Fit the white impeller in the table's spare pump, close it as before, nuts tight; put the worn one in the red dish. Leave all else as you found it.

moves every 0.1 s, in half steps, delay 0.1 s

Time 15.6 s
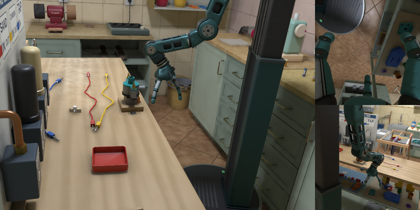C524 R515645603500600500400500507148t500416653i573542653m427542653e558560602

hold
R500500500500508500500t500506500i495497500m505497500
R502500501500522500500t500512500i490494500m510494500
R502500501500534500500t500511500i490494500m510494500
R503500502500538500500t500509500i491495500m509495500
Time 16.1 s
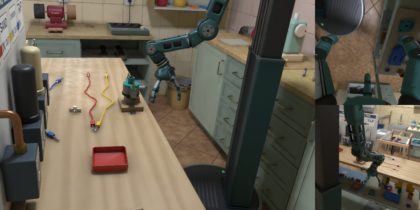C524 R515645603500600500402500517133t500425653i565537653m435537653e558560602

R502498504500538500500t500506500i491495500m509495500
R499498504500538500500t500505500i491495500m509495500
R499498504500538500500t500505500i491495500m509495500
R500496507500540500500t500507500i491495500m509495500
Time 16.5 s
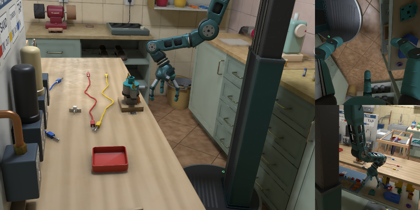C524 R516645604500600500411500545111t500434653i554531653m446531653e559560603

R499494509500540500500t500508500i491495500m509495500
R498494511500538500500t500508500i496498500m504498500
R498494513500538500500t500508500i497498500m503498500
R499492516499538502500t500499500i499500500m501500500
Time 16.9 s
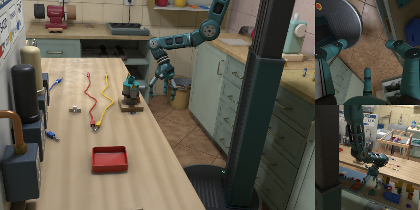C524 R515643606501600500427500569092t500443653i546526653m454526653e562561604

R498488518499538502500t500505500i486492498m514492498
R499486519500538500500t500500499i499499500m501499500
R502484523500538500500t500504500
R502484526500538500500t500503499
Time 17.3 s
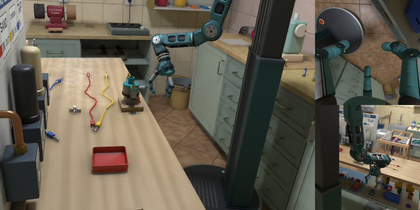C524 R515641610500600500450500587081t500446652i540523652m460523652e565561605

R502482526500538500500t500503500
R504480527500538500500
R504478529500538500500
R505476532502538501500
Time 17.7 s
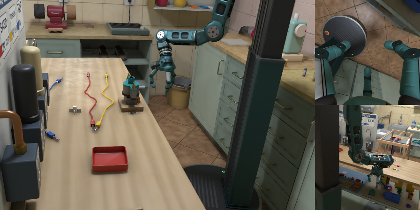C524 R516637616500600499477501597085t500449652i544525653m456525653e569562605

R507474533503538499500
R509474533501538498500
R508472534500538500500
R510470536500538500500
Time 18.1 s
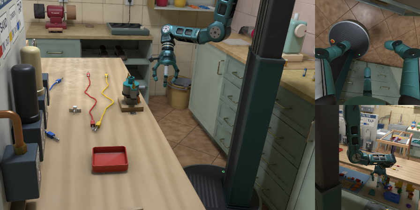C524 R517631623500600500506500600085t500449652i544525653m456525653e572562605

R512468537500538500500
R513468538500538500500
R513466538500538500500
R513464538501538498500
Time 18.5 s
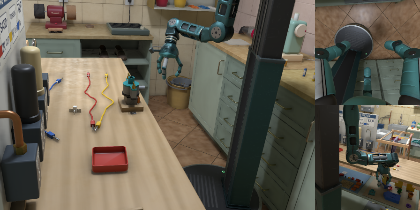C524 R520624631500600499534501594085t500449652i544525653m456525653e575562604

R514464536501538498500
R514466536500538500500
R515464539500540500500
R515464539501540498500
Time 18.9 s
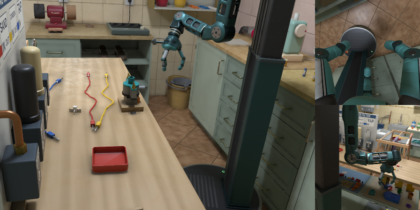C524 R523616639500600499559501581085t500449652i544525653m456525653e576562603

R513464538503538499500
R513464538502538501500
R514464541500538500500
R514464541500538500500
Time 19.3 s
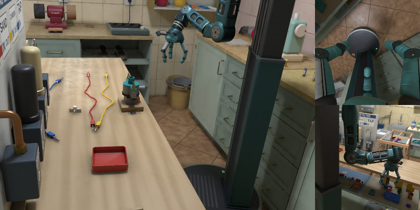C524 R526608647500600500580500560085t500449652i544525653m456525653e576562603

R512464539501538498500
R512464539501538498500
R512466539500538500500
R510466538500538500500
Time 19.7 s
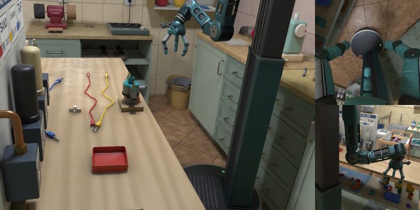C524 R529600656500600500594500535085t500449652i544525653m456525653e575562606

R510468538500538500500
R509468540501538498500
R509468540501540498500
R509468540502538501500
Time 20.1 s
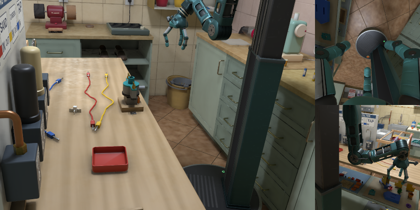C524 R531594664500600499600500507085t500449652i544525653m456525653e574562610

R509470540502538501500
R509470540501538498500
R509470540501538498500
R509472540500538500500
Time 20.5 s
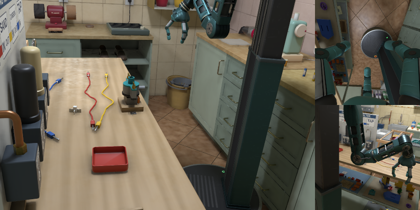C524 R533587673500600500597500478085t500449652i544525653m456525653e572561615

R509472540500538500500
R510472538500538500500
R511474534500536500500
R509478530501530498500
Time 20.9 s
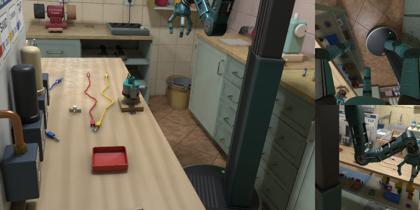C524 R535581682500600500587500451085t500449652i544525653m456525653e570560621

R505486518501518498500
hold
R500500500
R500500500500500500500
hold
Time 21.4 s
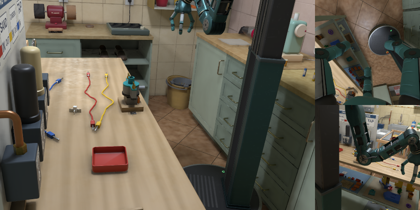C524 R536578685500600500581500441085t500449652i544525653m456525653e569559624

B500500502
B500500506
B500500512
B500500518
B500500525
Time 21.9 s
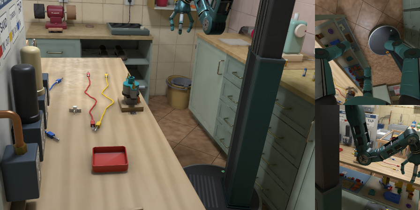C524 R535578684500600500582500443085t500449652i544525653m456525653e569559624

B500500531
R498500499 B500500536
B500500541
B500500546
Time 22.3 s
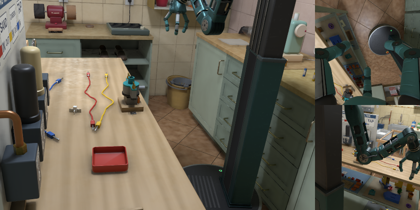C524 R528578678500600500587500450085t500449652i544525653m456525653e567559621

B500500551
B500500556
B500500560
R500500497 B500500565
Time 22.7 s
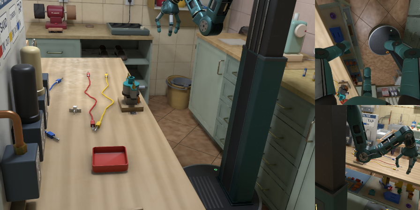C524 R516578667500600500593500464085t500449652i544525653m456525653e564559616

B500500568
B500500572
R500500500 B500500575
B500500578
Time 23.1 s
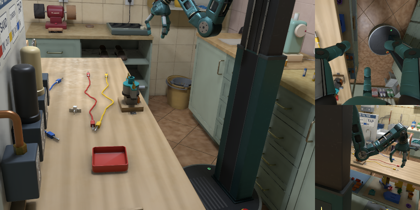C524 R505578648500600500599500483085t500449652i544525653m456525653e561559609

B500500581
B500500583
B500500585
B500500585
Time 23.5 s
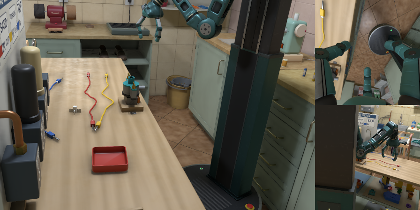C524 R496578625500600500600500507085t500449652i544525653m456525653e560559600

B500500586
B500500587
B500500588
B500500586
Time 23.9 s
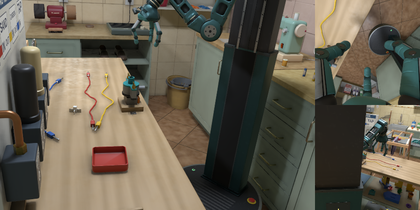C524 R492578598500600500595500533085t500449652i544525653m456525653e561559590

B500500585
B500500584
B500500583
B500500580
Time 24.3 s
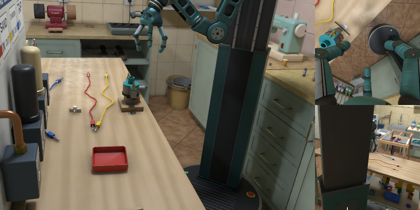C524 R496578571500600500583500555085t500449652i544525653m456525653e565559581

B500500578
B500500574
B500500571
B500500567
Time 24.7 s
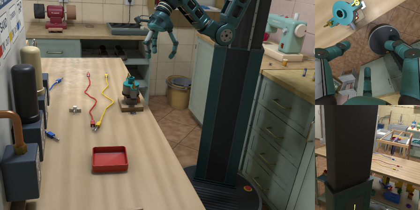C524 R506578548500600500568500573085t500449652i544525653m456525653e570559574

B500500563
B500500559
B500500554
B500500549
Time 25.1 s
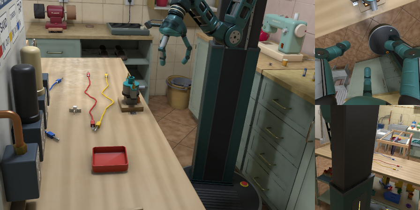C524 R517578532500600500553500585085t500449652i544525653m456525653e575559569

B500500544
B500500539
R499500501 B500500533
B500500527
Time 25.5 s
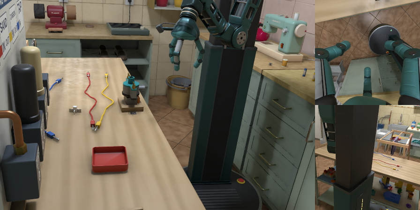C524 R527578521500600500541500591085t500449652i544525653m456525653e580559566

B500500522
B500500516
R498500501 B500500510
hold
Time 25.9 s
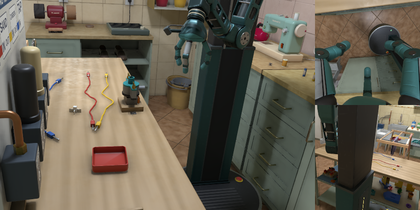C524 R533578517500600500534500594085t500449652i544525653m456525653e582559565

B502500495
B507500485
B512500475
B516499465
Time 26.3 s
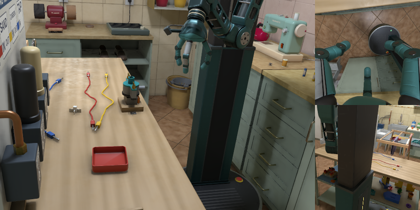C524 R532578517500600500535500594085t500449652i544525653m456525653e582559564

B521499456
R499500499 B525499448
B529499441
B531498433
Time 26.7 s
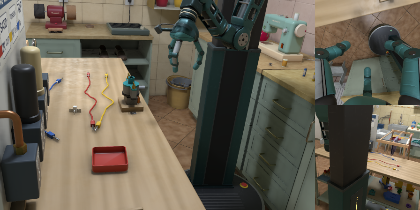C524 R523578517500600500546500589085t500449652i544525653m456525653e579559558

B534498427
B536497424
B538497422
B538497421
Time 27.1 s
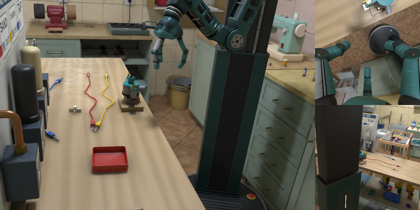C524 R509578521500600500564500577085t500449652i544525653m456525653e572559549

B538497421
B538497420
B538497423
B536497426
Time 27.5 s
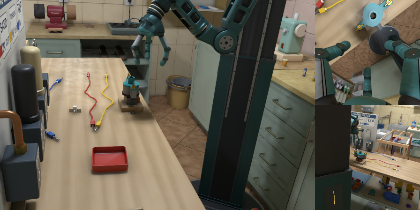C524 R494578528500600500581500559085t500449652i544525653m456525653e562559540

B533497431
B530498437
B527498445
B524498452
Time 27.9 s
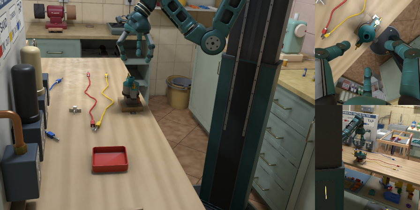C524 R483578536500600500592500540085t500449652i544525653m456525653e552559534

B520499460
B515499470
B510499478
R502500500 B505499487
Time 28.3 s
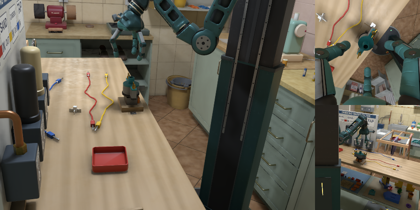C524 R477579542500600500596500529085t500449652i544525653m456525653e545559532

hold
hold
R505500492500496500500t500503500i498499500m502499500 B500500500
R508500477500492500500t500508500i493496500m507496500
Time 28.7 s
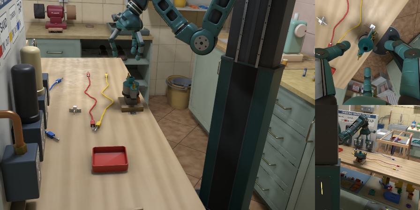C524 R476579544500600500596500527085t500449652i544525653m456525653e544559531

R516500457500486500500t500512500i490494500m510494500
R523502442500480500500t500512500i489494500m511494500
R524520444500474500500t500512500i489494500m511494500
R520540452500474500500t500512500i489494500m511494500
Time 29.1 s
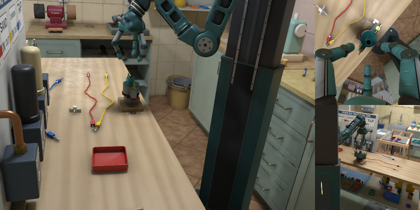C524 R479579535500600500593500536063t500461653i535520653m465520653e548560529

R517556462500474500500t500508498i489494497m511494497
R513558469498476500500t500501500i498499500m502499500
R508544479498484500500t500503499i496497498m504497498
R503526488500490500500t500514496i484491493m516491493
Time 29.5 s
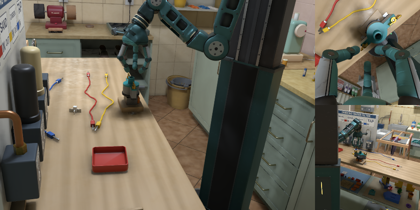C524 R483589527500600500585500553039t500472652i524514652m476514652e556562526

R502514496t500500501i500500501m500500501
Rt500503499i496497499m504497499
R500502500t500493503i508505504m492505504
Rt500496501
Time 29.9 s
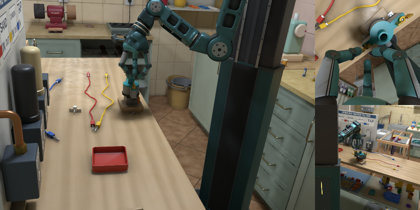C524 R484593525500600500582500557028t500476651i518511651m482511651e558562525

hold
hold
hold
hold
R505504492
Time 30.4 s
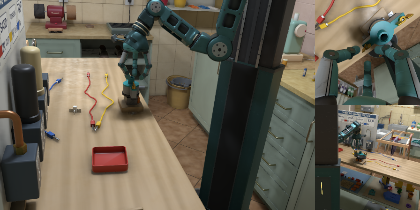C524 R484593525500600500582500557038t500472652i523513653m477513653e558562525

R511512485
R516520479500498500500
R518526476
R513526483
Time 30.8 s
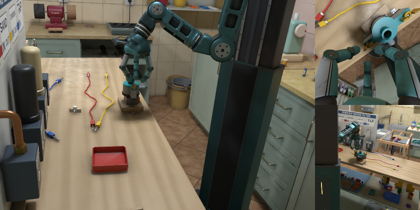C524 R486596522500600500582500557038t500472652i523514653m477513653e561562524

R503522494
R489512507500502502500
R475504512
R464500505498504500500
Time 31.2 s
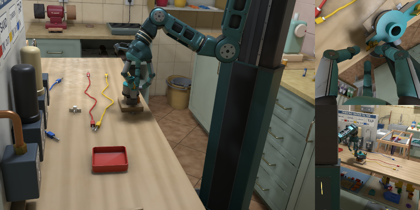C524 R486600521500600500582500557038t500472652i523514653m477514653e564562524

R459498489
R469498470500504500500
R487500459
R511500459500504502500i498499499
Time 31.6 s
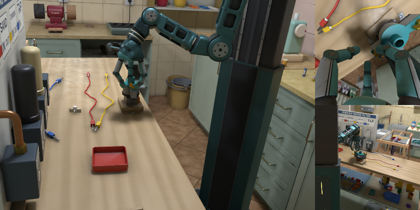C524 R480600519500600500583500555039t500472652i525515653m477514653e557562524

R532500469500504502500
R543500490500504500500
R541500511i496498498
R529500530500504498500
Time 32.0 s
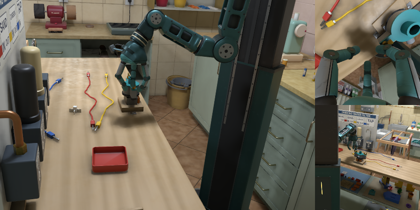C524 R484600513499600500585501553039t500472652i524514653m477514653e562562523

R511500541500504500500
R489502541500506500500i502501501
R469502533i504502502
R457500512500504500500i505503503
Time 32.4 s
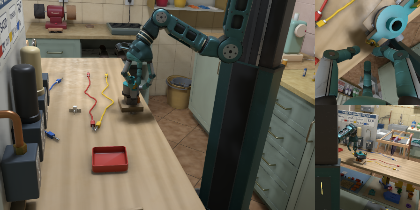C524 R487600520499600500586501550034t500472652i519511650m477514653e565562524

R453500492500504500500i507504503
R463500471500504500500i505503502
R482498457i502501501
R509498459500502502500
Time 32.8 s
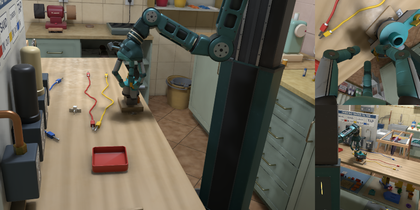C524 R479600519500600500588500548040t500472652i526515653m477514653e557562524

R529498467500504502500i497498500
R541500487500504500500i496498499
R543500506498504500500i495497498
R533502529498504498500i497498499
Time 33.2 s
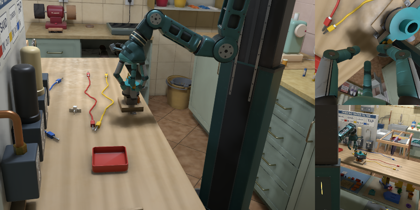C524 R483600513499600500589501546040t500472652i526515654m477514653e562562523

R516502543500504498500i499500500
R491502543500506498500
R471502533i503502501
R457500514500504500500i505503501
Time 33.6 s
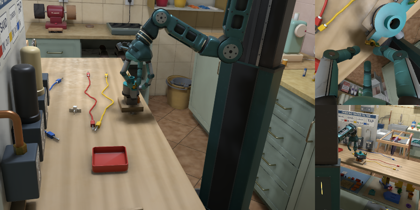C524 R487600520500600500590500543035t500472652i519511651m477514653e565562524

R453498494502504502500
R464498473i504502501
R483500459500504500500
R509500459
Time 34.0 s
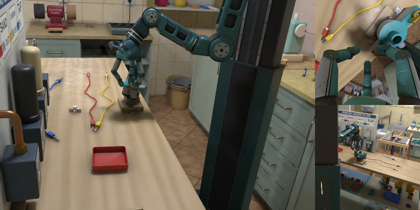C524 R478600519500600500591500540040t500472652i526515653m477514653e558562524

R527498466500504502500i497498499
R539500485500504502500
R543500506498504500500i495497499
R534502527500504498500i497498499
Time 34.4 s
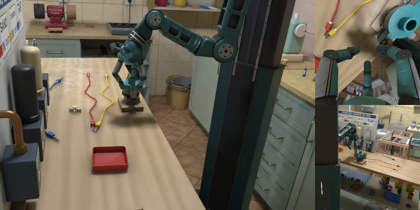C524 R482599513499600500593501538040t500472652i526515653m477514653e562562523

R517502541500504498500
R493502543500504498500
R473500536500504500500i504502502
R457500516500504500500
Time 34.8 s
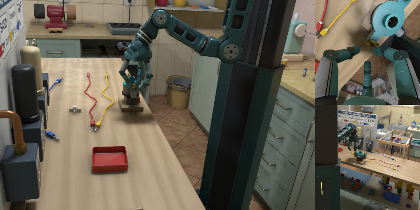C524 R486599519500600500594500535035t500472652i519511650m477514653e565562524

R453500496500504500500i506503503
R466500475500504500500i503502501
R483500461500504502500i501500500
R507498459500504502500
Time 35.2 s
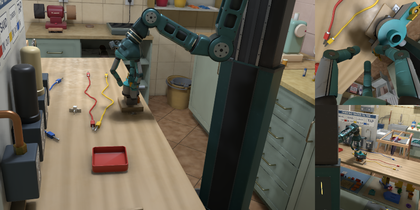C524 R478600519500600500595500532039t500472652i524514653m477514653e557562524

R527498466500504500500
R539500485500504500500
R541500507
R530500528500504500500
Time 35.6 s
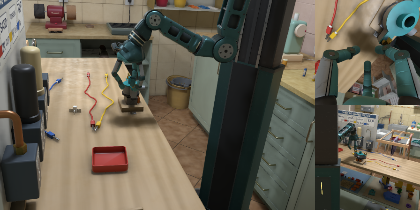C524 R482599513500600500596500529038t500472652i524514653m477514653e561562523

R515500539500504500500
R493500539500504500500
R472500530500504500500
R465500515
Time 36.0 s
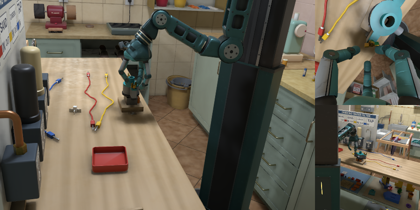C524 R485599520499600500596501527038t500472652i524514653m477514653e565562524

R468500501500502498500
R478500496
R488500495500502500500
R500498502
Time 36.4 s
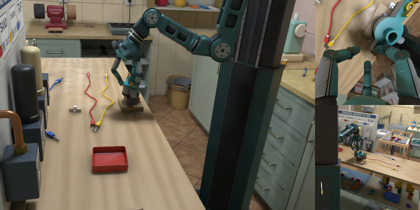C524 R479599521500600500597500525038t500472652i524514653m477514653e559562524

R509498511
R519498516
R525500516
R519500510
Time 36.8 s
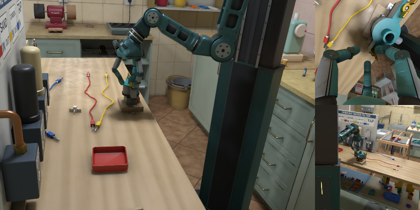C524 R480599523500600499597500524038t500472652i524514653m477514653e560562524

R510500505
hold
hold
R500500500
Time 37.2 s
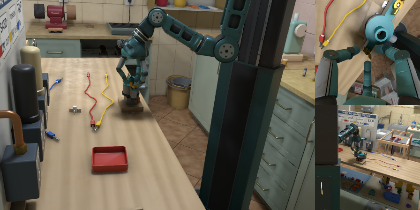C524 R483599525500600500597500524038t500472652i524514653m477514653e563562524

hold
hold
R500500498500492500500t500505500i495497500m505497500
R498500496500486502500t500504500
R498500496t500504500i495497500m505497500
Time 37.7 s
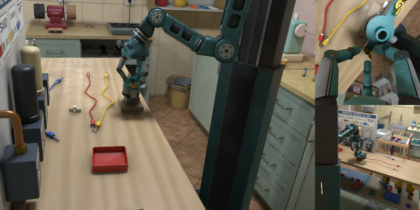C524 R483599524500600500596500528033t500475652i522513653m479512653e563562524

R500500498500496500500t500504501i495497500m505497500
Rt500504501i495497500m505497500
Rt500505500i495497500m505497500
Rt500506500i495497500m505497500
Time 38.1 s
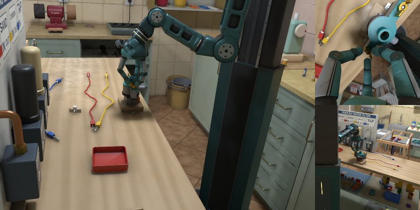C524 R483599524499600500595501531021t500480653i516509653m485509653e563562524

Rt500506500i495497500m505497500
Rt500506500i495497500m505497500
Rt500506499i495497499m506497499
Rt500506499i494497499m504498499
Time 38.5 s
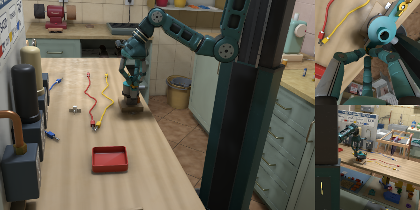C524 R483599524499600500595501531008t500487653i510506653m490506653e563562524

Rt500506499i499499499m501500499
Rt500506499
Rt500503499i497498499m503499499
Rt500505497i491495496m508495496
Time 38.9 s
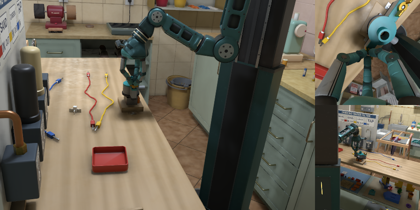C524 R483599524499600500595501531005t500491653i510506653m490506653e563562524

Rt500509495i486492493m513493493
Rt500512493i484491490m515492491
hold
hold
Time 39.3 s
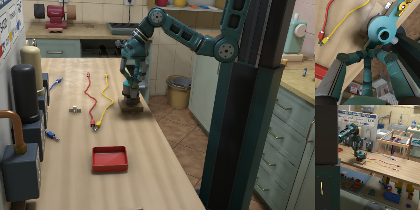C524 R483599524499600500595501531000t500492652i508505653m494504652e563562524

R500498500
R500492500500492500500t500507497i489494494m508495495
R500484500500484500500
R500476500500486500500t500507496
R500472502500490500500
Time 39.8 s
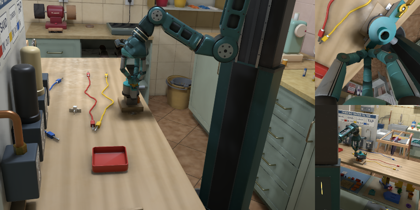C524 R483598524499600500593501537000t500491653i508505653m494504652e562562524

R500476500
R500480500
R500488500
R500494500
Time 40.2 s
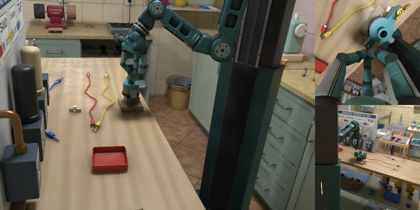C524 R483592524499600500591501541000t500491652i508505653m494504652e560562525

hold
hold
hold
R499500486500498500500
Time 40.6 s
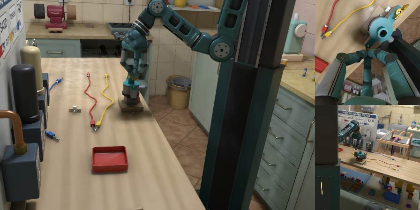C524 R483592524499600500591501541000t500491652i508505653m494504652e559562525

R497500468500494500500t500506497i490494494m508496495
R493506444502488500500
R492518426500484498500m507496496
R492550432500478498500
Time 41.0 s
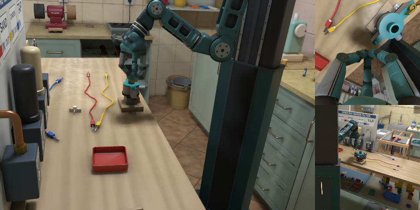C524 R482593515500600500589500546000t500491652i508505653m494504652e558562524

R494582450500476500500
R497598464498476502500t500507496i489494493m509495494
R500596474498476502500t500508496i488493493m510494494
R501580482498484502500
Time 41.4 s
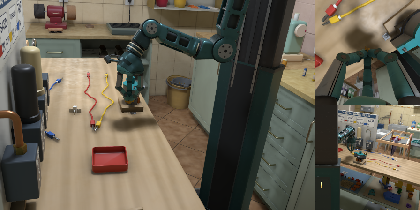C524 R481610505500600500579500561000t500491652i508505653m494504652e559562523

R499564488500492502500i488493493
R499548492500496502500
R500534496500498504500
R500520500t500507497i489494494m508495495
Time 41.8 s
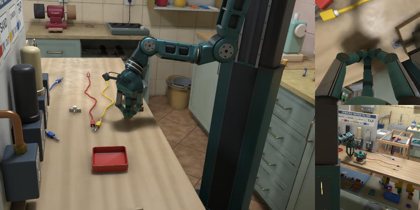C524 R481623502499600501575500566000t500491652i508505653m494504652e560562523

R502508500t500505497i491495495m506496496
R500502500t500501498i496498497m502499498
Rt500493500i504502499m494503500
Rt500489501i509505500m489506501
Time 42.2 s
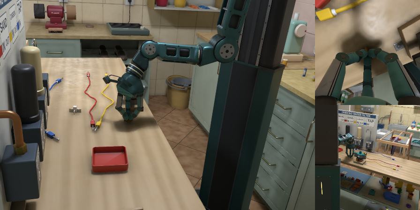C524 R481625502498600501575501566002t500490652i509505653m493504652e560562523

Rt500488501i510506500m488507501
Rt500493500m492505501
Rt500498500i503502500
hold
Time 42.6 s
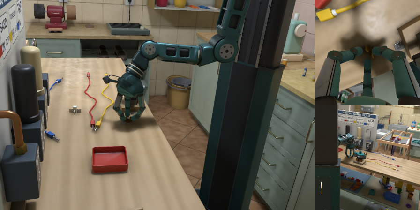C524 R481625502498600501575501566026t500478652i519511652m482511652e560562523

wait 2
R500490500500500498500t500494500i504503500m496503500
R500476500i505503500m495503500
R500454500500500498500
R500436500500502498500
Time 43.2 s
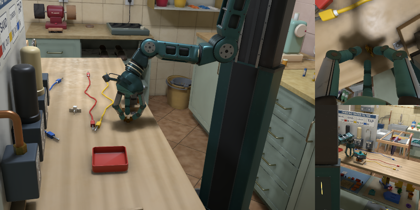C524 R481622502499600501575501566034t500474653i522512652m478513653e560562523

R500418502
R500408504500504498500
R498410520500506498500
R495418541
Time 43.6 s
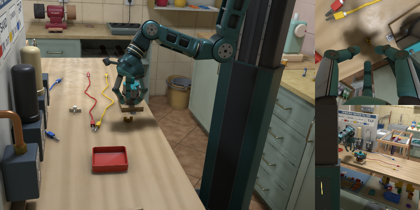C524 R481606503500600500576500565038t500473653i524514653m476514653e559562522

R491442567500504500500
R491468587500506500500
R490486597
R490496599500504498500
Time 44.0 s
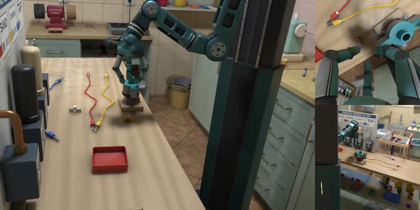C524 R479593516499600500579501561038t500473653i524514653m476514653e554561524

R490504599502504498500
R490506597502504500500
R491508589502504500500
R492508577
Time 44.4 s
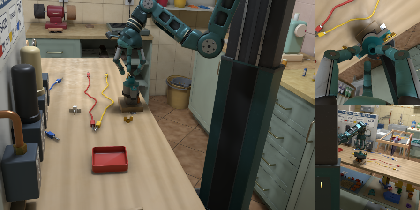C524 R477593537500600500581500559038t500473653i524514653m476514653e550560529

R494506555500502500500
R497502532
R499502514
R498500504
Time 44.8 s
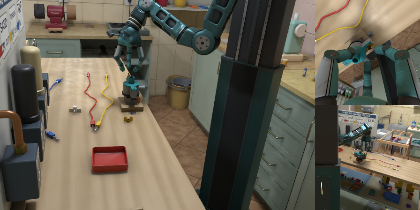C524 R476594550500600499582500558038t500473653i524514653m476514653e547559534

hold
R500500500
hold
hold
hold
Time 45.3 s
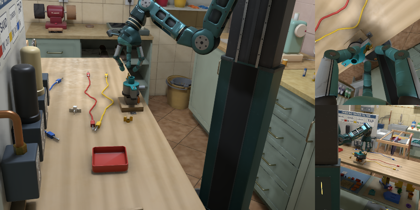C524 R476594550500600500582500558038t500473653i524514653m476514653e546559534

R497506508
R492512519
R486518529
R485524531
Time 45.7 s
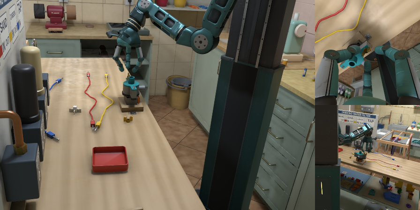C524 R475596553500600500582500558038t500473653i524514653m476514653e545559535

R490524521
R495522508
R489512507502502500500
R479504512502504500500
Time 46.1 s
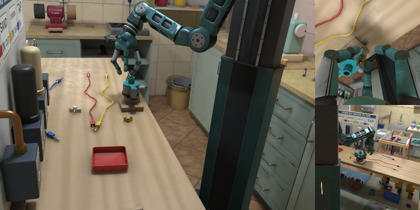C524 R473601557500600500582500558038t500473653i524514653m476514653e544558537

R468498505500506502500
R463500491500506502500
R470500474500506500500m503498499
R487498463500506500500
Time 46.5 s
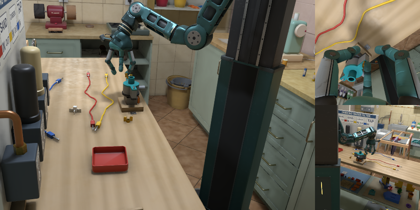C524 R466601557500600500584500554040t500473653i524514653m474515653e540556538

R513500459500506500500m502499499
R531502465500506500500
R543502486500508500500m498501501
R547502508500508500500
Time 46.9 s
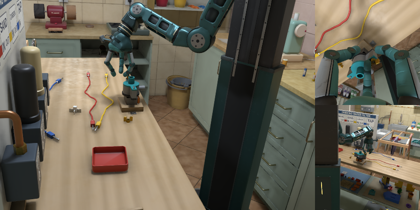C524 R469600550500600500586500551035t500473653i524514653m480511651e542558534

R535502529500506500500m496503502
R518500543500506500500m495503502
R494500545500506500500m496502502
R473500536500506500500
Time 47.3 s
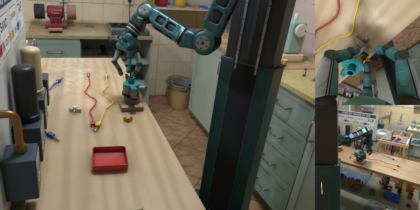C524 R475601556500600500589500546039t500473653i524514653m475515653e547559534

R461498517500506500500
R457498495500506500500m503498499
R468500475502506500500
R485500461500506500500m505497498
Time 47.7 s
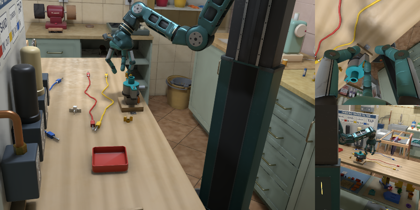C524 R467601558500600500591500542041t500473653i524514653m473516654e541557537

R508500457500506500500m503498498
R529502463500506500500
R543502482500506500500
R547502504500506500500m496502502
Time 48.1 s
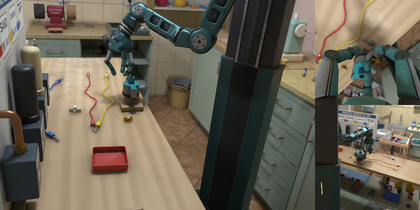C524 R469600551500600500592500538035t500473653i524514653m481511650e544558534

R536502527500508500500m495503502
R521500540500506500500m494503503
R498500544500506500500m496502502
R475500540500506500500
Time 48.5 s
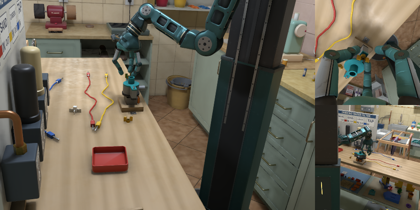C524 R475600556500600500594500534040t500473653i524514653m474515653e549560533

R462500521500506500500
R458498499502506500500m503498499
R466498477502506500500m505497498
R481498461500506502500
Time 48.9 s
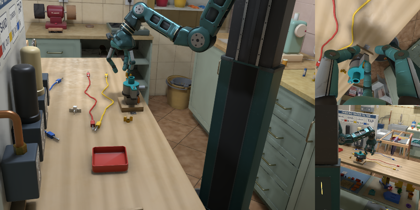C524 R468600560501600500596499529041t500473653i524514653m473516654e543558536

R504500455500506500500m503498499
R525502460500506500500
R540502479500508500500
R546502500500508500500m496502501
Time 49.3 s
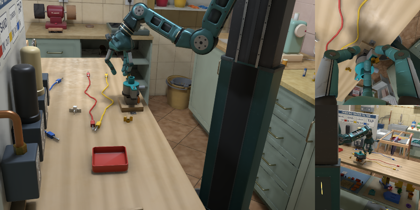C524 R469600552500600500597500525035t500473653i524514653m480511651e545559533

R538502525500506500500m495503501
R525502540500506500500
R504500546500506500500m497502501
R481500540500506500500
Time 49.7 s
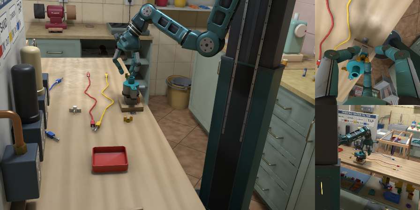C524 R476600557500600500598500520040t500473653i524514653m475515652e551560532

R464500523500506500500
R456500502500506500500m503498500
R462498479500506500500m504498499
R481500463500506500500
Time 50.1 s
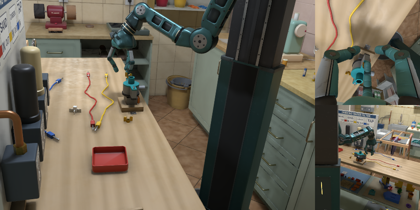C524 R469600560500600500599500516039t500473653i524514653m475515653e545558535

R505500461500506500500
R525500466500506500500
R532498479
R530500496500504500500
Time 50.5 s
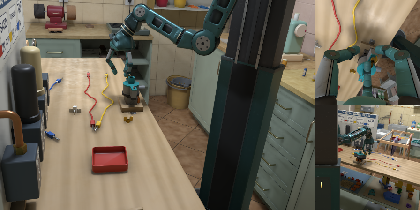C524 R470600553500600500599500511038t500473653i524514653m476514652e546559532

R522502504500504500500
R514500505
R512500495
R511498487
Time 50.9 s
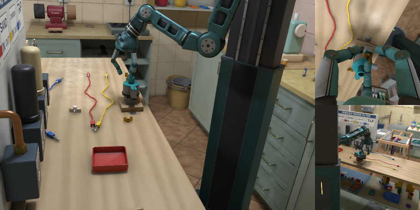C524 R475600553500600500600500509038t500473653i524514653m476514652e551560530

R509498487
R505498494
R504500498
hold
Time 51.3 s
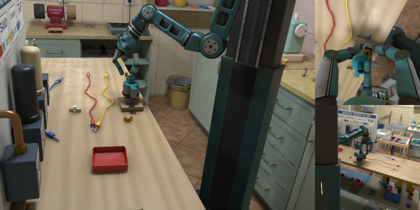C524 R476600551500600500600500509038t500473653i524514653m476514652e553561529

hold
hold
R498500496500484500500t500506500i495497500m505497500
R495500492500470500500i496497500m504498500
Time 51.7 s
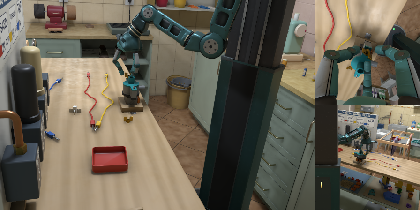C524 R476600551500600500599500511038t500473653i524514653m476514652e553561529

R498500494500478500500t500506500i495497500m504498500
R500500500500492500500t500506500i495497500m504498500
Rt500505500m504498500
R500498500t500506500i495497500m504498500
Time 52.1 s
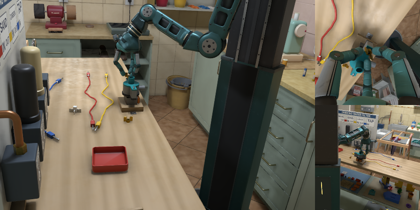C524 R476600550500600500597500524024t500482653i517510653m481511652e552561530

Rt500505500i495497500m504498500
Rt500506500i495497500m504498500
Rt500506500i495497500m504497500
Rt500506500i495497500m504497500
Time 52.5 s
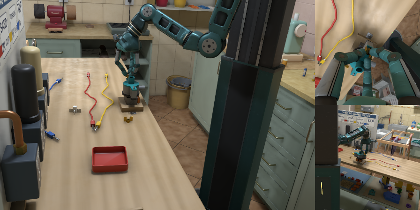C524 R476600550500600500597500524011t500488653i512507653m486508653e552561530

Rt500506500i495497500m505497500
Rt500500499i499499499m505497500
Rm506497499
Rm507496499
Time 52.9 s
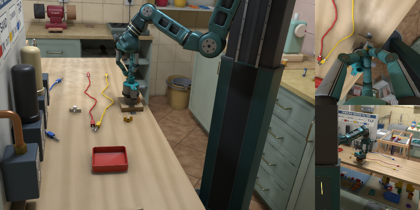C524 R476600550500600500597500524006t500490654i510506654m489506654e552561530

Rt500503499i497498499m503498499
Rt500507497i491495496m506497496
Rt500511495i486492492m510494492
Rm512493492
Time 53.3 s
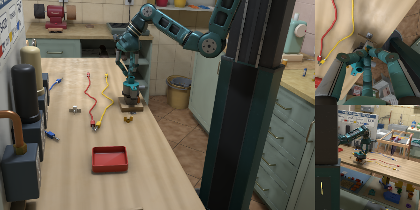C524 R476600550500600500597500524003t500492652i510506653m492504653e552561530

Rt500508496i488493493m509495494
R500500500500498500500
R500494500500492500500
R500486500500486500500
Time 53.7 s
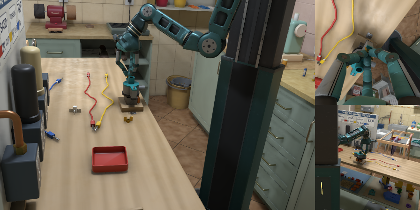C524 R476600550500600500597500525002t500492652i510506653m493504652e552561530

R500476500500486500500
R500472500500490500500
R500474500
R500480498498498500500
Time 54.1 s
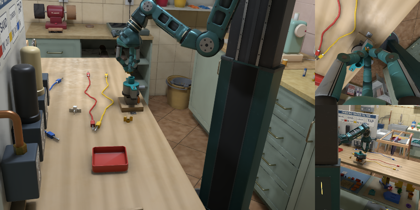C524 R476595550500600501594500533001t500493652i510506653m493504652e550560531

R500488498
R500494500
hold
hold
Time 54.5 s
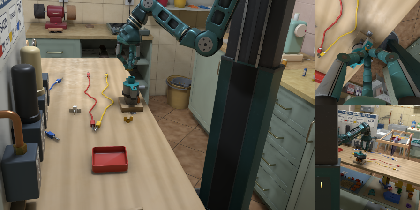C524 R476592550500600500594500534001t500493652i510506653m493504652e549560532

hold
R505496490500498500500
R510494477500496500500t500506497i489494494m508495496
R518490454500490500500
R529486435500486500500m507496496
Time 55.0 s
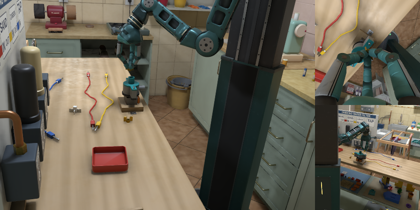C524 R477592548500600500594500535001t500493652i510506653m493504652e550560531

R535484419500484500500i490494494
R539488413500484498500i490494494m508496495
R539506411500484498500
R537526415500484500500
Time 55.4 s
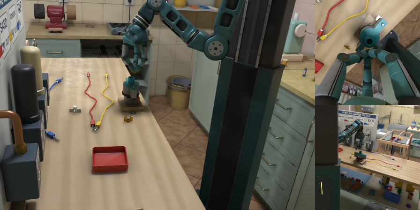C524 R484589531500600500589500545001t500493652i509505653m493504652e557562526

R532550427498480500500t500506497i491495495m507496496
R527570440498478500500
R524582448498480500500i490494494m508495495
R520584454500480500500t500507496i489494493m509495494
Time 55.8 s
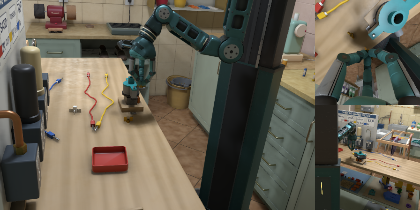C524 R491599515500600500582500557001t500493652i509505653m493504652e568562524

R517578462500480500500t500508496i488493493m510494494
R513570469498482502500
R512560475498490504500
R510548481499498506500
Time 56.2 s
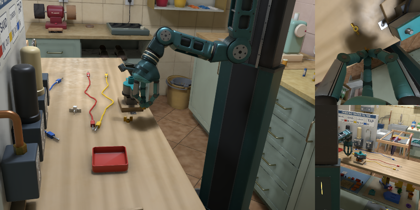C524 R495616507500600501573500569000t500493652i509505653m493504652e573562524

R505538490499500508500
R504528496499500510500t500506497i491495495m507496496
R500516500
R500508500t500505497i492495495m506496496
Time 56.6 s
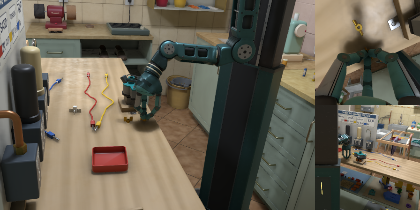C524 R496625504495600500572504569000t500493652i509505653m493504652e577562525

Rt500501499i496498497m502499498
R500502500t500493500i504502499m494503500
Rt500487501i509505500m489506501
Rt500487501i509505501m489507501
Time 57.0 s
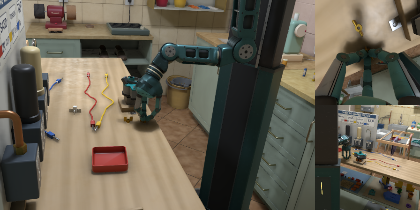C524 R496626504494600500572505569003t500491652i510506652m492505651e577562525

Ri507504501
Rt500498500i503502500m497502500
hold
hold
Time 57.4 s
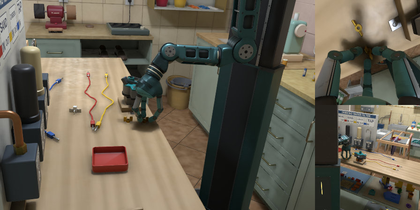C524 R496626504494600500572505569026t500478653i519511652m482511652e577562525

hold
R500486500502500496500t500495500i504503500m495503500
R500470500501502492500t500489500i509505500m490506500
R498448500499506492500t500485500i513508500m486508500
R498430500499510492500t500483499i515509500m485509500
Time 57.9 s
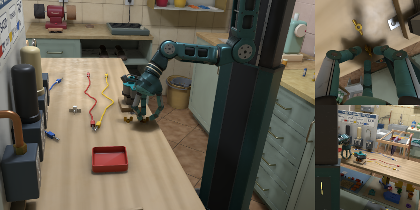C524 R496623504496600501572502569036t500473653i522513652m477513652e576562525

R498416500500516494500t500486499i513508500m487507500
R496412504500520498500t500491500
R490418521500524500500
R481430542500528500500
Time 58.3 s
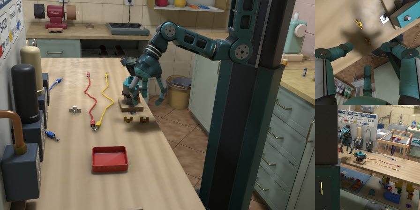C524 R496606504500600500579500561072t500455652i538522652m462522652e574562524

R471456561500526498500
R462480575502524498500
R461496582502524500500
R461500584502522500500
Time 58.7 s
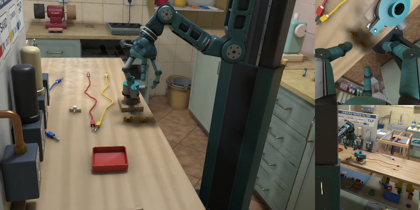C524 R490595517500600500590500544075t500454653i539523652m461523652e567562524

R463502581500522500500
R466506573500520500500
R476522552502514502500
R484536529
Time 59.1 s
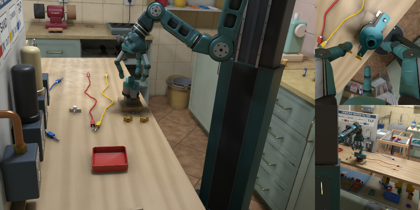C524 R482596534501600499596500529075t500454653i539523652m461523652e559562526

R495540512
R498536502t500503500i498499500m502499500
R502532498t500509500i493496500m507496500
R502526498500500500500t500512500i490494500m510494500
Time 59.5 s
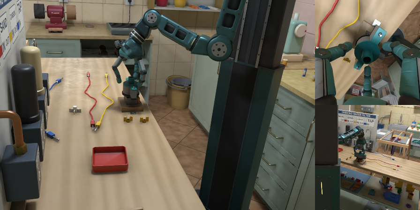C524 R480604538500600500596500526074t500454653i539523652m461523652e559562526

R500514500t500504499i494497499m506497499
Rt500508498i489493497m512493497
Rt500514495i482490493m519489493
Rt500516495i481489493m520488493
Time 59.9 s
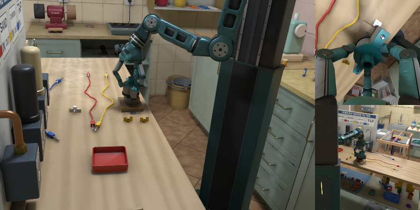C524 R480607538500600500596500526058t500463652i532518652m468519652e560562526

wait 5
R502494500
R502484500
R500474500
R500470500
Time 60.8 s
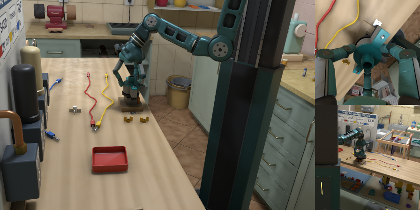C524 R480606538500600500596500526057t500463652i532518652m468519652e560562526

R500468500
R500468500
R500466500
R500466500
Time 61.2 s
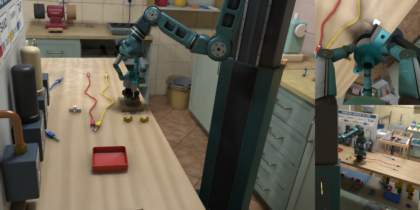C524 R480599538500600500596500526057t500463652i532518652m468519652e558562526

R500472500
R500482500
R500488500
R500492500m519488493
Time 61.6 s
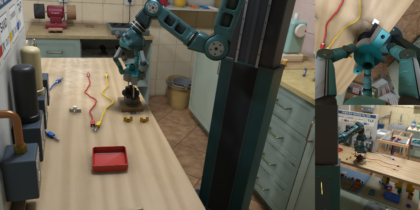C524 R480594538500600500596500526057t500463652i532518652m468519652e556562527

Rm519488493
Rm519488493
Ri482489494m519488493
Ri482489494m519487493
Ri482489494m519487493
Ri482489494m519487493
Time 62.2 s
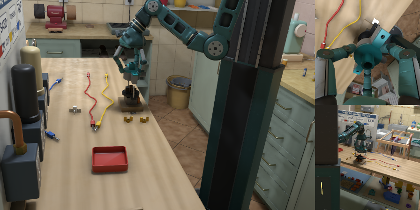C524 R480593538500600500596500526057t500463652i532518652m468519652e556561527

R498500502t500513496i484490494m517488494
R495500512t500511497i486491495m515489495
R492498529t500510497i488492496m513490495
R485498555t500509498i489493497m512491496
R476500578i490493497m511491497
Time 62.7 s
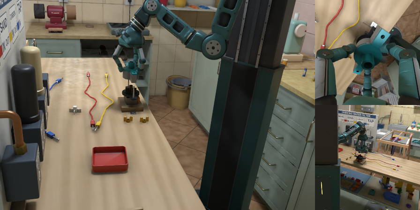C524 R479593542500600500596500526058t500463652i532518652m468519652e554561528

R471500591500502500500t500508498i491493497m510492497
R472500595i491494497m510492497
R472508597i491494497m509492497
R473522589i492494497m509492497
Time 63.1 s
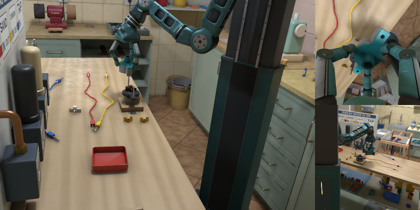C524 R473593562500600500597500526058t500462652i532518652m467519652e545559535

R480550568502502500500i492494497m509492497
R488576543t500507498i492494498m509492497
R496588518i492494498m509492497
R498584504i492494498m508492497
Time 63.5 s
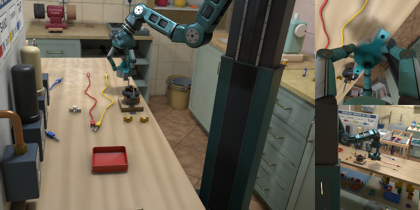C524 R469606575501600500597499525058t500462652i532519652m467519652e540556542

R502570498500502502500i492494497m508492497
R502552498i492494497m508492497
R500540498500500502500i492494498m508492497
R500530500i492494498m508492497
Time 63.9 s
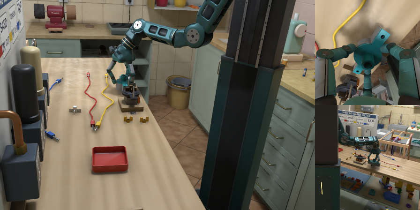C524 R469620575500600500597500524058t500462652i532518652m467519652e540556542

R500518500i492494498m508492497
R500508500t500506499i494495499m506494498
Rt500502500i498498500m502498500
R502502498t500499500i501500500m499500500
Rt500499500i501501500
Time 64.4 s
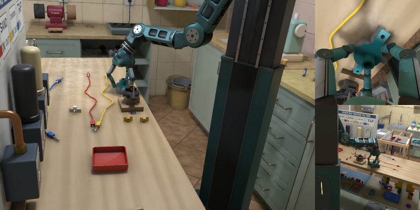C524 R469623575500600500597500524059t500462652i532519652m467519652e540556542

Rt500498500i502501500m499501500
Rt500498500i502501500m498501500
Rt500494500i505503500m495503500
Ri505503500m495503500
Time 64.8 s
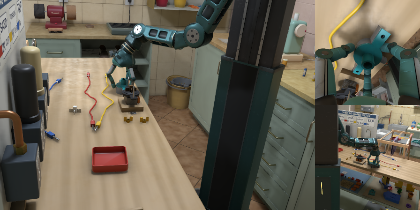C524 R469623575500600500597500524063t500460652i534520652m465520652e540556542

hold
hold
hold
hold
R500488500t500499500
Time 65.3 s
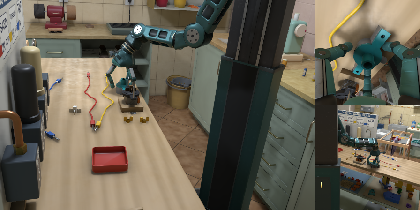C524 R469623575500600500597500524074t500455652i539523652m461523652e540556542

R500472500
R500452500
R501438494t500503500i498499500m502499500
R508434475500494498500t500508500i493496500m507496500
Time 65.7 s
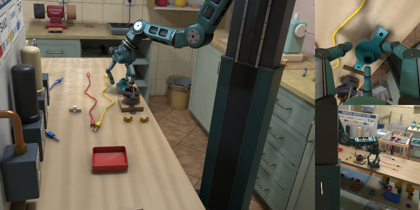C524 R469618575499600500597501524075t500454652i539523652m461523652e541556542

R516436453500486498500t500512500i490494500m510494500
R524440432500482500500t500512500i490494500m510494500
R529448419500480500500t500511500i490494500m510494500
R533468409500480498500t500502500i497498500m503498500
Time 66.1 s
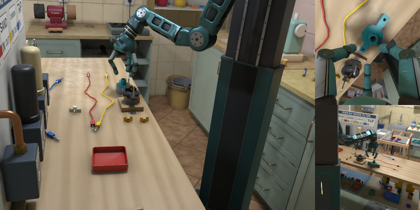C524 R472604566499600500595500532053t500466652i530517652m470518652e545558538

R534486403500482498500t500505499i492496498m507496498
R532496407498482498500t500502500i498499500m502499500
R529500419498484500500t500503500i498499500m502499500
R519502442498488500500t500500501i501500501m499501501
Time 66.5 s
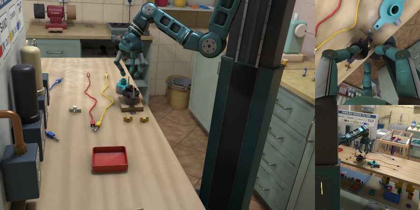C524 R479599546500600501589500545038t500472652i523513651m477514651e553561530

R511500467t500502500i498499500m502499500
R505500486t500505498i493496498m507496498
R501500494500498500500t500499500i501500500m500500501
R500500496t500498501m498501501
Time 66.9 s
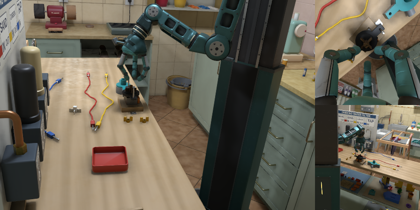C524 R482599537500600500587500550034t500475652i521512652m478513651e557562527

hold
hold
hold
R500508500
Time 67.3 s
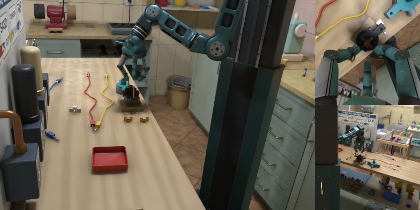C524 R482599536500600501586500551038t500473653i524514652m477513652e557562527

R500518500
R500528500
R500532500
R500534500
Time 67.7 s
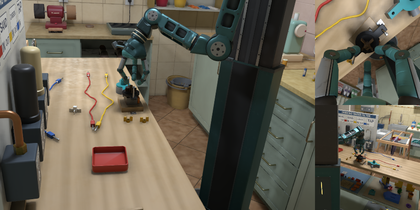C524 R482604536500600500586500551038t500473653i524514652m477513652e558562526

R500532500t500503500i499499501m502499500
R500526500t500509500i494496501m507496500
R502520500t500513500i490494500m510494500
R502512500t500511500i489494500m510494500
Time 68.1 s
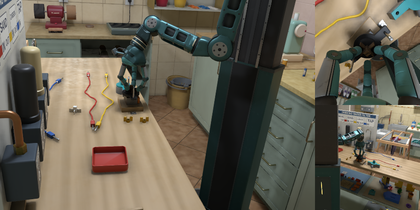C524 R482610536500600500586500551029t500479653i521512653m480511653e560562526

Rt500504498i495497498m505497498
Rt500512492i485492490m514492490
Rt500521486i474485480m523487481
Ri475486482m519489485
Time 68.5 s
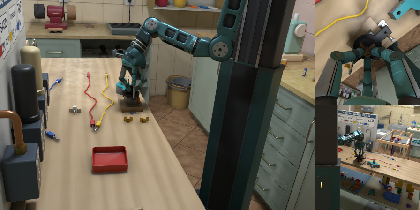C524 R482611536500600500586500551010t500484652i514508651m494504647e560562526

Rt500518490i478487484m510494493
Rt500521488i475485481m512493492
Rt500518490i478487484m509495494
hold
R500492500502500504500i478486484
R500484500505500508500t500521488i475484481m512493490
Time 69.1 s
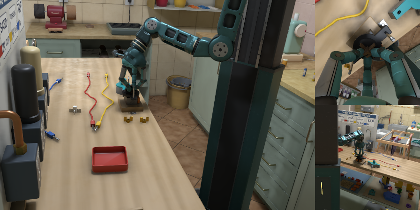C524 R482611536500600500586500551007t500485651i514508651m497502645e560562526

R502480500505500508500t500524485i472483477m515491487
R502478500502500506500t500523486i473483478m513492489
R502478500t500521488i475484482m510494493
R502476500t500519490i477485484m508495495
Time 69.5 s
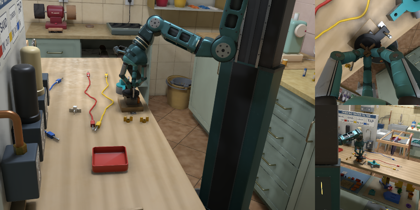C524 R482607536495600503586503551006t500485651i513508650m498501644e563562525

R498470500498500496500i477485484
R498462500495500492500i477484484m509494494
R498466502495500492500i477484484
R498474502498502494500t500520489i477484483
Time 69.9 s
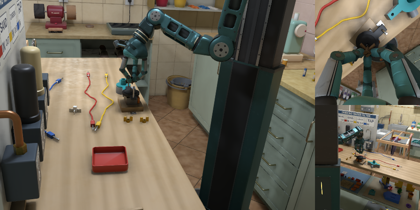C524 R482601536497600502586502551006t500485651i513508651m497502645e560562526

R500484500i477483483
R500490498500500498500i477483483
Ri477483483
Ri477483483
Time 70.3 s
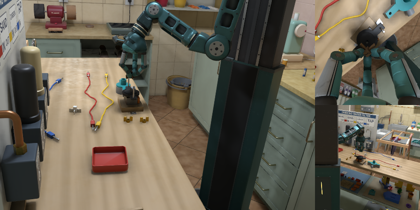C524 R482597536500600500586500550006t500485651i513508651m497501645e557562527

Rt501520489i477483483m509494494
Rt501520489i478482483m509494494
Rt501520489i478482483m509494493
Rt501520489i478482483m509494493
R500500498t501520489i478482483m509494493
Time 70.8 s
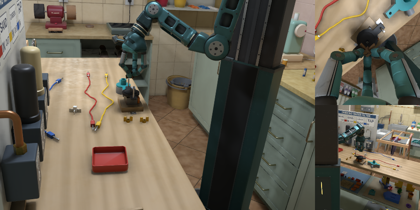C524 R482597536500600500586500550006t500485651i513508651m497501645e557562527

R499498488498498500500t501520489i478482483m509494494
R498496474498496500500t501521489i478482483m509494494
R496494450500492500500t501521489i478481483m509494494
R496492426500490500500t501521489i477481483m509494494
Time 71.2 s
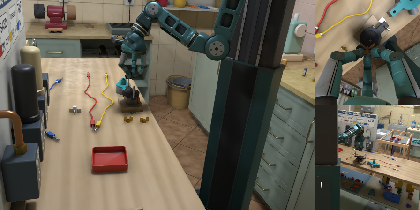C524 R482596532500600500585500552006t500485651i514508651m497501645e557562527

R494490408500488500500t501521488i477481482m509494493
R492488398500486500500t501521488i477481482m510493493
R491488394500484500500t501521488i477480482m509493493
R491490396498484500500t501524486i474479478m513492491
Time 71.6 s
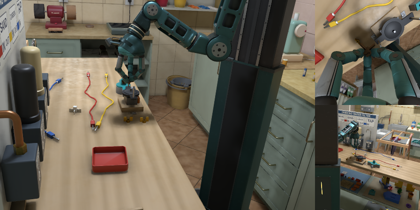C524 R480594512500600500580500560006t500485651i514508651m498501645e556562524

R492492398498486500500t501524486i474479479m511492491
R492496398498486500500t501523487i475479480m510493492
R491500396498486500500t501521488i477480482m509494494
R491506396498486500500t501524486i473478478m512492491
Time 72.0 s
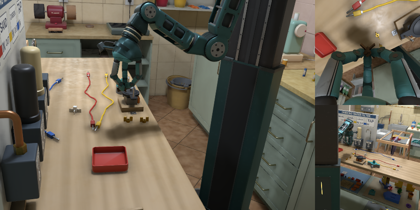C524 R478593490500600500573500569006t500485651i514508651m498501645e551561519

R492516398500486500500t501527483i470477474m515490488
R492526400498486500500t501530481i468475470m518489485
R492536404498484500500t501530481i468475470
R494544408498484500500t501528482i468475470m517489485
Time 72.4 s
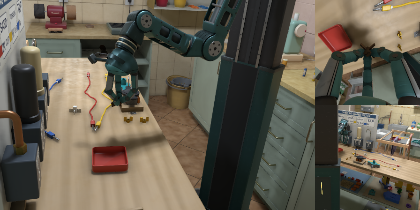C524 R477597468501600500565499576005t500486651i513508651m498501645e544558512

R495550410498486502500t501528482i468475470m517489485
R493554412498486502500t501528482i468475470m517489485
R493552420498486500500t501528482i468475470
R494544430498488500500t501528482i468475470
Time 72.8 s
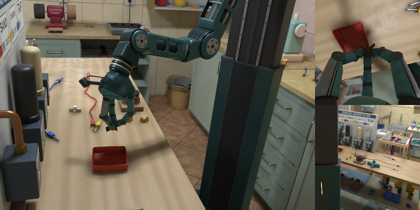C524 R475608449500600500556499583005t500485651i513508651m498501645e539555503

R496532452498492500500t501528482i468475470m517489486
R496518474t501528482i468475470m517489486
R497508488498498502500t501526484i470476473m514491489
R500502494t501521488i476478480m508495494
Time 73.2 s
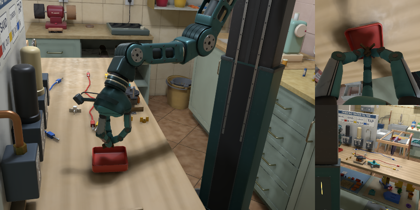C524 R475614440501600500552500586005t500485651i513508651m498501645e535551497

R500500498t501520489i477479481m507495495
R500500500500500500500t501522487i477478480m507495495
Rt501523487i477478480m507495495
Rt501523487i477478480m507495495
R500500500t501523487i477478480m507495495
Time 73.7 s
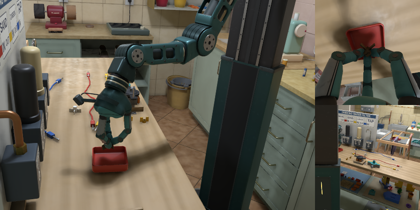C524 R475614439500600500551500586006t500485652i513508651m497501645e534551496

Rt502523487i477478480m507495495
R498502500t502518490i481480484m504497497
R494512499t502515492i486482488m500499500
R490524495t501512494i488485491m497500502
R487538493t501510495i490487493m496501502
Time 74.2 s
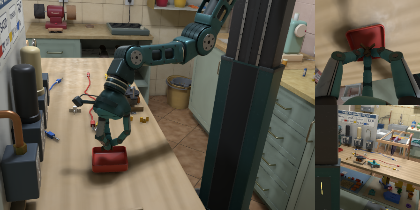C524 R474616439500600500551500586007t500485652i514508651m496502646e534550496

R488546495t501509496i491489494m496501502
R494540499t501509496i492490494m497500501
R498530500t501510496i491490494m503499499
R500518500t501508497i492492496m501499500
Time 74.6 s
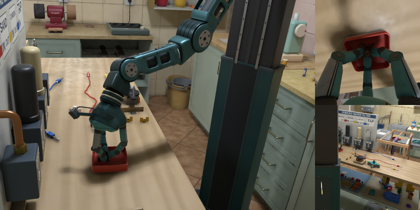C524 R472625438500600500551500586010t500484652i514508651m493504648e530547493

R500508500t500505498i496495498m499501501
Rt500501499i498498499m498501501
R500502500t500499500i500500499
Rt500499500i500500499m498501500
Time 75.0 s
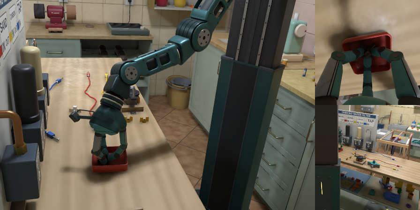C524 R472626438500600500551500586012t500483652i515509652m493504648e529547492

Rt500498500i501501500m498501500
Ri501501500m497502500
Rt500498500m498501500
hold
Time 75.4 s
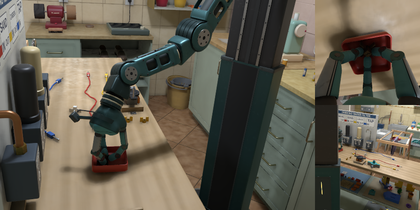C524 R472627438500600500551500586016t500481653i517510652m491505648e529547492

Rm497502501
Rt500499500m495503503
Rm494504504
Ri501501501m495503503
Rm496502502
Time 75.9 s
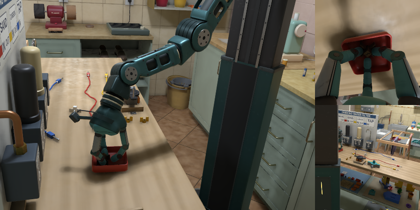C524 R472627438500600500551500586022t500479653i517510652m485509651e529547492

R500496500
R500486500
R500472502t500498500i501501500m498501500
R493458515500504500500
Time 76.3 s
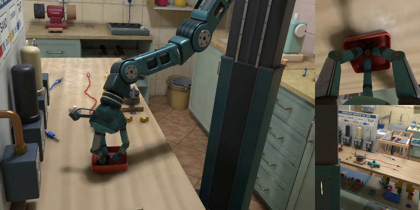C524 R472624438500600500551500586025t500479653i518510653m483510653e530547493

R485448531500508500500t500499500
R471448557500516500500
R458456580502522500500
R451464590502524498500
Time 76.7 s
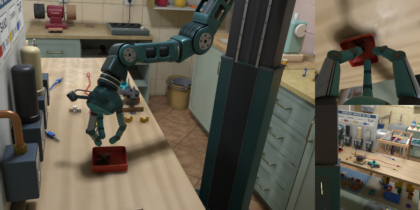C524 R467614447500600499559501581027t500478653i519511653m481511653e532550498

R449468592500526498500
R450474594500526500500
R450480596502526500500
R448488597502526500500
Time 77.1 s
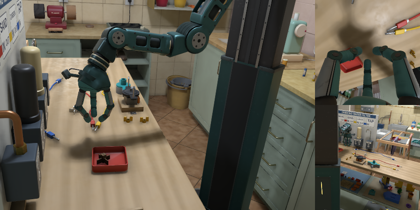C524 R456608467500600499573500568028t500478653i519511653m481511653e530551506

R446494597500524500500
R448498597500524500500
R448498597502524500500
R448500597502526502500
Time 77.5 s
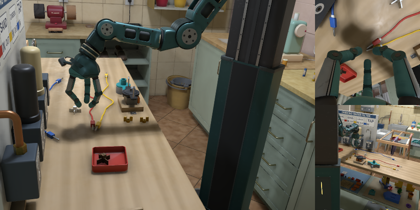C524 R445606488501600499584500554028t500478653i519511653m481511653e525550512

R448500597502526502500
R451500592500524500500
R457498582500520500500
R467500559502516502500
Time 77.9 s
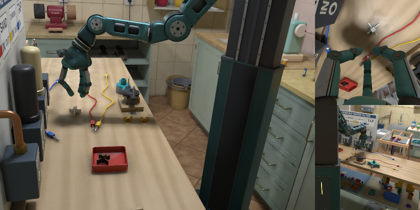C524 R434606508501600499593500537028t500478653i519511653m481511653e517546519

R479500538502510502500
R491500517
hold
R502500498500500500500
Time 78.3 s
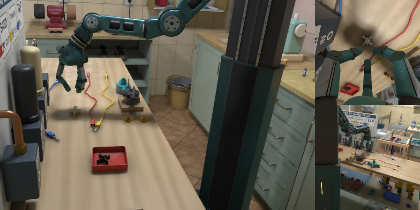C524 R430606516500600500595500532028t500478653i519511653m481511653e513542523

hold
hold
hold
R500504500
R500518500e500518500
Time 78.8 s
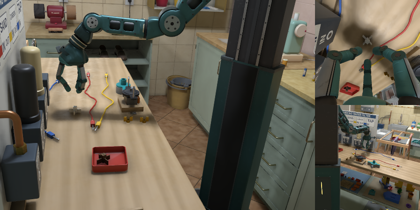C524 R430606515500600500595500531028t500478653i519511653m481511653e513543522

R500534500e500536500
R502544500e500546500
R500538500e500542500
R500526500e500532500
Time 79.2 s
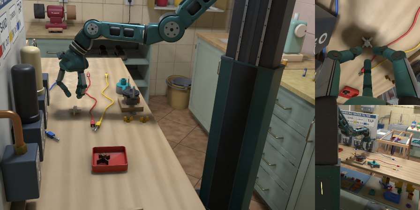C524 R431613515500600500595500532028t500478653i519511653m481511653e513549522

R500510500
R500502500
hold
hold
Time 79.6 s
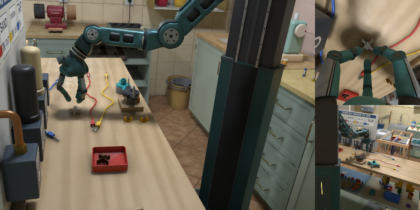C524 R430616515500600500595500532028t500478653i519511653m481511653e513553522

hold
R498510502
R498520502
R498530502
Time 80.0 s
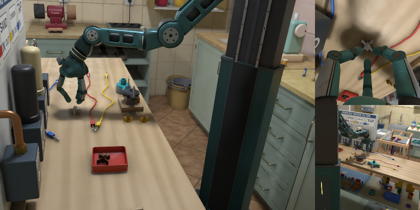C524 R430618516500600500595500532028t500478653i519511653m481511653e513552523

R498534502t500503500i497498500m503498500
R498530502t500505500i495497500m505497500
R498522500t500505500
R500512500t500505500i495497500m505497500
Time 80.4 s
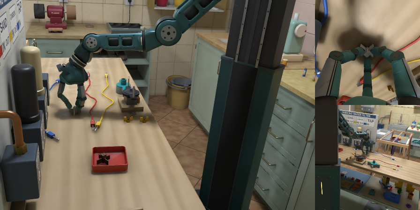C524 R430624516500600500595500531020t500481653i516509653m484509653e511551523

Rt500505500i496498500m501500500
Rt500503498i496498498m506497497
R502508498t500508495i489494493m514492492
Rt500513492i483490488m520488487
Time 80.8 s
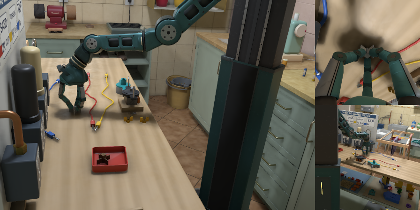C524 R430625516500600500595500531012t500486652i511506652m486508652e510550523

Rt500513493i483490489m520488487
hold
hold
Ri485491490m520488487
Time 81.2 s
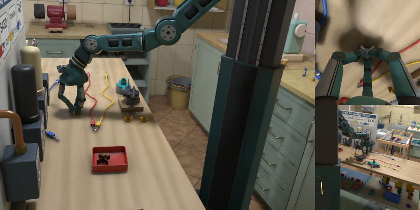C524 R430625516500600500595500531009t500488650i509505650m487507652e510550523

R502502500
R502492500
R500480500
R500470500t500507497i491495495m514491492
R500470500
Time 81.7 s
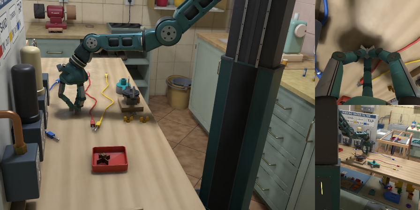C524 R430623516500600500595500532009t500488650i509505650m487507652e511551523

R500482500
Rt500508496m514491492
hold
hold
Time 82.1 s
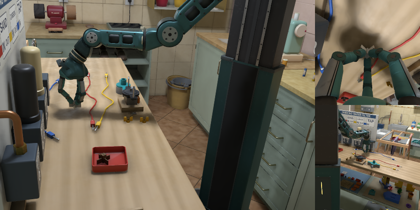C524 R430619516500600500595500532010t500487651i510506650m487507652e512552523

R500494500
R500480500e500482500
R502466500e500464500
R500458500m514491492e500454500
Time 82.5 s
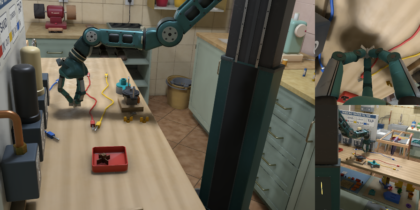C524 R430617516500600500595500532010t500487651i510506650m487507652e512550523

R502462500m514491492e500458500
R500472500m514490492e500470500
Rm514490492e500486500
Rm514490492
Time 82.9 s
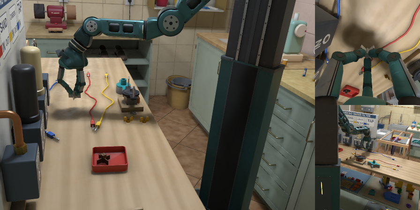C524 R430609516500600500595500532010t500487651i510506650m487507652e512542523

Rm514490492
Rm514490492
Rm514490491
R504496500m514490491
R510490503m513490491
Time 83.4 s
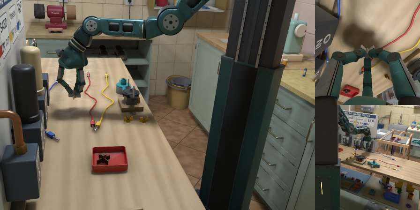C524 R430609516500600500595500532010t500487651i510506651m487507652e512542523

R523482510500496500500m513490491
R542466519500494500500i491494495m513490491
R558454523500492500500i491494494m514489491
R573448530502490500500t500510495i489492493m516488490
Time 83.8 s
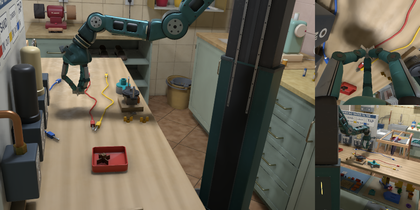C524 R434605518500600500594500534010t500487651i510506651m487507652e518546524

R581452535502490498500t500512494i487491491m518487488
R589466539500490498500t500513493i485491490m519486487
R592482541500490498500i486491490m519486487
R594494540500488498500i486491491m519486487
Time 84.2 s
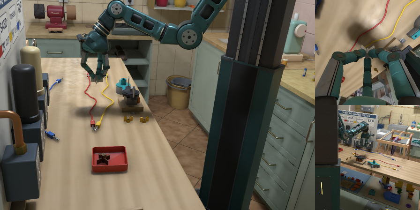C524 R451595525499600500591501540009t500487651i509505650m487507652e532554527

R594500540500488498500i486491491m519486487
R591504539500490498500i486491491m519486486
R581510533500490498500i486491491m519486486
R558522523i487491491m519486486
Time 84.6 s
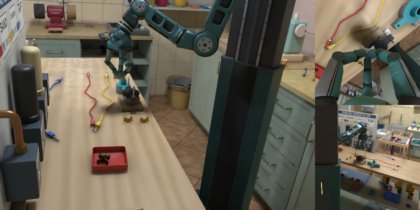C524 R471595534499600500588501548009t500487651i509505650m487507652e548560528

R533532515i487491491m518486487
R513532507t500508496i493494496m513489492
R502524502i493494496m513489492
R498514500i493494496m513489492
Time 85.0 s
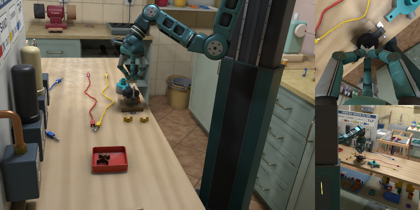C524 R480600537500600500587500550009t500487651i509505650m487507651e556561527

Ri492494495m513488491
R502502500i492494495m513488491
Ri492494495m513488491
Ri492494495m513488491
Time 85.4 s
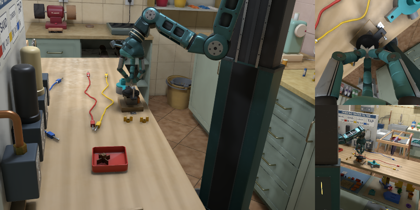C524 R480602538500600500587500550010t500487651i510506651m487507652e556561527

Ri492494495m513488491
Ri492494495m513488491
Ri492494495m513488491
R500502500500498500500t500509495i491493494m514487490
R500510500498494502500i491493494m515487490
R500514502496492502500i491493494m515487490
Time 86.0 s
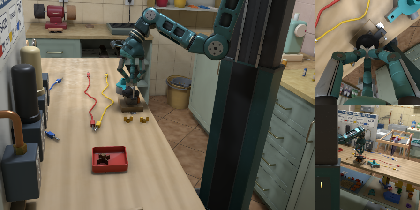C524 R480603538500600500586500551009t500487651i510506651m487507652e556561527

R500514502496494502500i491493494m515487490
R498512502i491493494m515487489
R500512500t499510495i491493494m515487489
R500512500i491493494m514487489
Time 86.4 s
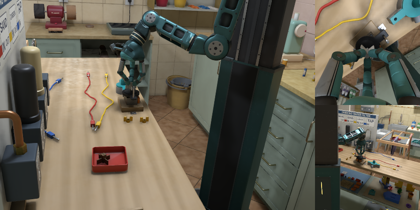C524 R480605538498600498584503554009t500487651i510506650m487507651e557562527

R502512500i491493494m514487490
R500514500i491492494m515486490
R500514498t499512494i488491492m517485488
R500514498t499514492i486490490m519484485
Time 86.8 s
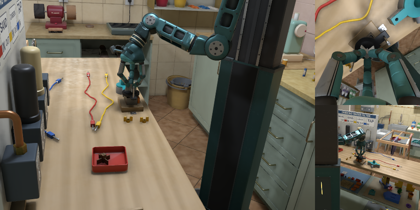C524 R480608538498600498584503554009t500487651i510506650m487507651e557562527

Rt499515491i485489489m521483484
R502506500t499515492i485489490m521483484
Rt499514492i485489490m521483484
Rt499514492i485489490m521483484
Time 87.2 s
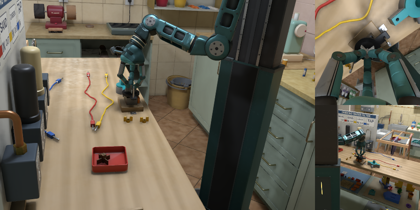C524 R480608538498600498584503554009t500487650i509505650m487507651e557562527

Rt499514492i486489490m521483484
R500510500i486489490m521483484
R500514500t499514492i486489490m521483484
R500516500t499514493i486490491m521482484
R500520498t499514493i486490491m521482484
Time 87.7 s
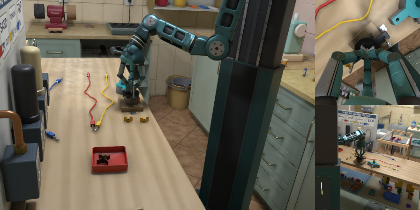C524 R480608538498600498584503554008t500488650i509505650m487507651e557562527

Rt499514493i486490491m521482484
Ri482490488m522487486
R500516500
R500510500
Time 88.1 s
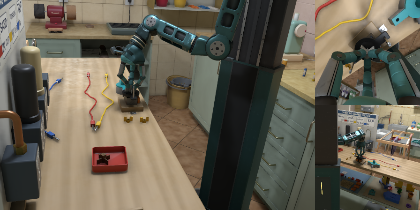C524 R480609538497600498584504554008t500488650i509505650m487507651e557562527

R500508498
R500504498t500510495i488493492m515491491
R502502500t500502499i497498498m504498498
R500500498t500499500i501500500m499500500
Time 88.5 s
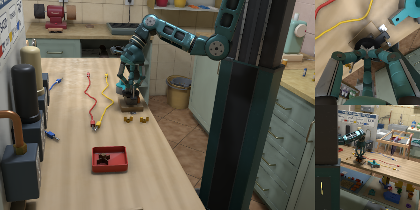C524 R480608538498600498584503554009t500487650i509505650m487507651e557562527

R500492498502500498500t500499500
R500482498t500498500i501501500m499501500
R500466498502500498500t500498499i501501499m499501499
R500460500t500493501i508504501m494503500
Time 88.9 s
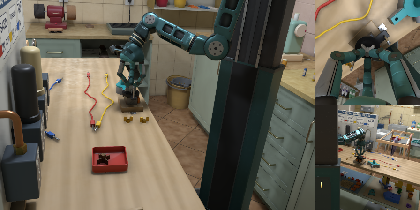C524 R480606538499600498584502554013t500485650i511506650m485508652e557562527

R500470500502500500500t500486502i514508502m489506501
R498482500502500500500t500481502i518510502m485509501
R498490500t500480501i518511501m483510500
Rt500483500i517510501m484509500
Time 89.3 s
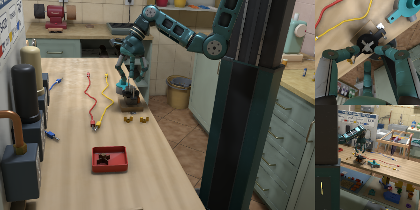C524 R480600538500600500584500554046t500468652i526515652m473516652e555561528

hold
Rt500495500
hold
hold
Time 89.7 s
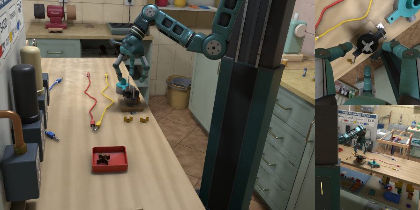C524 R480600538500600500584500554075t500454652i540523653m460523652e555561528

Rt500501500i499499500m501500500
Rt500505500i496497500m504498500
hold
Rt500505500i495497500m504498500
Rt500505500i495497500m504498500
Rt500505500i495497500m504498500
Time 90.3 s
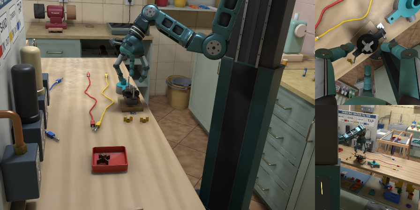C524 R480600538500600500584500554066t500459652i536521653m464521652e555561528

Rt500505500i495497500m504498500
Rt500505500i495497500m504498500
Rt500505500i495497500m504498500
Rt500505500i495497500m504498500
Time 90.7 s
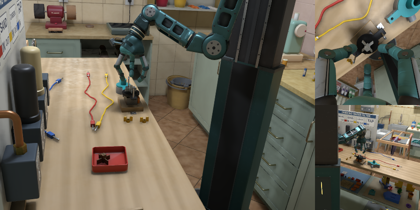C524 R480600538500600500584500554054t500466652i530517653m468518652e555561528

Rt500505500i495497500m504498500
Rt500505500i495497500m504498500
Rt500505500i495497500m504498500
Rt500505500i495497500m504498500
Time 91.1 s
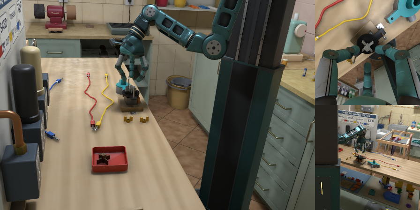C524 R480600538500600500584500554041t500472652i524514653m473516652e555561528

Rt500505500i495497500m504498500
Rt500505500i495497500m504498500
Rt500505500i495497500m504498500
Rt500505500i495497500m504498500
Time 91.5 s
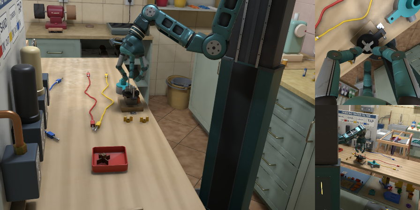C524 R480600538500600500584500554029t500478652i518510653m477513652e555561528

Rt500505500i495497499m504498500
Rt500505500i495497499m504498500
Rt500505500i495497500m504498500
Rt500505500m504498500
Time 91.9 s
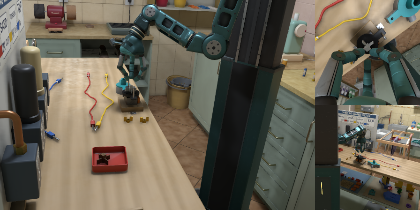C524 R480600538500600500584500554017t500485652i512507652m482511652e555561528

Rt500505500i496498500m504498500
Rt500505500i495497500m504498500
Rt500505500i495497500m504497500
Rt500505500m504497500
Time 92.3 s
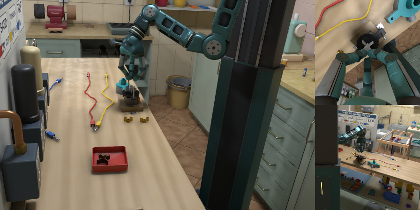C524 R480600538500600500584500554006t500491653i507504653m486508653e555561528

Rm505497500
R502506498m505497500
R502514498m505497500
R502522500m505497499
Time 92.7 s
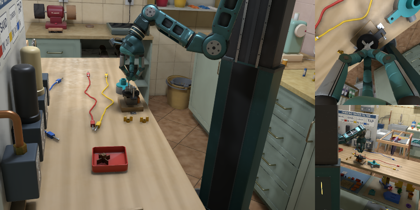C524 R480600538500600500584500554001t500493654i507504654m491505653e555561528

R502524500t500506497i494496496m504498497
R502520500
R500516500m504498497
R500516500t500507496i491495495m506496496
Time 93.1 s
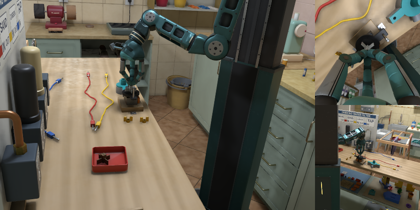C524 R480605537500600500584500554000t500493654i506504654m492505653e556562527

R502520498t500510496i489494495m508495496
R502524498500500498500t500511495i488493494m509495495
R500528498t500512494i487493493m510494494
R500530496t500513494i486492493m511494494
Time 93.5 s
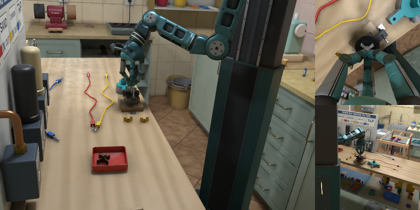C524 R480605538498600500584501554000t500493654i505503653m493504652e557561527

R502530496t500513493i486492492m512493493
Rt500514493i485491492
Rt500515492i484491490m514492491
Ri483490490m515492491
R502524498t500516491i482489489m516491490
R502514498t500517490i481489488m517490489
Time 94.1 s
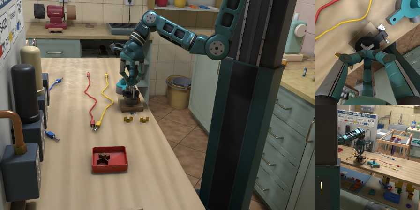C524 R480605538498600501584501554000t500493654i505503652m493504652e556561527

R502506498t500518490i480488487m517490488
R502496498t500519489i479488486m518490487
R504486498t500511493i486492491m511494492
R502476498t500487499i508505498m491505499
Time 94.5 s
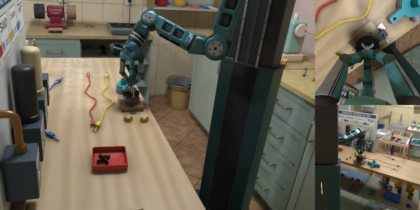C524 R480605537500600500584500554000t500494654i505503653m494504652e556562527

R502470500t500470500i528516500m471517501
R500470500t500468500i533519500m468519501
R500480500t500473499i527515500m475514501
R498492500t500486499i514508500
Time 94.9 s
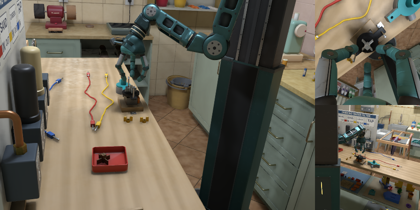C524 R480599537500600500584500554057t500464653i531518653m467519653e555561528

hold
Ri502501500
hold
hold
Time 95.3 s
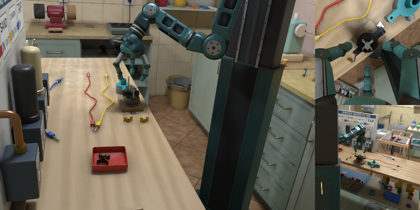C524 R480598537500600500584500554075t500454652i540523653m460523652e555561528

R497500512500502500500
R490500527500506500500
R484500551500510500500
R478500570500514500500
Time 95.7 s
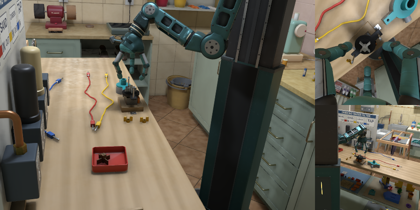C524 R479598541500600500586500552075t500454652i540523652m460523652e554561529

R475502582500518500500
R473506585500520500500
R475520580502518500500
R476536574502518500500
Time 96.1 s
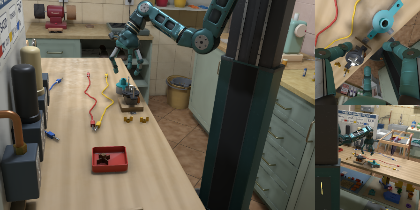C524 R473599559500600499592500540076t500454652i540523652m460523652e547559535

R479548566502518500500
R483552556500518502500
R489540539500512502500
R494524525502508500500
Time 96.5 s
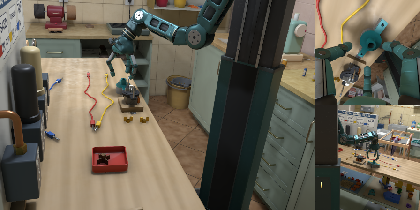C524 R469609572500600499596500528076t500454652i540523652m460523652e541556541

R497512510502504500500
R498506504
hold
hold
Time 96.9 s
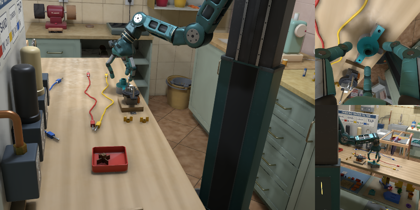C524 R469612575500600500597500525076t500454652i540523652m460523652e540556542

hold
R500508500
R500518500
R500530500500502500500
R502538500
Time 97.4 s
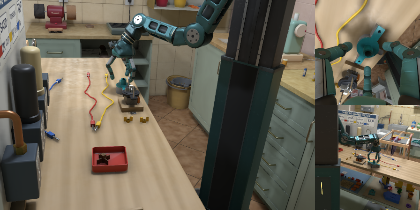C524 R469614575500600500597500525076t500454652i540523652m460523652e540556542

R502536500
R500528502t500503500i498499500m502499500
R500520502t500508500i493496500m507496500
R500516500t500512500i490494500m510494500
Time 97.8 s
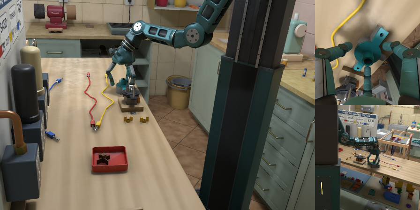C524 R469621575501600500597499525075t500454652i540523652m460523652e540555542

R500510500t500502500i497498500m503499500
Rt500506498i492495498m508495498
Rt500512496i485492495m516491495
Rt500516495i481489493m521488493
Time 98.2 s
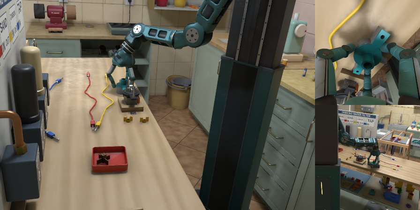C524 R469623575500600500597500525059t500462652i532519652m467519652e540555543

hold
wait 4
R500488500
R500474500
R500460500
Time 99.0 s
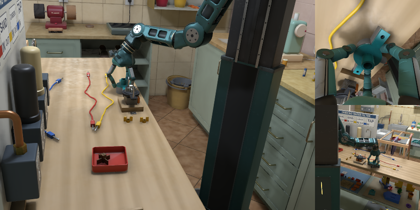C524 R469622575500600500597500524057t500463652i531518652m467519652e540555543

R500448500
R500428500
R502412496
R504410482
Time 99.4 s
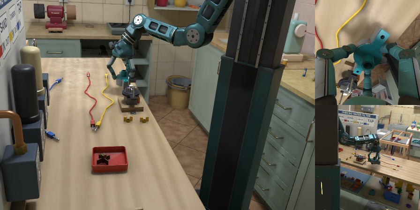C524 R469611575500600500597500525057t500463652i531518652m467519652e540556542

R511420461500498500500
R519446434
R525474416m519488493
R528490405m519487493
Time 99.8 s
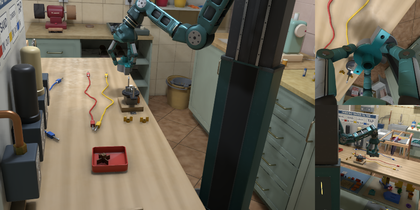C524 R471595567500600500597500525057t500463652i531518652m467519652e542557539

R528498405m519487493
R527500410500498500500m519487493
R523500420m519487493
R517500442m519487493
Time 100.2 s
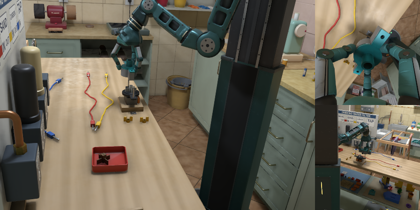C524 R477593547500600501597500526057t500463652i531518652m467519652e552561530

R511500467m519487493
R505500484m519487493
R501500494m519487493
R500500498m519487493
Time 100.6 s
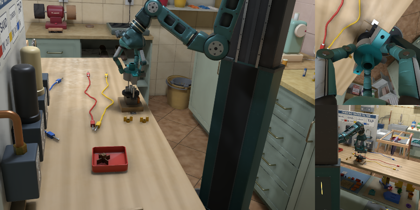C524 R480594538500600501597500526057t500463652i531518652m467519652e556561527

Rm519487493
Rm519487493
Rm519487493
Rm519487493
Rm519487493
R500500500m519486493
R500506500498500500500m518486493
R502510500m518486493
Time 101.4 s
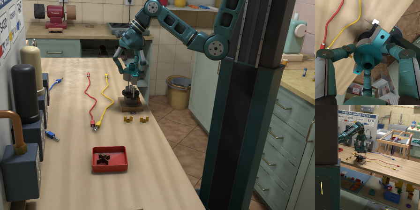C524 R480594538500600501597500526057t500463652i531518652m467519652e556561527

R502512500498502500500m518486493
R500512500m518486493
R500512500m518486493
R500510500m518486493
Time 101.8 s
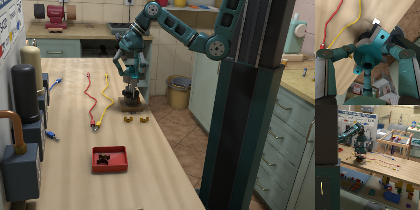C524 R480596538500600499597501525057t500463652i531518652m467519652e557562527

R500506500m518486493
Rm518486493
Rm518486493
Rm518486493
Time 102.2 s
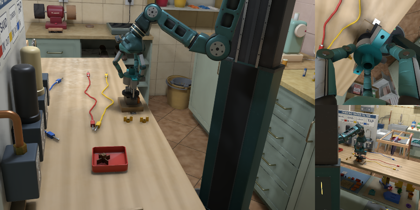C524 R480598538500600499597500525057t500463652i531518652m467519652e557562526

R500500500t500513496i484491494m517486493
R500508500t500511497i487492495m514488494
R500516500t500510497i488493496m512489495
R500522500t500509498i490494497m511489496
R500526500t500508498i491494497m511490496
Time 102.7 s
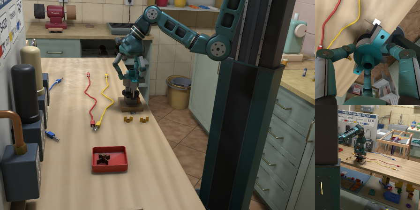C524 R480600538500600499597500525058t500463652i531518652m467519652e558562526

R500524500i492495498m510490497
R500522500m509490497
R500518500i492495498m509491497
R500516500i492495498m509491497
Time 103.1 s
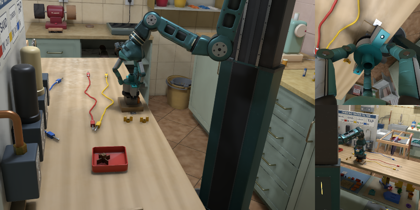C524 R480605538500600499597500525058t500463652i532518652m467519652e559562526

R500510500i493495498m509491497
R500506500t500506499i495496499m507493498
R500504498t500502500i498499500m502498500
Rt500499500i501500500m499500500
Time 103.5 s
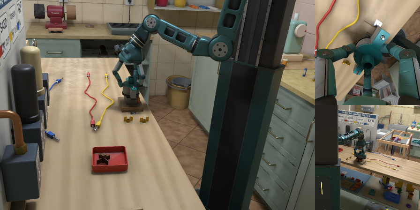C524 R480607538500600499597501525059t500462652i532518652m467519652e560562526

Rt500499500i501501500
Rt500498500i502501500m499501500
R500502500t500498500i502501500m498501500
Rt500494500i505503500m495503500
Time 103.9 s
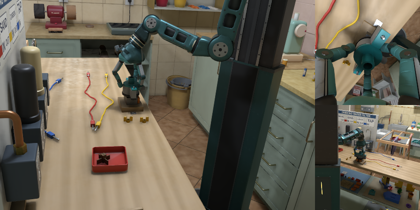C524 R480608537500600499597500525063t500460652i534520652m465520652e560562526

Ri505503500
Rt500496500
hold
Ri502501500
hold
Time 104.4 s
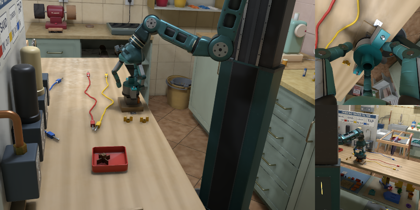C524 R480608538500600499597501525074t500455652i539523652m461523652e560562526

hold
R500486500
R500472500
R500452500
R500440496502498498500t500502500i498499500m502499500
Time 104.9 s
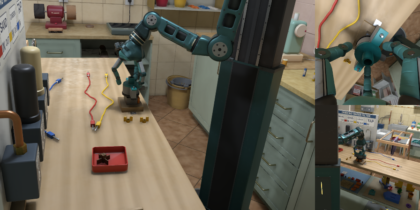C524 R480604538500600499597501525075t500454652i540523652m461523652e559562526

R500448472502494498500t500508500i493496500m507496500
R502466446500488500500t500512500i490494500m510494500
R503484417500480500500t500511500i490494500m510494500
R504496399500474500500t500511500i490494500m510494500
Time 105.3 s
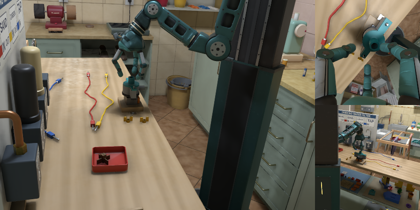C524 R480594530500600500595500531057t500464652i533519652m468518652e557562526

R505508393500472500500t500511500i490494500m510494500
R504522399498470500500t500501500i498499500m502499500
R501548420498470500500t500504499i494496498m506496498
R501574444498472500500t500503500i497498500m503498500
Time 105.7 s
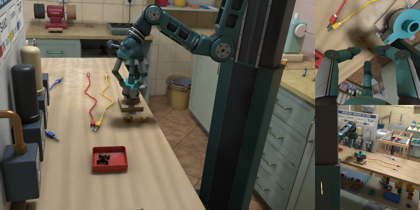C524 R481597508500600500586500551039t500473652i524514652m477514652e558562523

R502588470498476500500t500502500i497499500m502499500
R501586490498480500500t500504498i494497498m505497498
R500562500500486500500t500499500i501500500m499501500
R500536502500492500500t500502500i498499500m502499500
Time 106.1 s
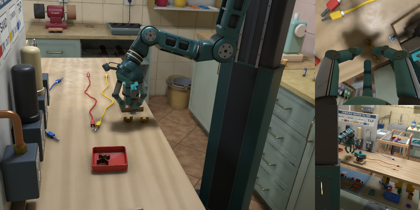C524 R481615502501600500576499565028t500477651i519511651m481511651e559562522

R500518502t500505499i495497498m505497498
R500508502t500508497i491495496m509495496
R500502500500498502500t500498501i501501501m499501501
Ri505503503m494503503
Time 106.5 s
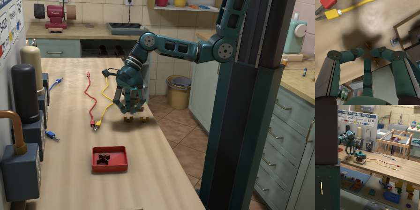C524 R481618502500600500574500567016t500482650i514508649m487508649e559562522

hold
hold
R500502500500488500500
R500502502500476500500
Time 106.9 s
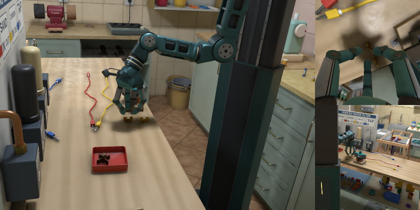C524 R481618502500600500573500568029t500477652i519511652m480511652e559562523

R498502504500468500500
R498504504500466498500
R498504502498466500500
R500502502498466500500
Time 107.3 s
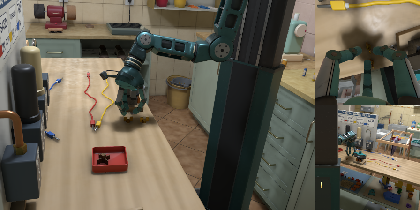C524 R481619503500600500555500583030t500477652i520511652m480512652e557562523

R500502502500464500500
R500502502500464500500
R500504502500466500500
R500504504500466498500
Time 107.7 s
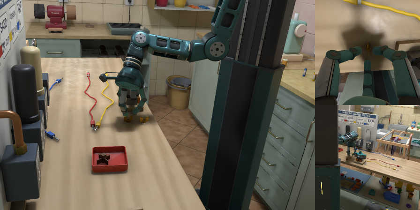C524 R481620503500600500531501595030t500477652i520511652m480512652e553561523

R498502502500466498500
R498504502500466500500
R500504502500466500500
R500504502500466500500
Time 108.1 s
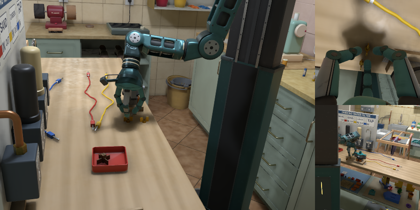C524 R480620504500600500506500600030t500477652i520511652m480512652e548560523

R500502502500464500500
R500504502500466500500
R500508502500474500500
R500514502500482498500t500502500i498499500m502499500
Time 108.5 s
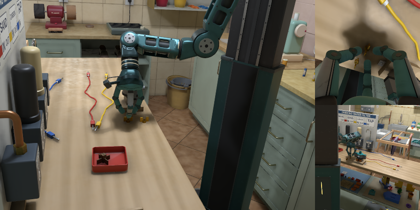C524 R480621504500600499481500598030t500477652i520511652m480512652e544559523

R500520502500490498500t500508500i493496500m506496500
R498520502t500511500i490494500m510494500
R500514500t500501499i498499499m502499499
Rt500505498i493496497m507496497
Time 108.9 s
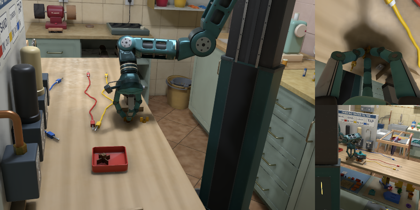C524 R480625505500600499475501597014t500485652i513507653m486508652e541558523

Rt500504500i497498500m503498500
Rt500502501i498499501m502499501
Rt500502501m501499501
Rt500503499i496498498m504498498
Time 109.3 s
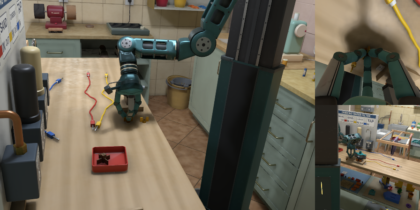C524 R481626504500600499475501597008t500487652i510506652m489506652e541558523

Rt500502500i498499500m502499500
Rt500499501i497498501m503498501
Ri502501501
Rm504498500
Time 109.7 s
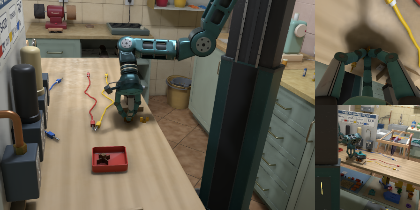C524 R481625504500600499475501597005t500488653i509505653m491505653e541558523

Rt500502499i497499499m502499499
Rt500506497i492495496m506496496
Rt500507497i491495496m507496495
hold
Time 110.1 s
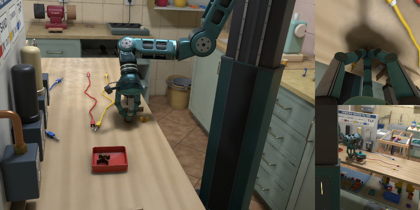C524 R481626504500600499475501597002t500489652i507504652m493504652e541558523

Ri493496496m507496495
R500496500t500507497i491495495m509495495
R500486500
R500472502500502500500
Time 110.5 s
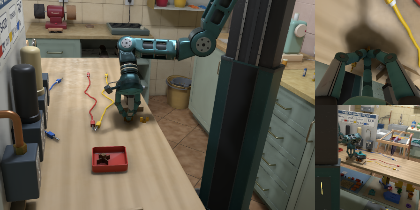C524 R481625504500600499475501597000t500490652i506504652m493504652e541558523

R500454506500506500500
R501440510502514500500
R501430518502526500500
R504428522500534500500t500508496i490494494m511494494
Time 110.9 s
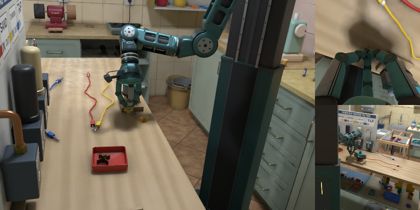C524 R481614506500600500482500598000t500490652i506504652m493504652e543559523

R504430524500534500500t500509495i488493493m512493492
R504436524500534500500t500510494i488493492m513493491
R504446528500530500500t500510495
R505460538500528500500i488493493m512493493
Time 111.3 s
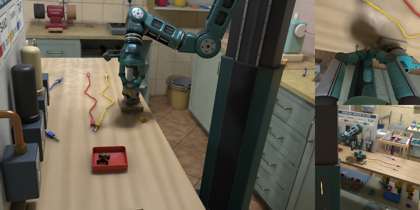C524 R482600511500600500508500600000t500490652i506503651m494504652e546560525

R509478555500528498500t500506497i492495495m509495495
R511494561500528498500
R508500548502522500500
R504500528502512500500
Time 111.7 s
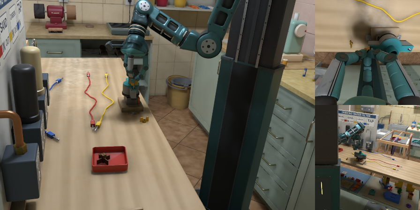C524 R483596522500600499528501596000t500490652i506503652m493504652e549560527

R501500514500506500500
hold
R500500502
R500500502502500500500
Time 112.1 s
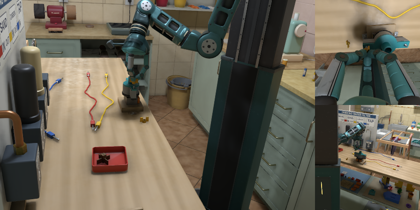C524 R484596525500600499532501595000t500490652i506503652m493504652e550560528

hold
hold
R500508500
R502516500
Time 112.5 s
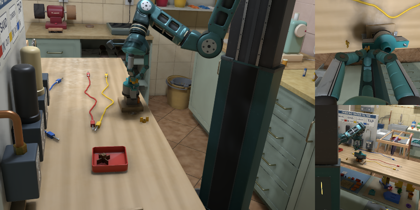C524 R484596526500600500532500595000t500490652i506503652m493504652e550560528

R502518500i492496495m508495495
R500514500t500506497i493496496
R500510500
R500506500t500504498i495497497m506497497
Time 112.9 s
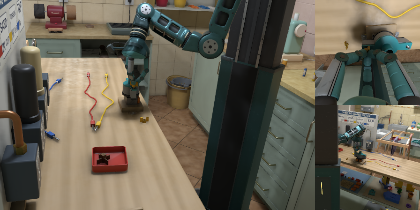C524 R484599526500600500532500595000t500490652i506504652m493504652e551561528

R500504500t500502499i498499499m502499499
Rt500499500i501500500m499500500
Rt500499500m499501500
Rt500498500i502501500m498501500
Rt500498500i502501500m498501500
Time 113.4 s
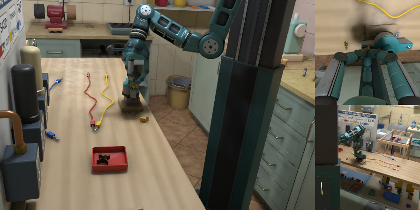C524 R484600526500600500532500595004t500488652i507504652m492505652e551561528

Rt500494500i507504500m494504500
Rt500487500i511506500m489506500
Rt500486500i514508500m487508500
Rt500492500i510506501
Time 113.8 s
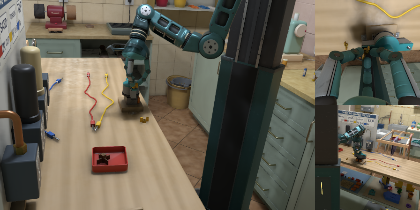C524 R484600526500600500532500595022t500478652i515509652m484509652e551561528

hold
hold
hold
hold
R511500489
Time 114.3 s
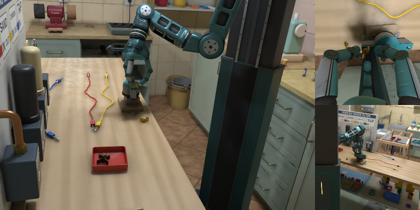C524 R484600526500600500532500595037t500473652i523513653m477513652e551561528

R522502480
R529502488
R532500495
R533500487
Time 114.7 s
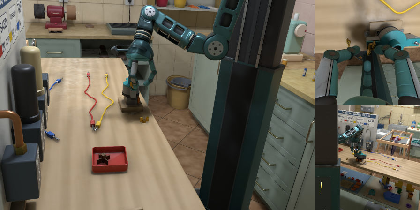C524 R489600523500600500532500595037t500473652i523513653m477514652e555561526

R528500474500498500500
R509500463
R491502461
R471500470
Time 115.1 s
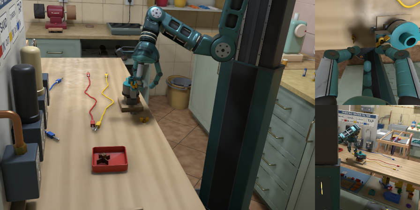C524 R493600517500600500531500595039t500473652i525514653m477514652e561562525

R457500486498498500500i499499499
R457502510
R466502529
R487502541i504502501
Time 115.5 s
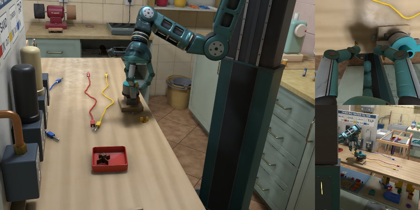C524 R485600516500600500531500595036t500473652i521512651m477514652e554561525

R510502543500498500500
R531500532i504503502
R543500514i504503502
R543500490
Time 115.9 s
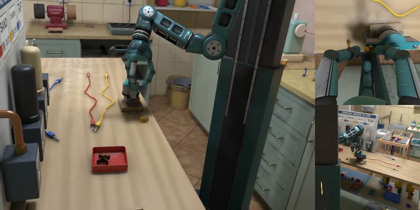C524 R488600523500600499530501595039t500473652i525514653m477514652e554561527

R534500471
R513500459i498499499
R490502457500498500500i496498499
R469500468i495497498
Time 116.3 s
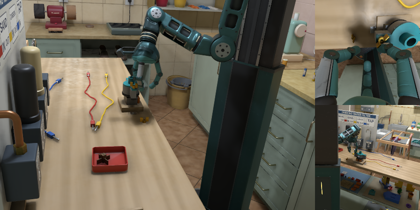C524 R493601518500600500530500595042t500473652i529517654m477514652e561562525

R457500486i494497498
R454502508500498500500
R464502529
R485502541i503502502
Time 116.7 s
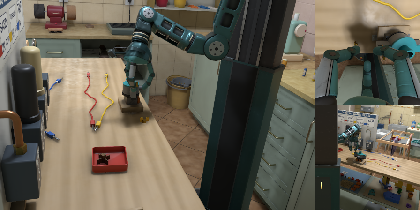C524 R485600516500600500529500596035t500473652i520511651m477514652e554561525

R510502543i504502502
R531500532500498500500i504502502
R543500514i504502502
R543500490i502501501
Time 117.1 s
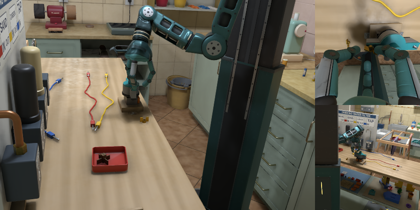C524 R488601524500600500528500596038t500473652i524514653m477514652e554561527

R534500471
R513500459i498499499
R492500456500498498500
R471500468i496497498
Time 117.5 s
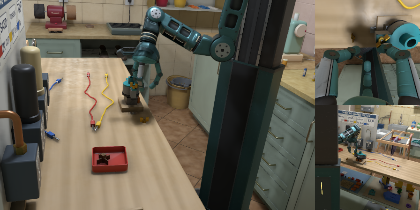C524 R493601518500600500528500596041t500473652i528516654m477514652e560562525

R457500486i496497498
R455502510
R464502529498498500500
R485502541
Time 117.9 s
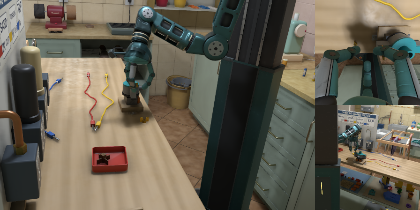C524 R485601516501600500527500596035t500473652i520512651m477514652e554561525

R508502544i504502502
R531500530i504503502
R541500513i505503502
R538500495502498500500
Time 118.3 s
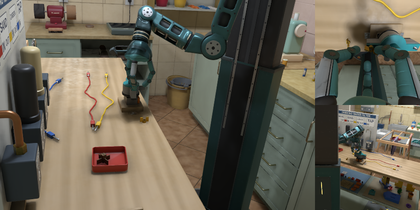C524 R488601523500600499526501597038t500473652i524514653m477514652e553561527

R529500484
R517500483500500500500i498499500
R507500487i496498499
R497500506i495497499
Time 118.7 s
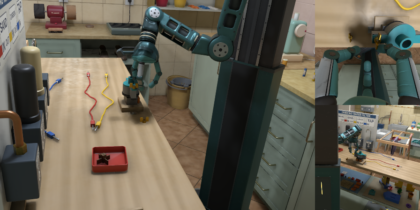C524 R493601521500600500526500597041t500473652i528516654m477514652e559562525

R486502523i494497498
R466502521
R453500510i499500500
R458500503
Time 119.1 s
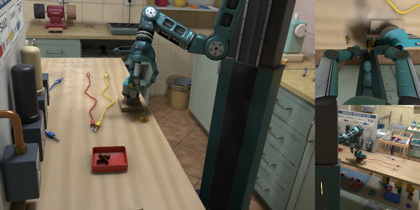C524 R488601524500600500526500597037t500473652i523513652m477514652e556561526

R476500502
R492500501
R498498500
hold
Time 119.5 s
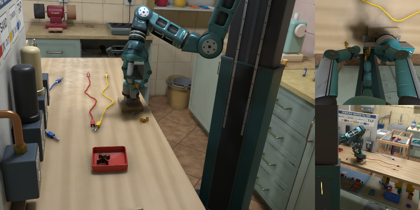C524 R483601524500600500526500597038t500473652i523514653m477514652e550560528

hold
hold
R500502504500496500500t500503500i497498500m502499500
R500502506500492500500t500508500i492495500m507496500
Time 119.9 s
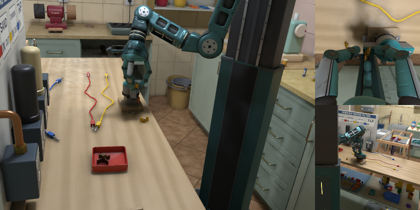C524 R483601525500600500525500597038t500473652i523514653m477514652e550560528

R500500506t500512500i489494500m510494500
Rt500512500i489494500m510494500
R502500500t500505500i494497499m505497500
Rt500504500i496498499m505497500
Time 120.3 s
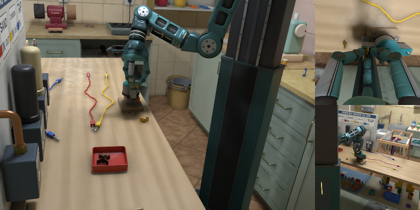C524 R483601526500600500522500598013t500485653i512507653m486508653e549560528

Rt500505498i494497497m505497497
R500500500500502500500t500512494i486492492m514492492
R500500500500518500500t500520488i476486483m524486482
R500500500500538500500t500522486i475486480m526485479
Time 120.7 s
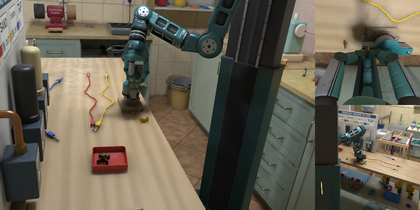C524 R484601525500600500524500597002t500490651i506504650m492505650e550560528

R502500498500556500500t500521488i477486482m521488484
R502500498500564500500i477487481m522487482
R502500498500568500500t500522486i475486479m523487481
R502500498502568500500t500525483i472484475m526485477
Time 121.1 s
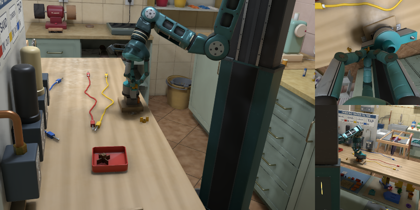C524 R484601525500600499561501579000t500490651i506503650m494504649e556561526

R500500498502566500500m527484476
R500500498500566498500t500526483i471483474
R500500498500560498500t500527481i469482471m529483473
R500500498500550500500t500529480i468482469m530483471
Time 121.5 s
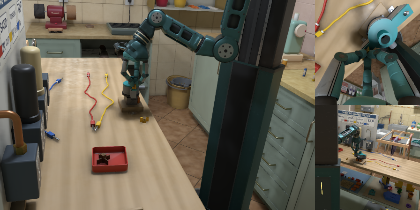C524 R484601525500600499591500540000t500490651i506503650m494504649e563562524

R498500498500538500500
R498500498500526498500t500528480m530483472
R498498498500506498500t500519487i478487480m521488482
R498498500500490500500t500501497i498499496m501499497
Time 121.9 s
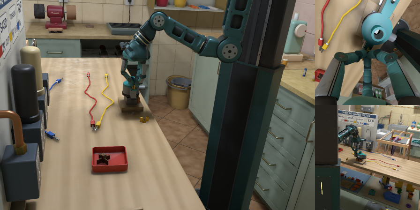C524 R484601525500600500599500517000t500490651i506503650m494503649e565562524

R498498500500490500500t500487501i514508502m486508503
Rt500484502i517510503m483510504
Rt500485503i518510504m483510504
Rt500495501i509505502m492504502
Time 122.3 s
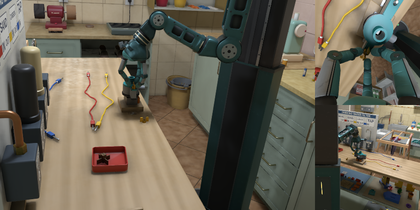C524 R484601525499600500598501522028t500477652i518511652m481511652e565562524

Ri502501500m499501500
hold
Ri498499500
R502502500
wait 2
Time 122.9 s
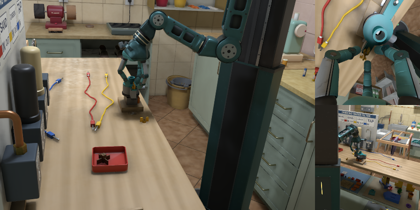C524 R484601525500600500598500522035t500474653i522513653m477513653e565562524

hold
R500488500
R502476498t500503500i498499500m502499500
R507466485500494500500t500504498i495497498m505497498
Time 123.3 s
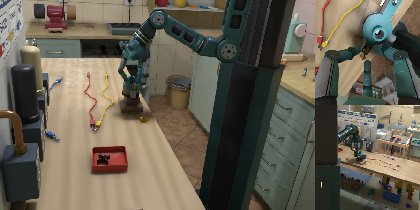C524 R484600525500600500598500522035t500474653i522513653m477513653e565562524

R516464471500486498500t500502500i499499500m502499500
R528478450500478498500
R537498435500472500500
R533524441500470500500
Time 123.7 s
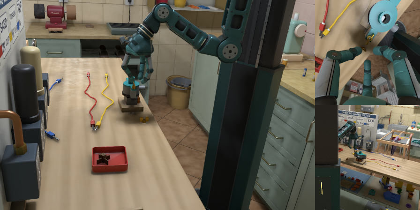C524 R489594517500600500594500534030t500477653i520511653m480512652e565562524

R523544460500472500500
R516562471498472500500
R514572475498468500500
R512576477498468500500
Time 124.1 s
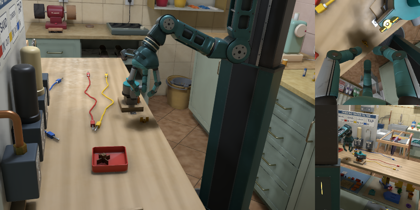C524 R494605508500600500585500553030t500477653i520512653m480512653e572562524

R512572479500472500500
R509552485500480500500
R505530492498488500500
R502514496498494500500
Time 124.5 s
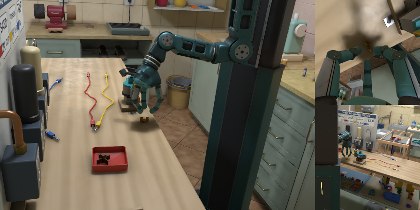C524 R496618504500600500573499568030t500477653i520512653m480512653e574562524

R500508498500496500500
hold
R500500500
hold
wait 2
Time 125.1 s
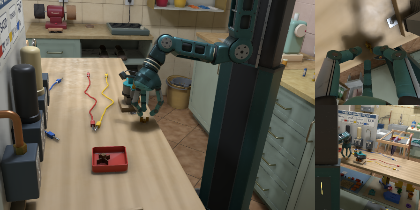C524 R496619504500600500571500570030t500477653i520512653m480512653e574562524

hold
R498498500
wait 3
R500506500
R498514502500498500500
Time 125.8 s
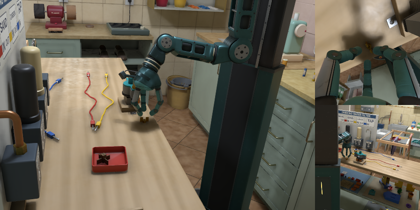C524 R496619504500600500571500570030t500477653i520512653m480512653e574562524

R498522502
R498524502t500503500i497498500m503499500
R500522502t500509500i492496500m507496500
R500516502t500507500i494497500
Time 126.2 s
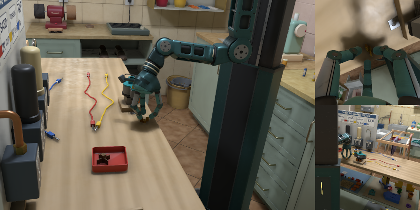C524 R495623504501600500571500571029t500477653i520511653m480511653e573562524

R500510500t500505498i494496497m506497497
Rt500502500i498499500m502499500
Rt500504500i496498500m503498500
Rm502499501
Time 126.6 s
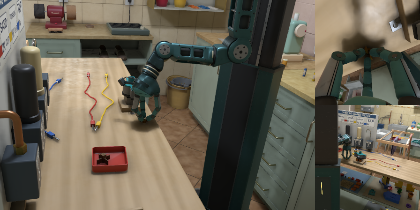C524 R495625504500600500571500570013t500485652i513507652m487507651e573562524

Rt500501500i499500500m501500500
Rt500504498i495497497m505497497
Rt500508496i489494494m510494494
Rt500510495i487493493m512493493
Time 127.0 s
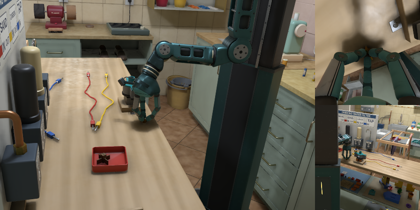C524 R495625504500600500571500571008t500488652i510506652m489506652e573562524

Rt500508496i490494494m508495495
R500496500m507496496
R500484500i490494494
R500468500
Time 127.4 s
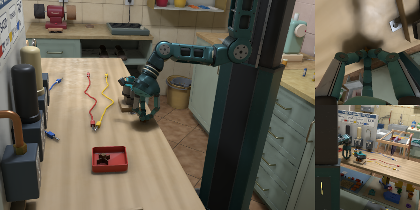C524 R495625504500600500571500571001t500491651i508505651m493504649e573562524

R500450500500498502500m507496496
R500432500500496500500i489494494m508496496
R500412500500494500500t500508496i489494493
R497400506500492500500m508495495
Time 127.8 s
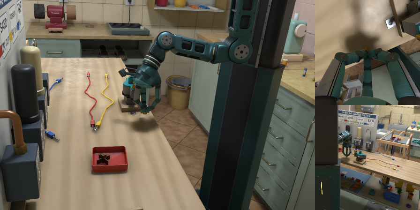C524 R496615504500600500570500572001t500491651i508505651m494504649e573562524

R492400523500490498500
R482412544500488498500
R470438569500486500500
R461464589500488500500
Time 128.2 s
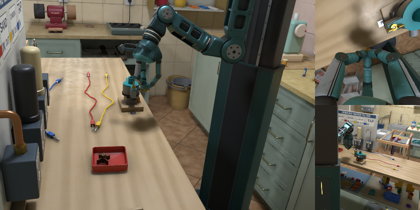C524 R494594509500600500565501576000t500491651i508505651m494504649e566562524

R458486600502490498500
R458496602502490498500
R458500600500490500500
R458504598500490500500
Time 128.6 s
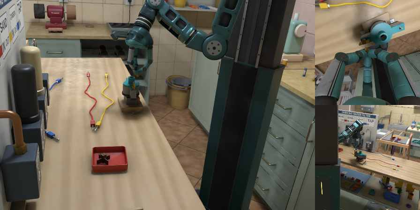C524 R485590529500600500558500582000t500491651i508505651m494504649e553561528

R461512589502490500500
R470520573502492500500
R485524541
R495522512502498500500
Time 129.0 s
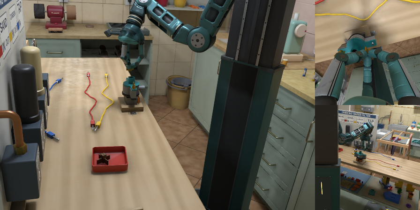C524 R477592548500600499552500586000t500491651i508505651m494504649e542557536

R502514498
R502506496
R500502498
hold
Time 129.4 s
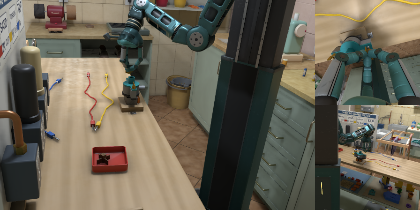C524 R477595550500600500551500586000t500491651i508505651m494504649e542557537

hold
R500500500
hold
hold
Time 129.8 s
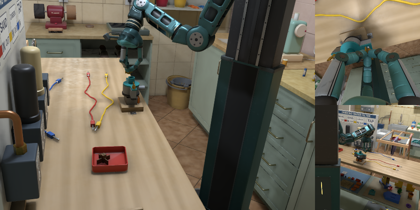C524 R477596550500600500551500586000t500491651i508505651m494504649e542557537

R500508500
R500516500t500507497i490494494m507496496
R500518498
R500516498
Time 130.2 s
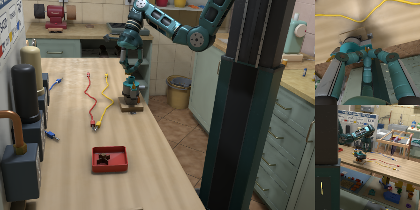C524 R477597550500600500551500586000t500491651i508505651m494504649e542557536

R500510500500498502500t500506497i491495495m506497497
R500506500
Rt500500498i497498497m500500499
Rt500490500i507504500m490505501
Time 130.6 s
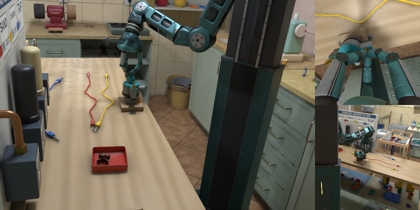C524 R477600550500600500550500586001t500491651i509505651m494504650e543558536

Rt500483501i514508501m484509502
Rt500483502i515509502m484509503
Rt500490501i510506501
Rm496502501
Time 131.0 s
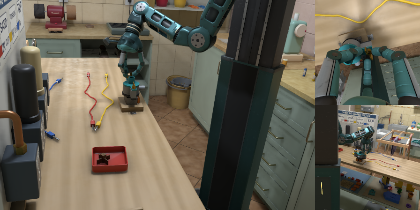C524 R476600550500600500550500586030t500476652i520511652m480511652e543558536

Rt500500501i501500500
Rt500501500
hold
hold
R513502511
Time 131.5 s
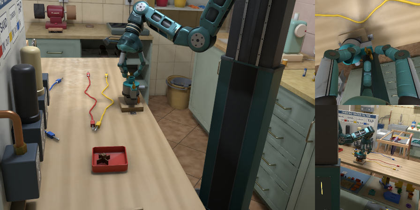C524 R476600550500600500550500586038t500473652i524514652m476514653e543558536

R522502522
R506502522
R483500517
R478500526500498500500
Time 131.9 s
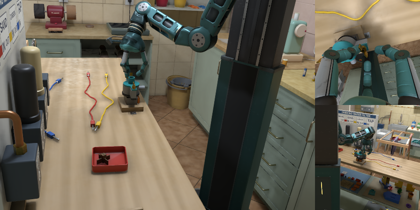C524 R478600553500600500550500586038t500473652i524514652m476514653e544558537

R483500538500498500500
R501500540
R523500534500498500500
R540500517
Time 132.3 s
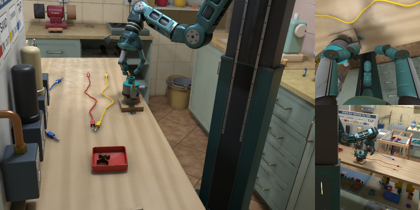C524 R477600560500600500549500587039t500471653i524514652m476514653e540556541

R544500496500498500500
R534500475
R519500460t500502500
R496500456500498498500
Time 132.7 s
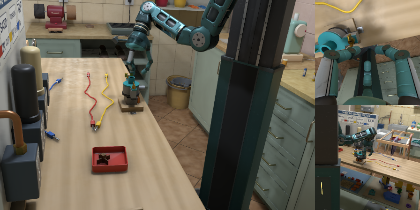C524 R484600559499600500548501588037t500474652i524514652m476514653e545558539

R475502464500496498500
R460502483t500497501
R456500502500498500500
R464500523500498502500t500496501
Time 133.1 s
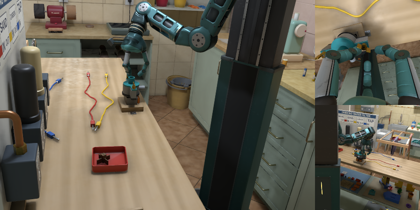C524 R479601553501600500546500589036t500476652i524514652m476514653e544558537

R477500540500498502500t500496500
R500500544
R521500538500498500500
R536500521t500503499
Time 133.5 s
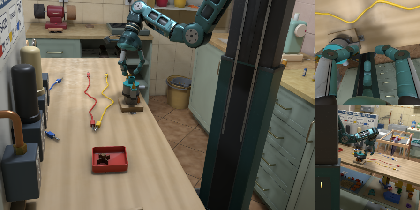C524 R476601560500600499545501589041t500469653i524514652m476514653e539555541

R542500501t500504499
R536500477500498500500t500505499
R525500462
R503500458500496500500t500502500
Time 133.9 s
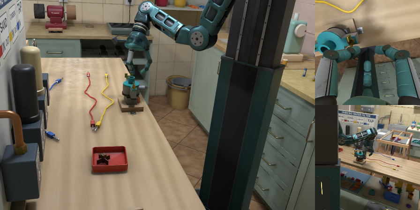C524 R484601559500600499544501590037t500474652i524514652m476514653e544557540

R481502461
R462502479t500498501
R456500498500498500500
R459500519500498500500t500496502
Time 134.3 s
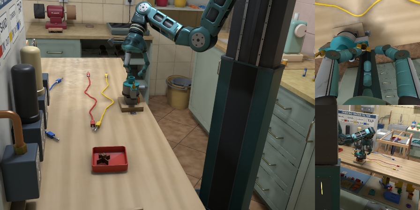C524 R479601553500600500543500590036t500476651i524514652m476514653e544558537

R473500536500498500500t500496502
R495500543t500498501
R517500541500498500500
R534500525t500501499
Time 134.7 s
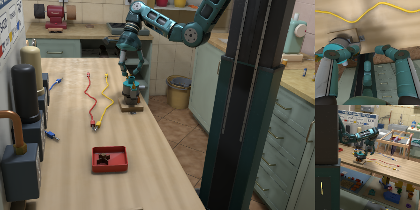C524 R475601560500600499541501591040t500470654i524514652m476514653e538555542

R543500507502498500500t500503498
R539500483502498500500t500504498
R527500466500498500500
R505500457t500501500
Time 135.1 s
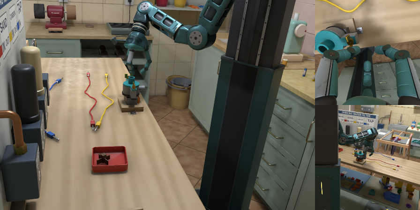C524 R483601560500600500540500592038t500473652i524514652m476514653e543557540

R485502461500498500500
R472502476500496500500
R469502491t500497501
R474500498t500496501
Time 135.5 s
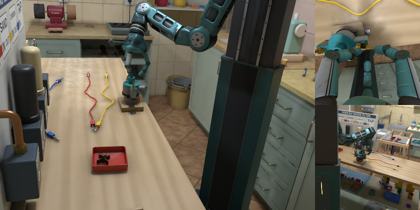C524 R480601553500600500538500592036t500476651i524514652m476514653e544558538

R482498501
R488500495t500496501
R491500487
R493500487
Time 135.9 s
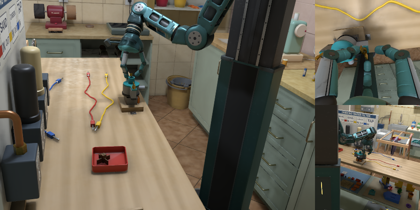C524 R477601552500600500538500593039t500472652i524514652m476514653e541557538

R497500492t500501500
hold
R502500498
Rt500501500
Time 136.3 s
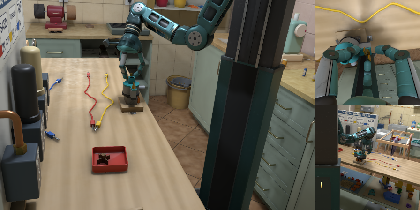C524 R476601551500600500538500592039t500472653i524514652m476514653e541557538

R500500500
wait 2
R502500498t500506500i496497500m505497500
R504500496t500511500i491495500m510494500
Rt500512500i490494500m511494500
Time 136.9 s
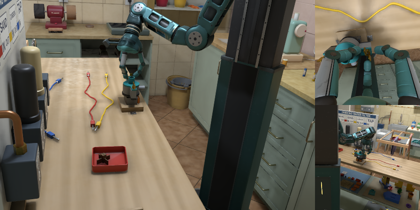C524 R476601550500600500538500592033t500476653i522513652m479512653e541557537

Ri490494500m510494500
Rt500505500i495497500m505497500
Rt500502500m502499499
Rt500509496i490494494m512493493
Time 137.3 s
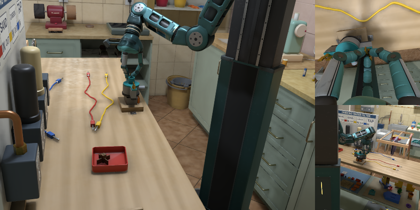C524 R477601550500600500538500592011t500486653i512507653m488507654e541557537

R500502500500504498500t500513493i484491490m518490489
R498500500500522500500t500514492i483490489m519489488
R498500500500542500500t500516491i479488486m522488485
R498500500500558500500t500518489i476486482m524486481
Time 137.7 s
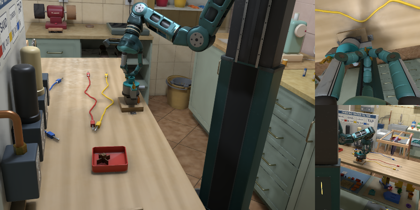C524 R477601550500600500548500588004t500490651i510506652m492505651e542557537

R498500500500568500500t500521487i472484478m527484478
R498500500500574500500t500519488i473484479m526485479
R498500500498574500500m524486480
R498500502498574500500
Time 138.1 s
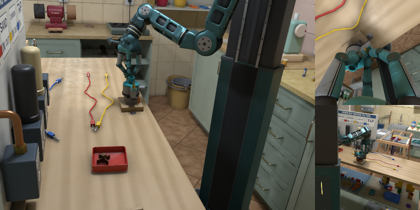C524 R476601550500600501585499553002t500492651i511506652m493504651e548560533

R498500502498572500500i473485479
R498500502498564500500
R498500502498556502500t500521486i470483476m527484476
R498500502498542502500t500518488i473485479m524486480
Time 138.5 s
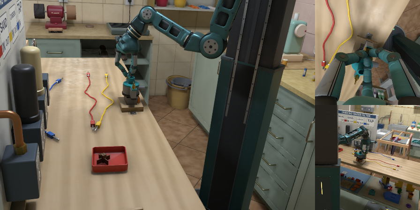C524 R476601550500600500600500506003t500492651i511506652m493504651e553561529

R498500502498528500500t500518489i474485480m524486481
R498500502498508500500t500510493i482489487m516491488
R498498500500492500500t500495499i498499496m499501497
R500498502500490502500t500484501i510506500m487508501
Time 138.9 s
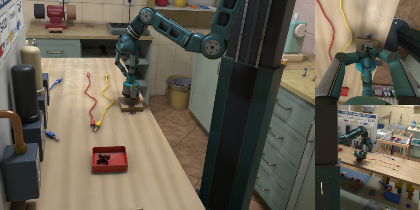C524 R476601550500600500600500491003t500491650i511506652m493504651e553561528

R498498502t500483502i512507501m484509502
Rm485509503
Rt500496501i505503501m493504501
R502500498
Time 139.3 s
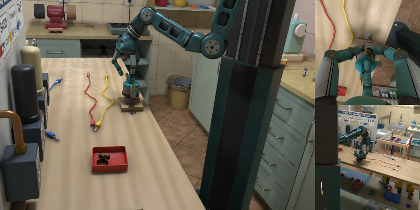C524 R475601550499600500600501494033t500474652i522513652m479512652e554561528

R502492498m497502501
R502478496t500497500i503502500m493504501
R502458496500496500500t500491500i508504500m490506500
R501444494500490500500t500488500i510506500m490506500
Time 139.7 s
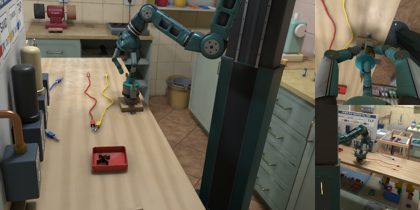C524 R476598550500600500600500494040t500472652i524514652m474515653e553561529

R503440488500480498500m494504500
R504444480500472498500
R506458469500470500500
R509474461498474500500
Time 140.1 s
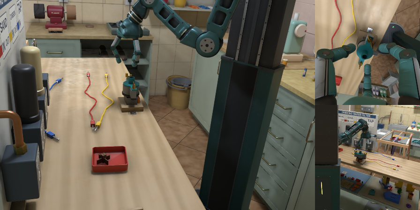C524 R476585547500600500599500511060t500462652i533519652m467519652e549560530

R509488465498480498500
R506496475500486498500
R503500486
R502502494500498500500
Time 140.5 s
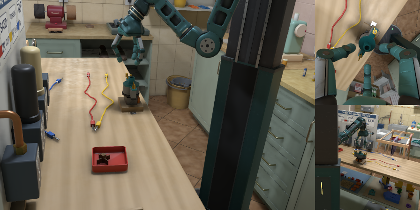C524 R478583540500600500597500524060t500462652i533519652m467519652e549560529

hold
hold
hold
hold
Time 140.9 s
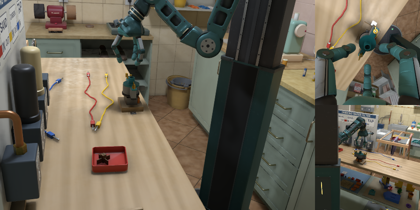C524 R478583540500600500597500524060t500462652i533519652m467519652e549560529

hold
hold
hold
hold
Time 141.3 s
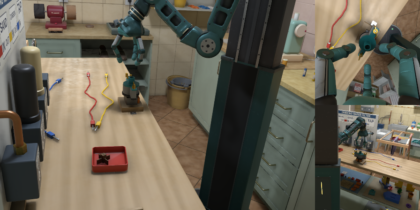C524 R478583540500600500597500524060t500462652i533519652m467519652e549560529

hold
hold
hold
hold
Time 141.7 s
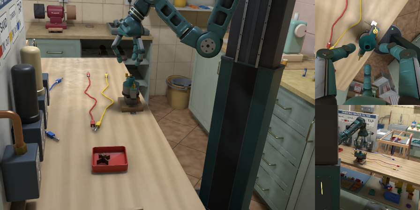C524 R478583540500600500597500524060t500462652i533519652m467519652e549560529

done
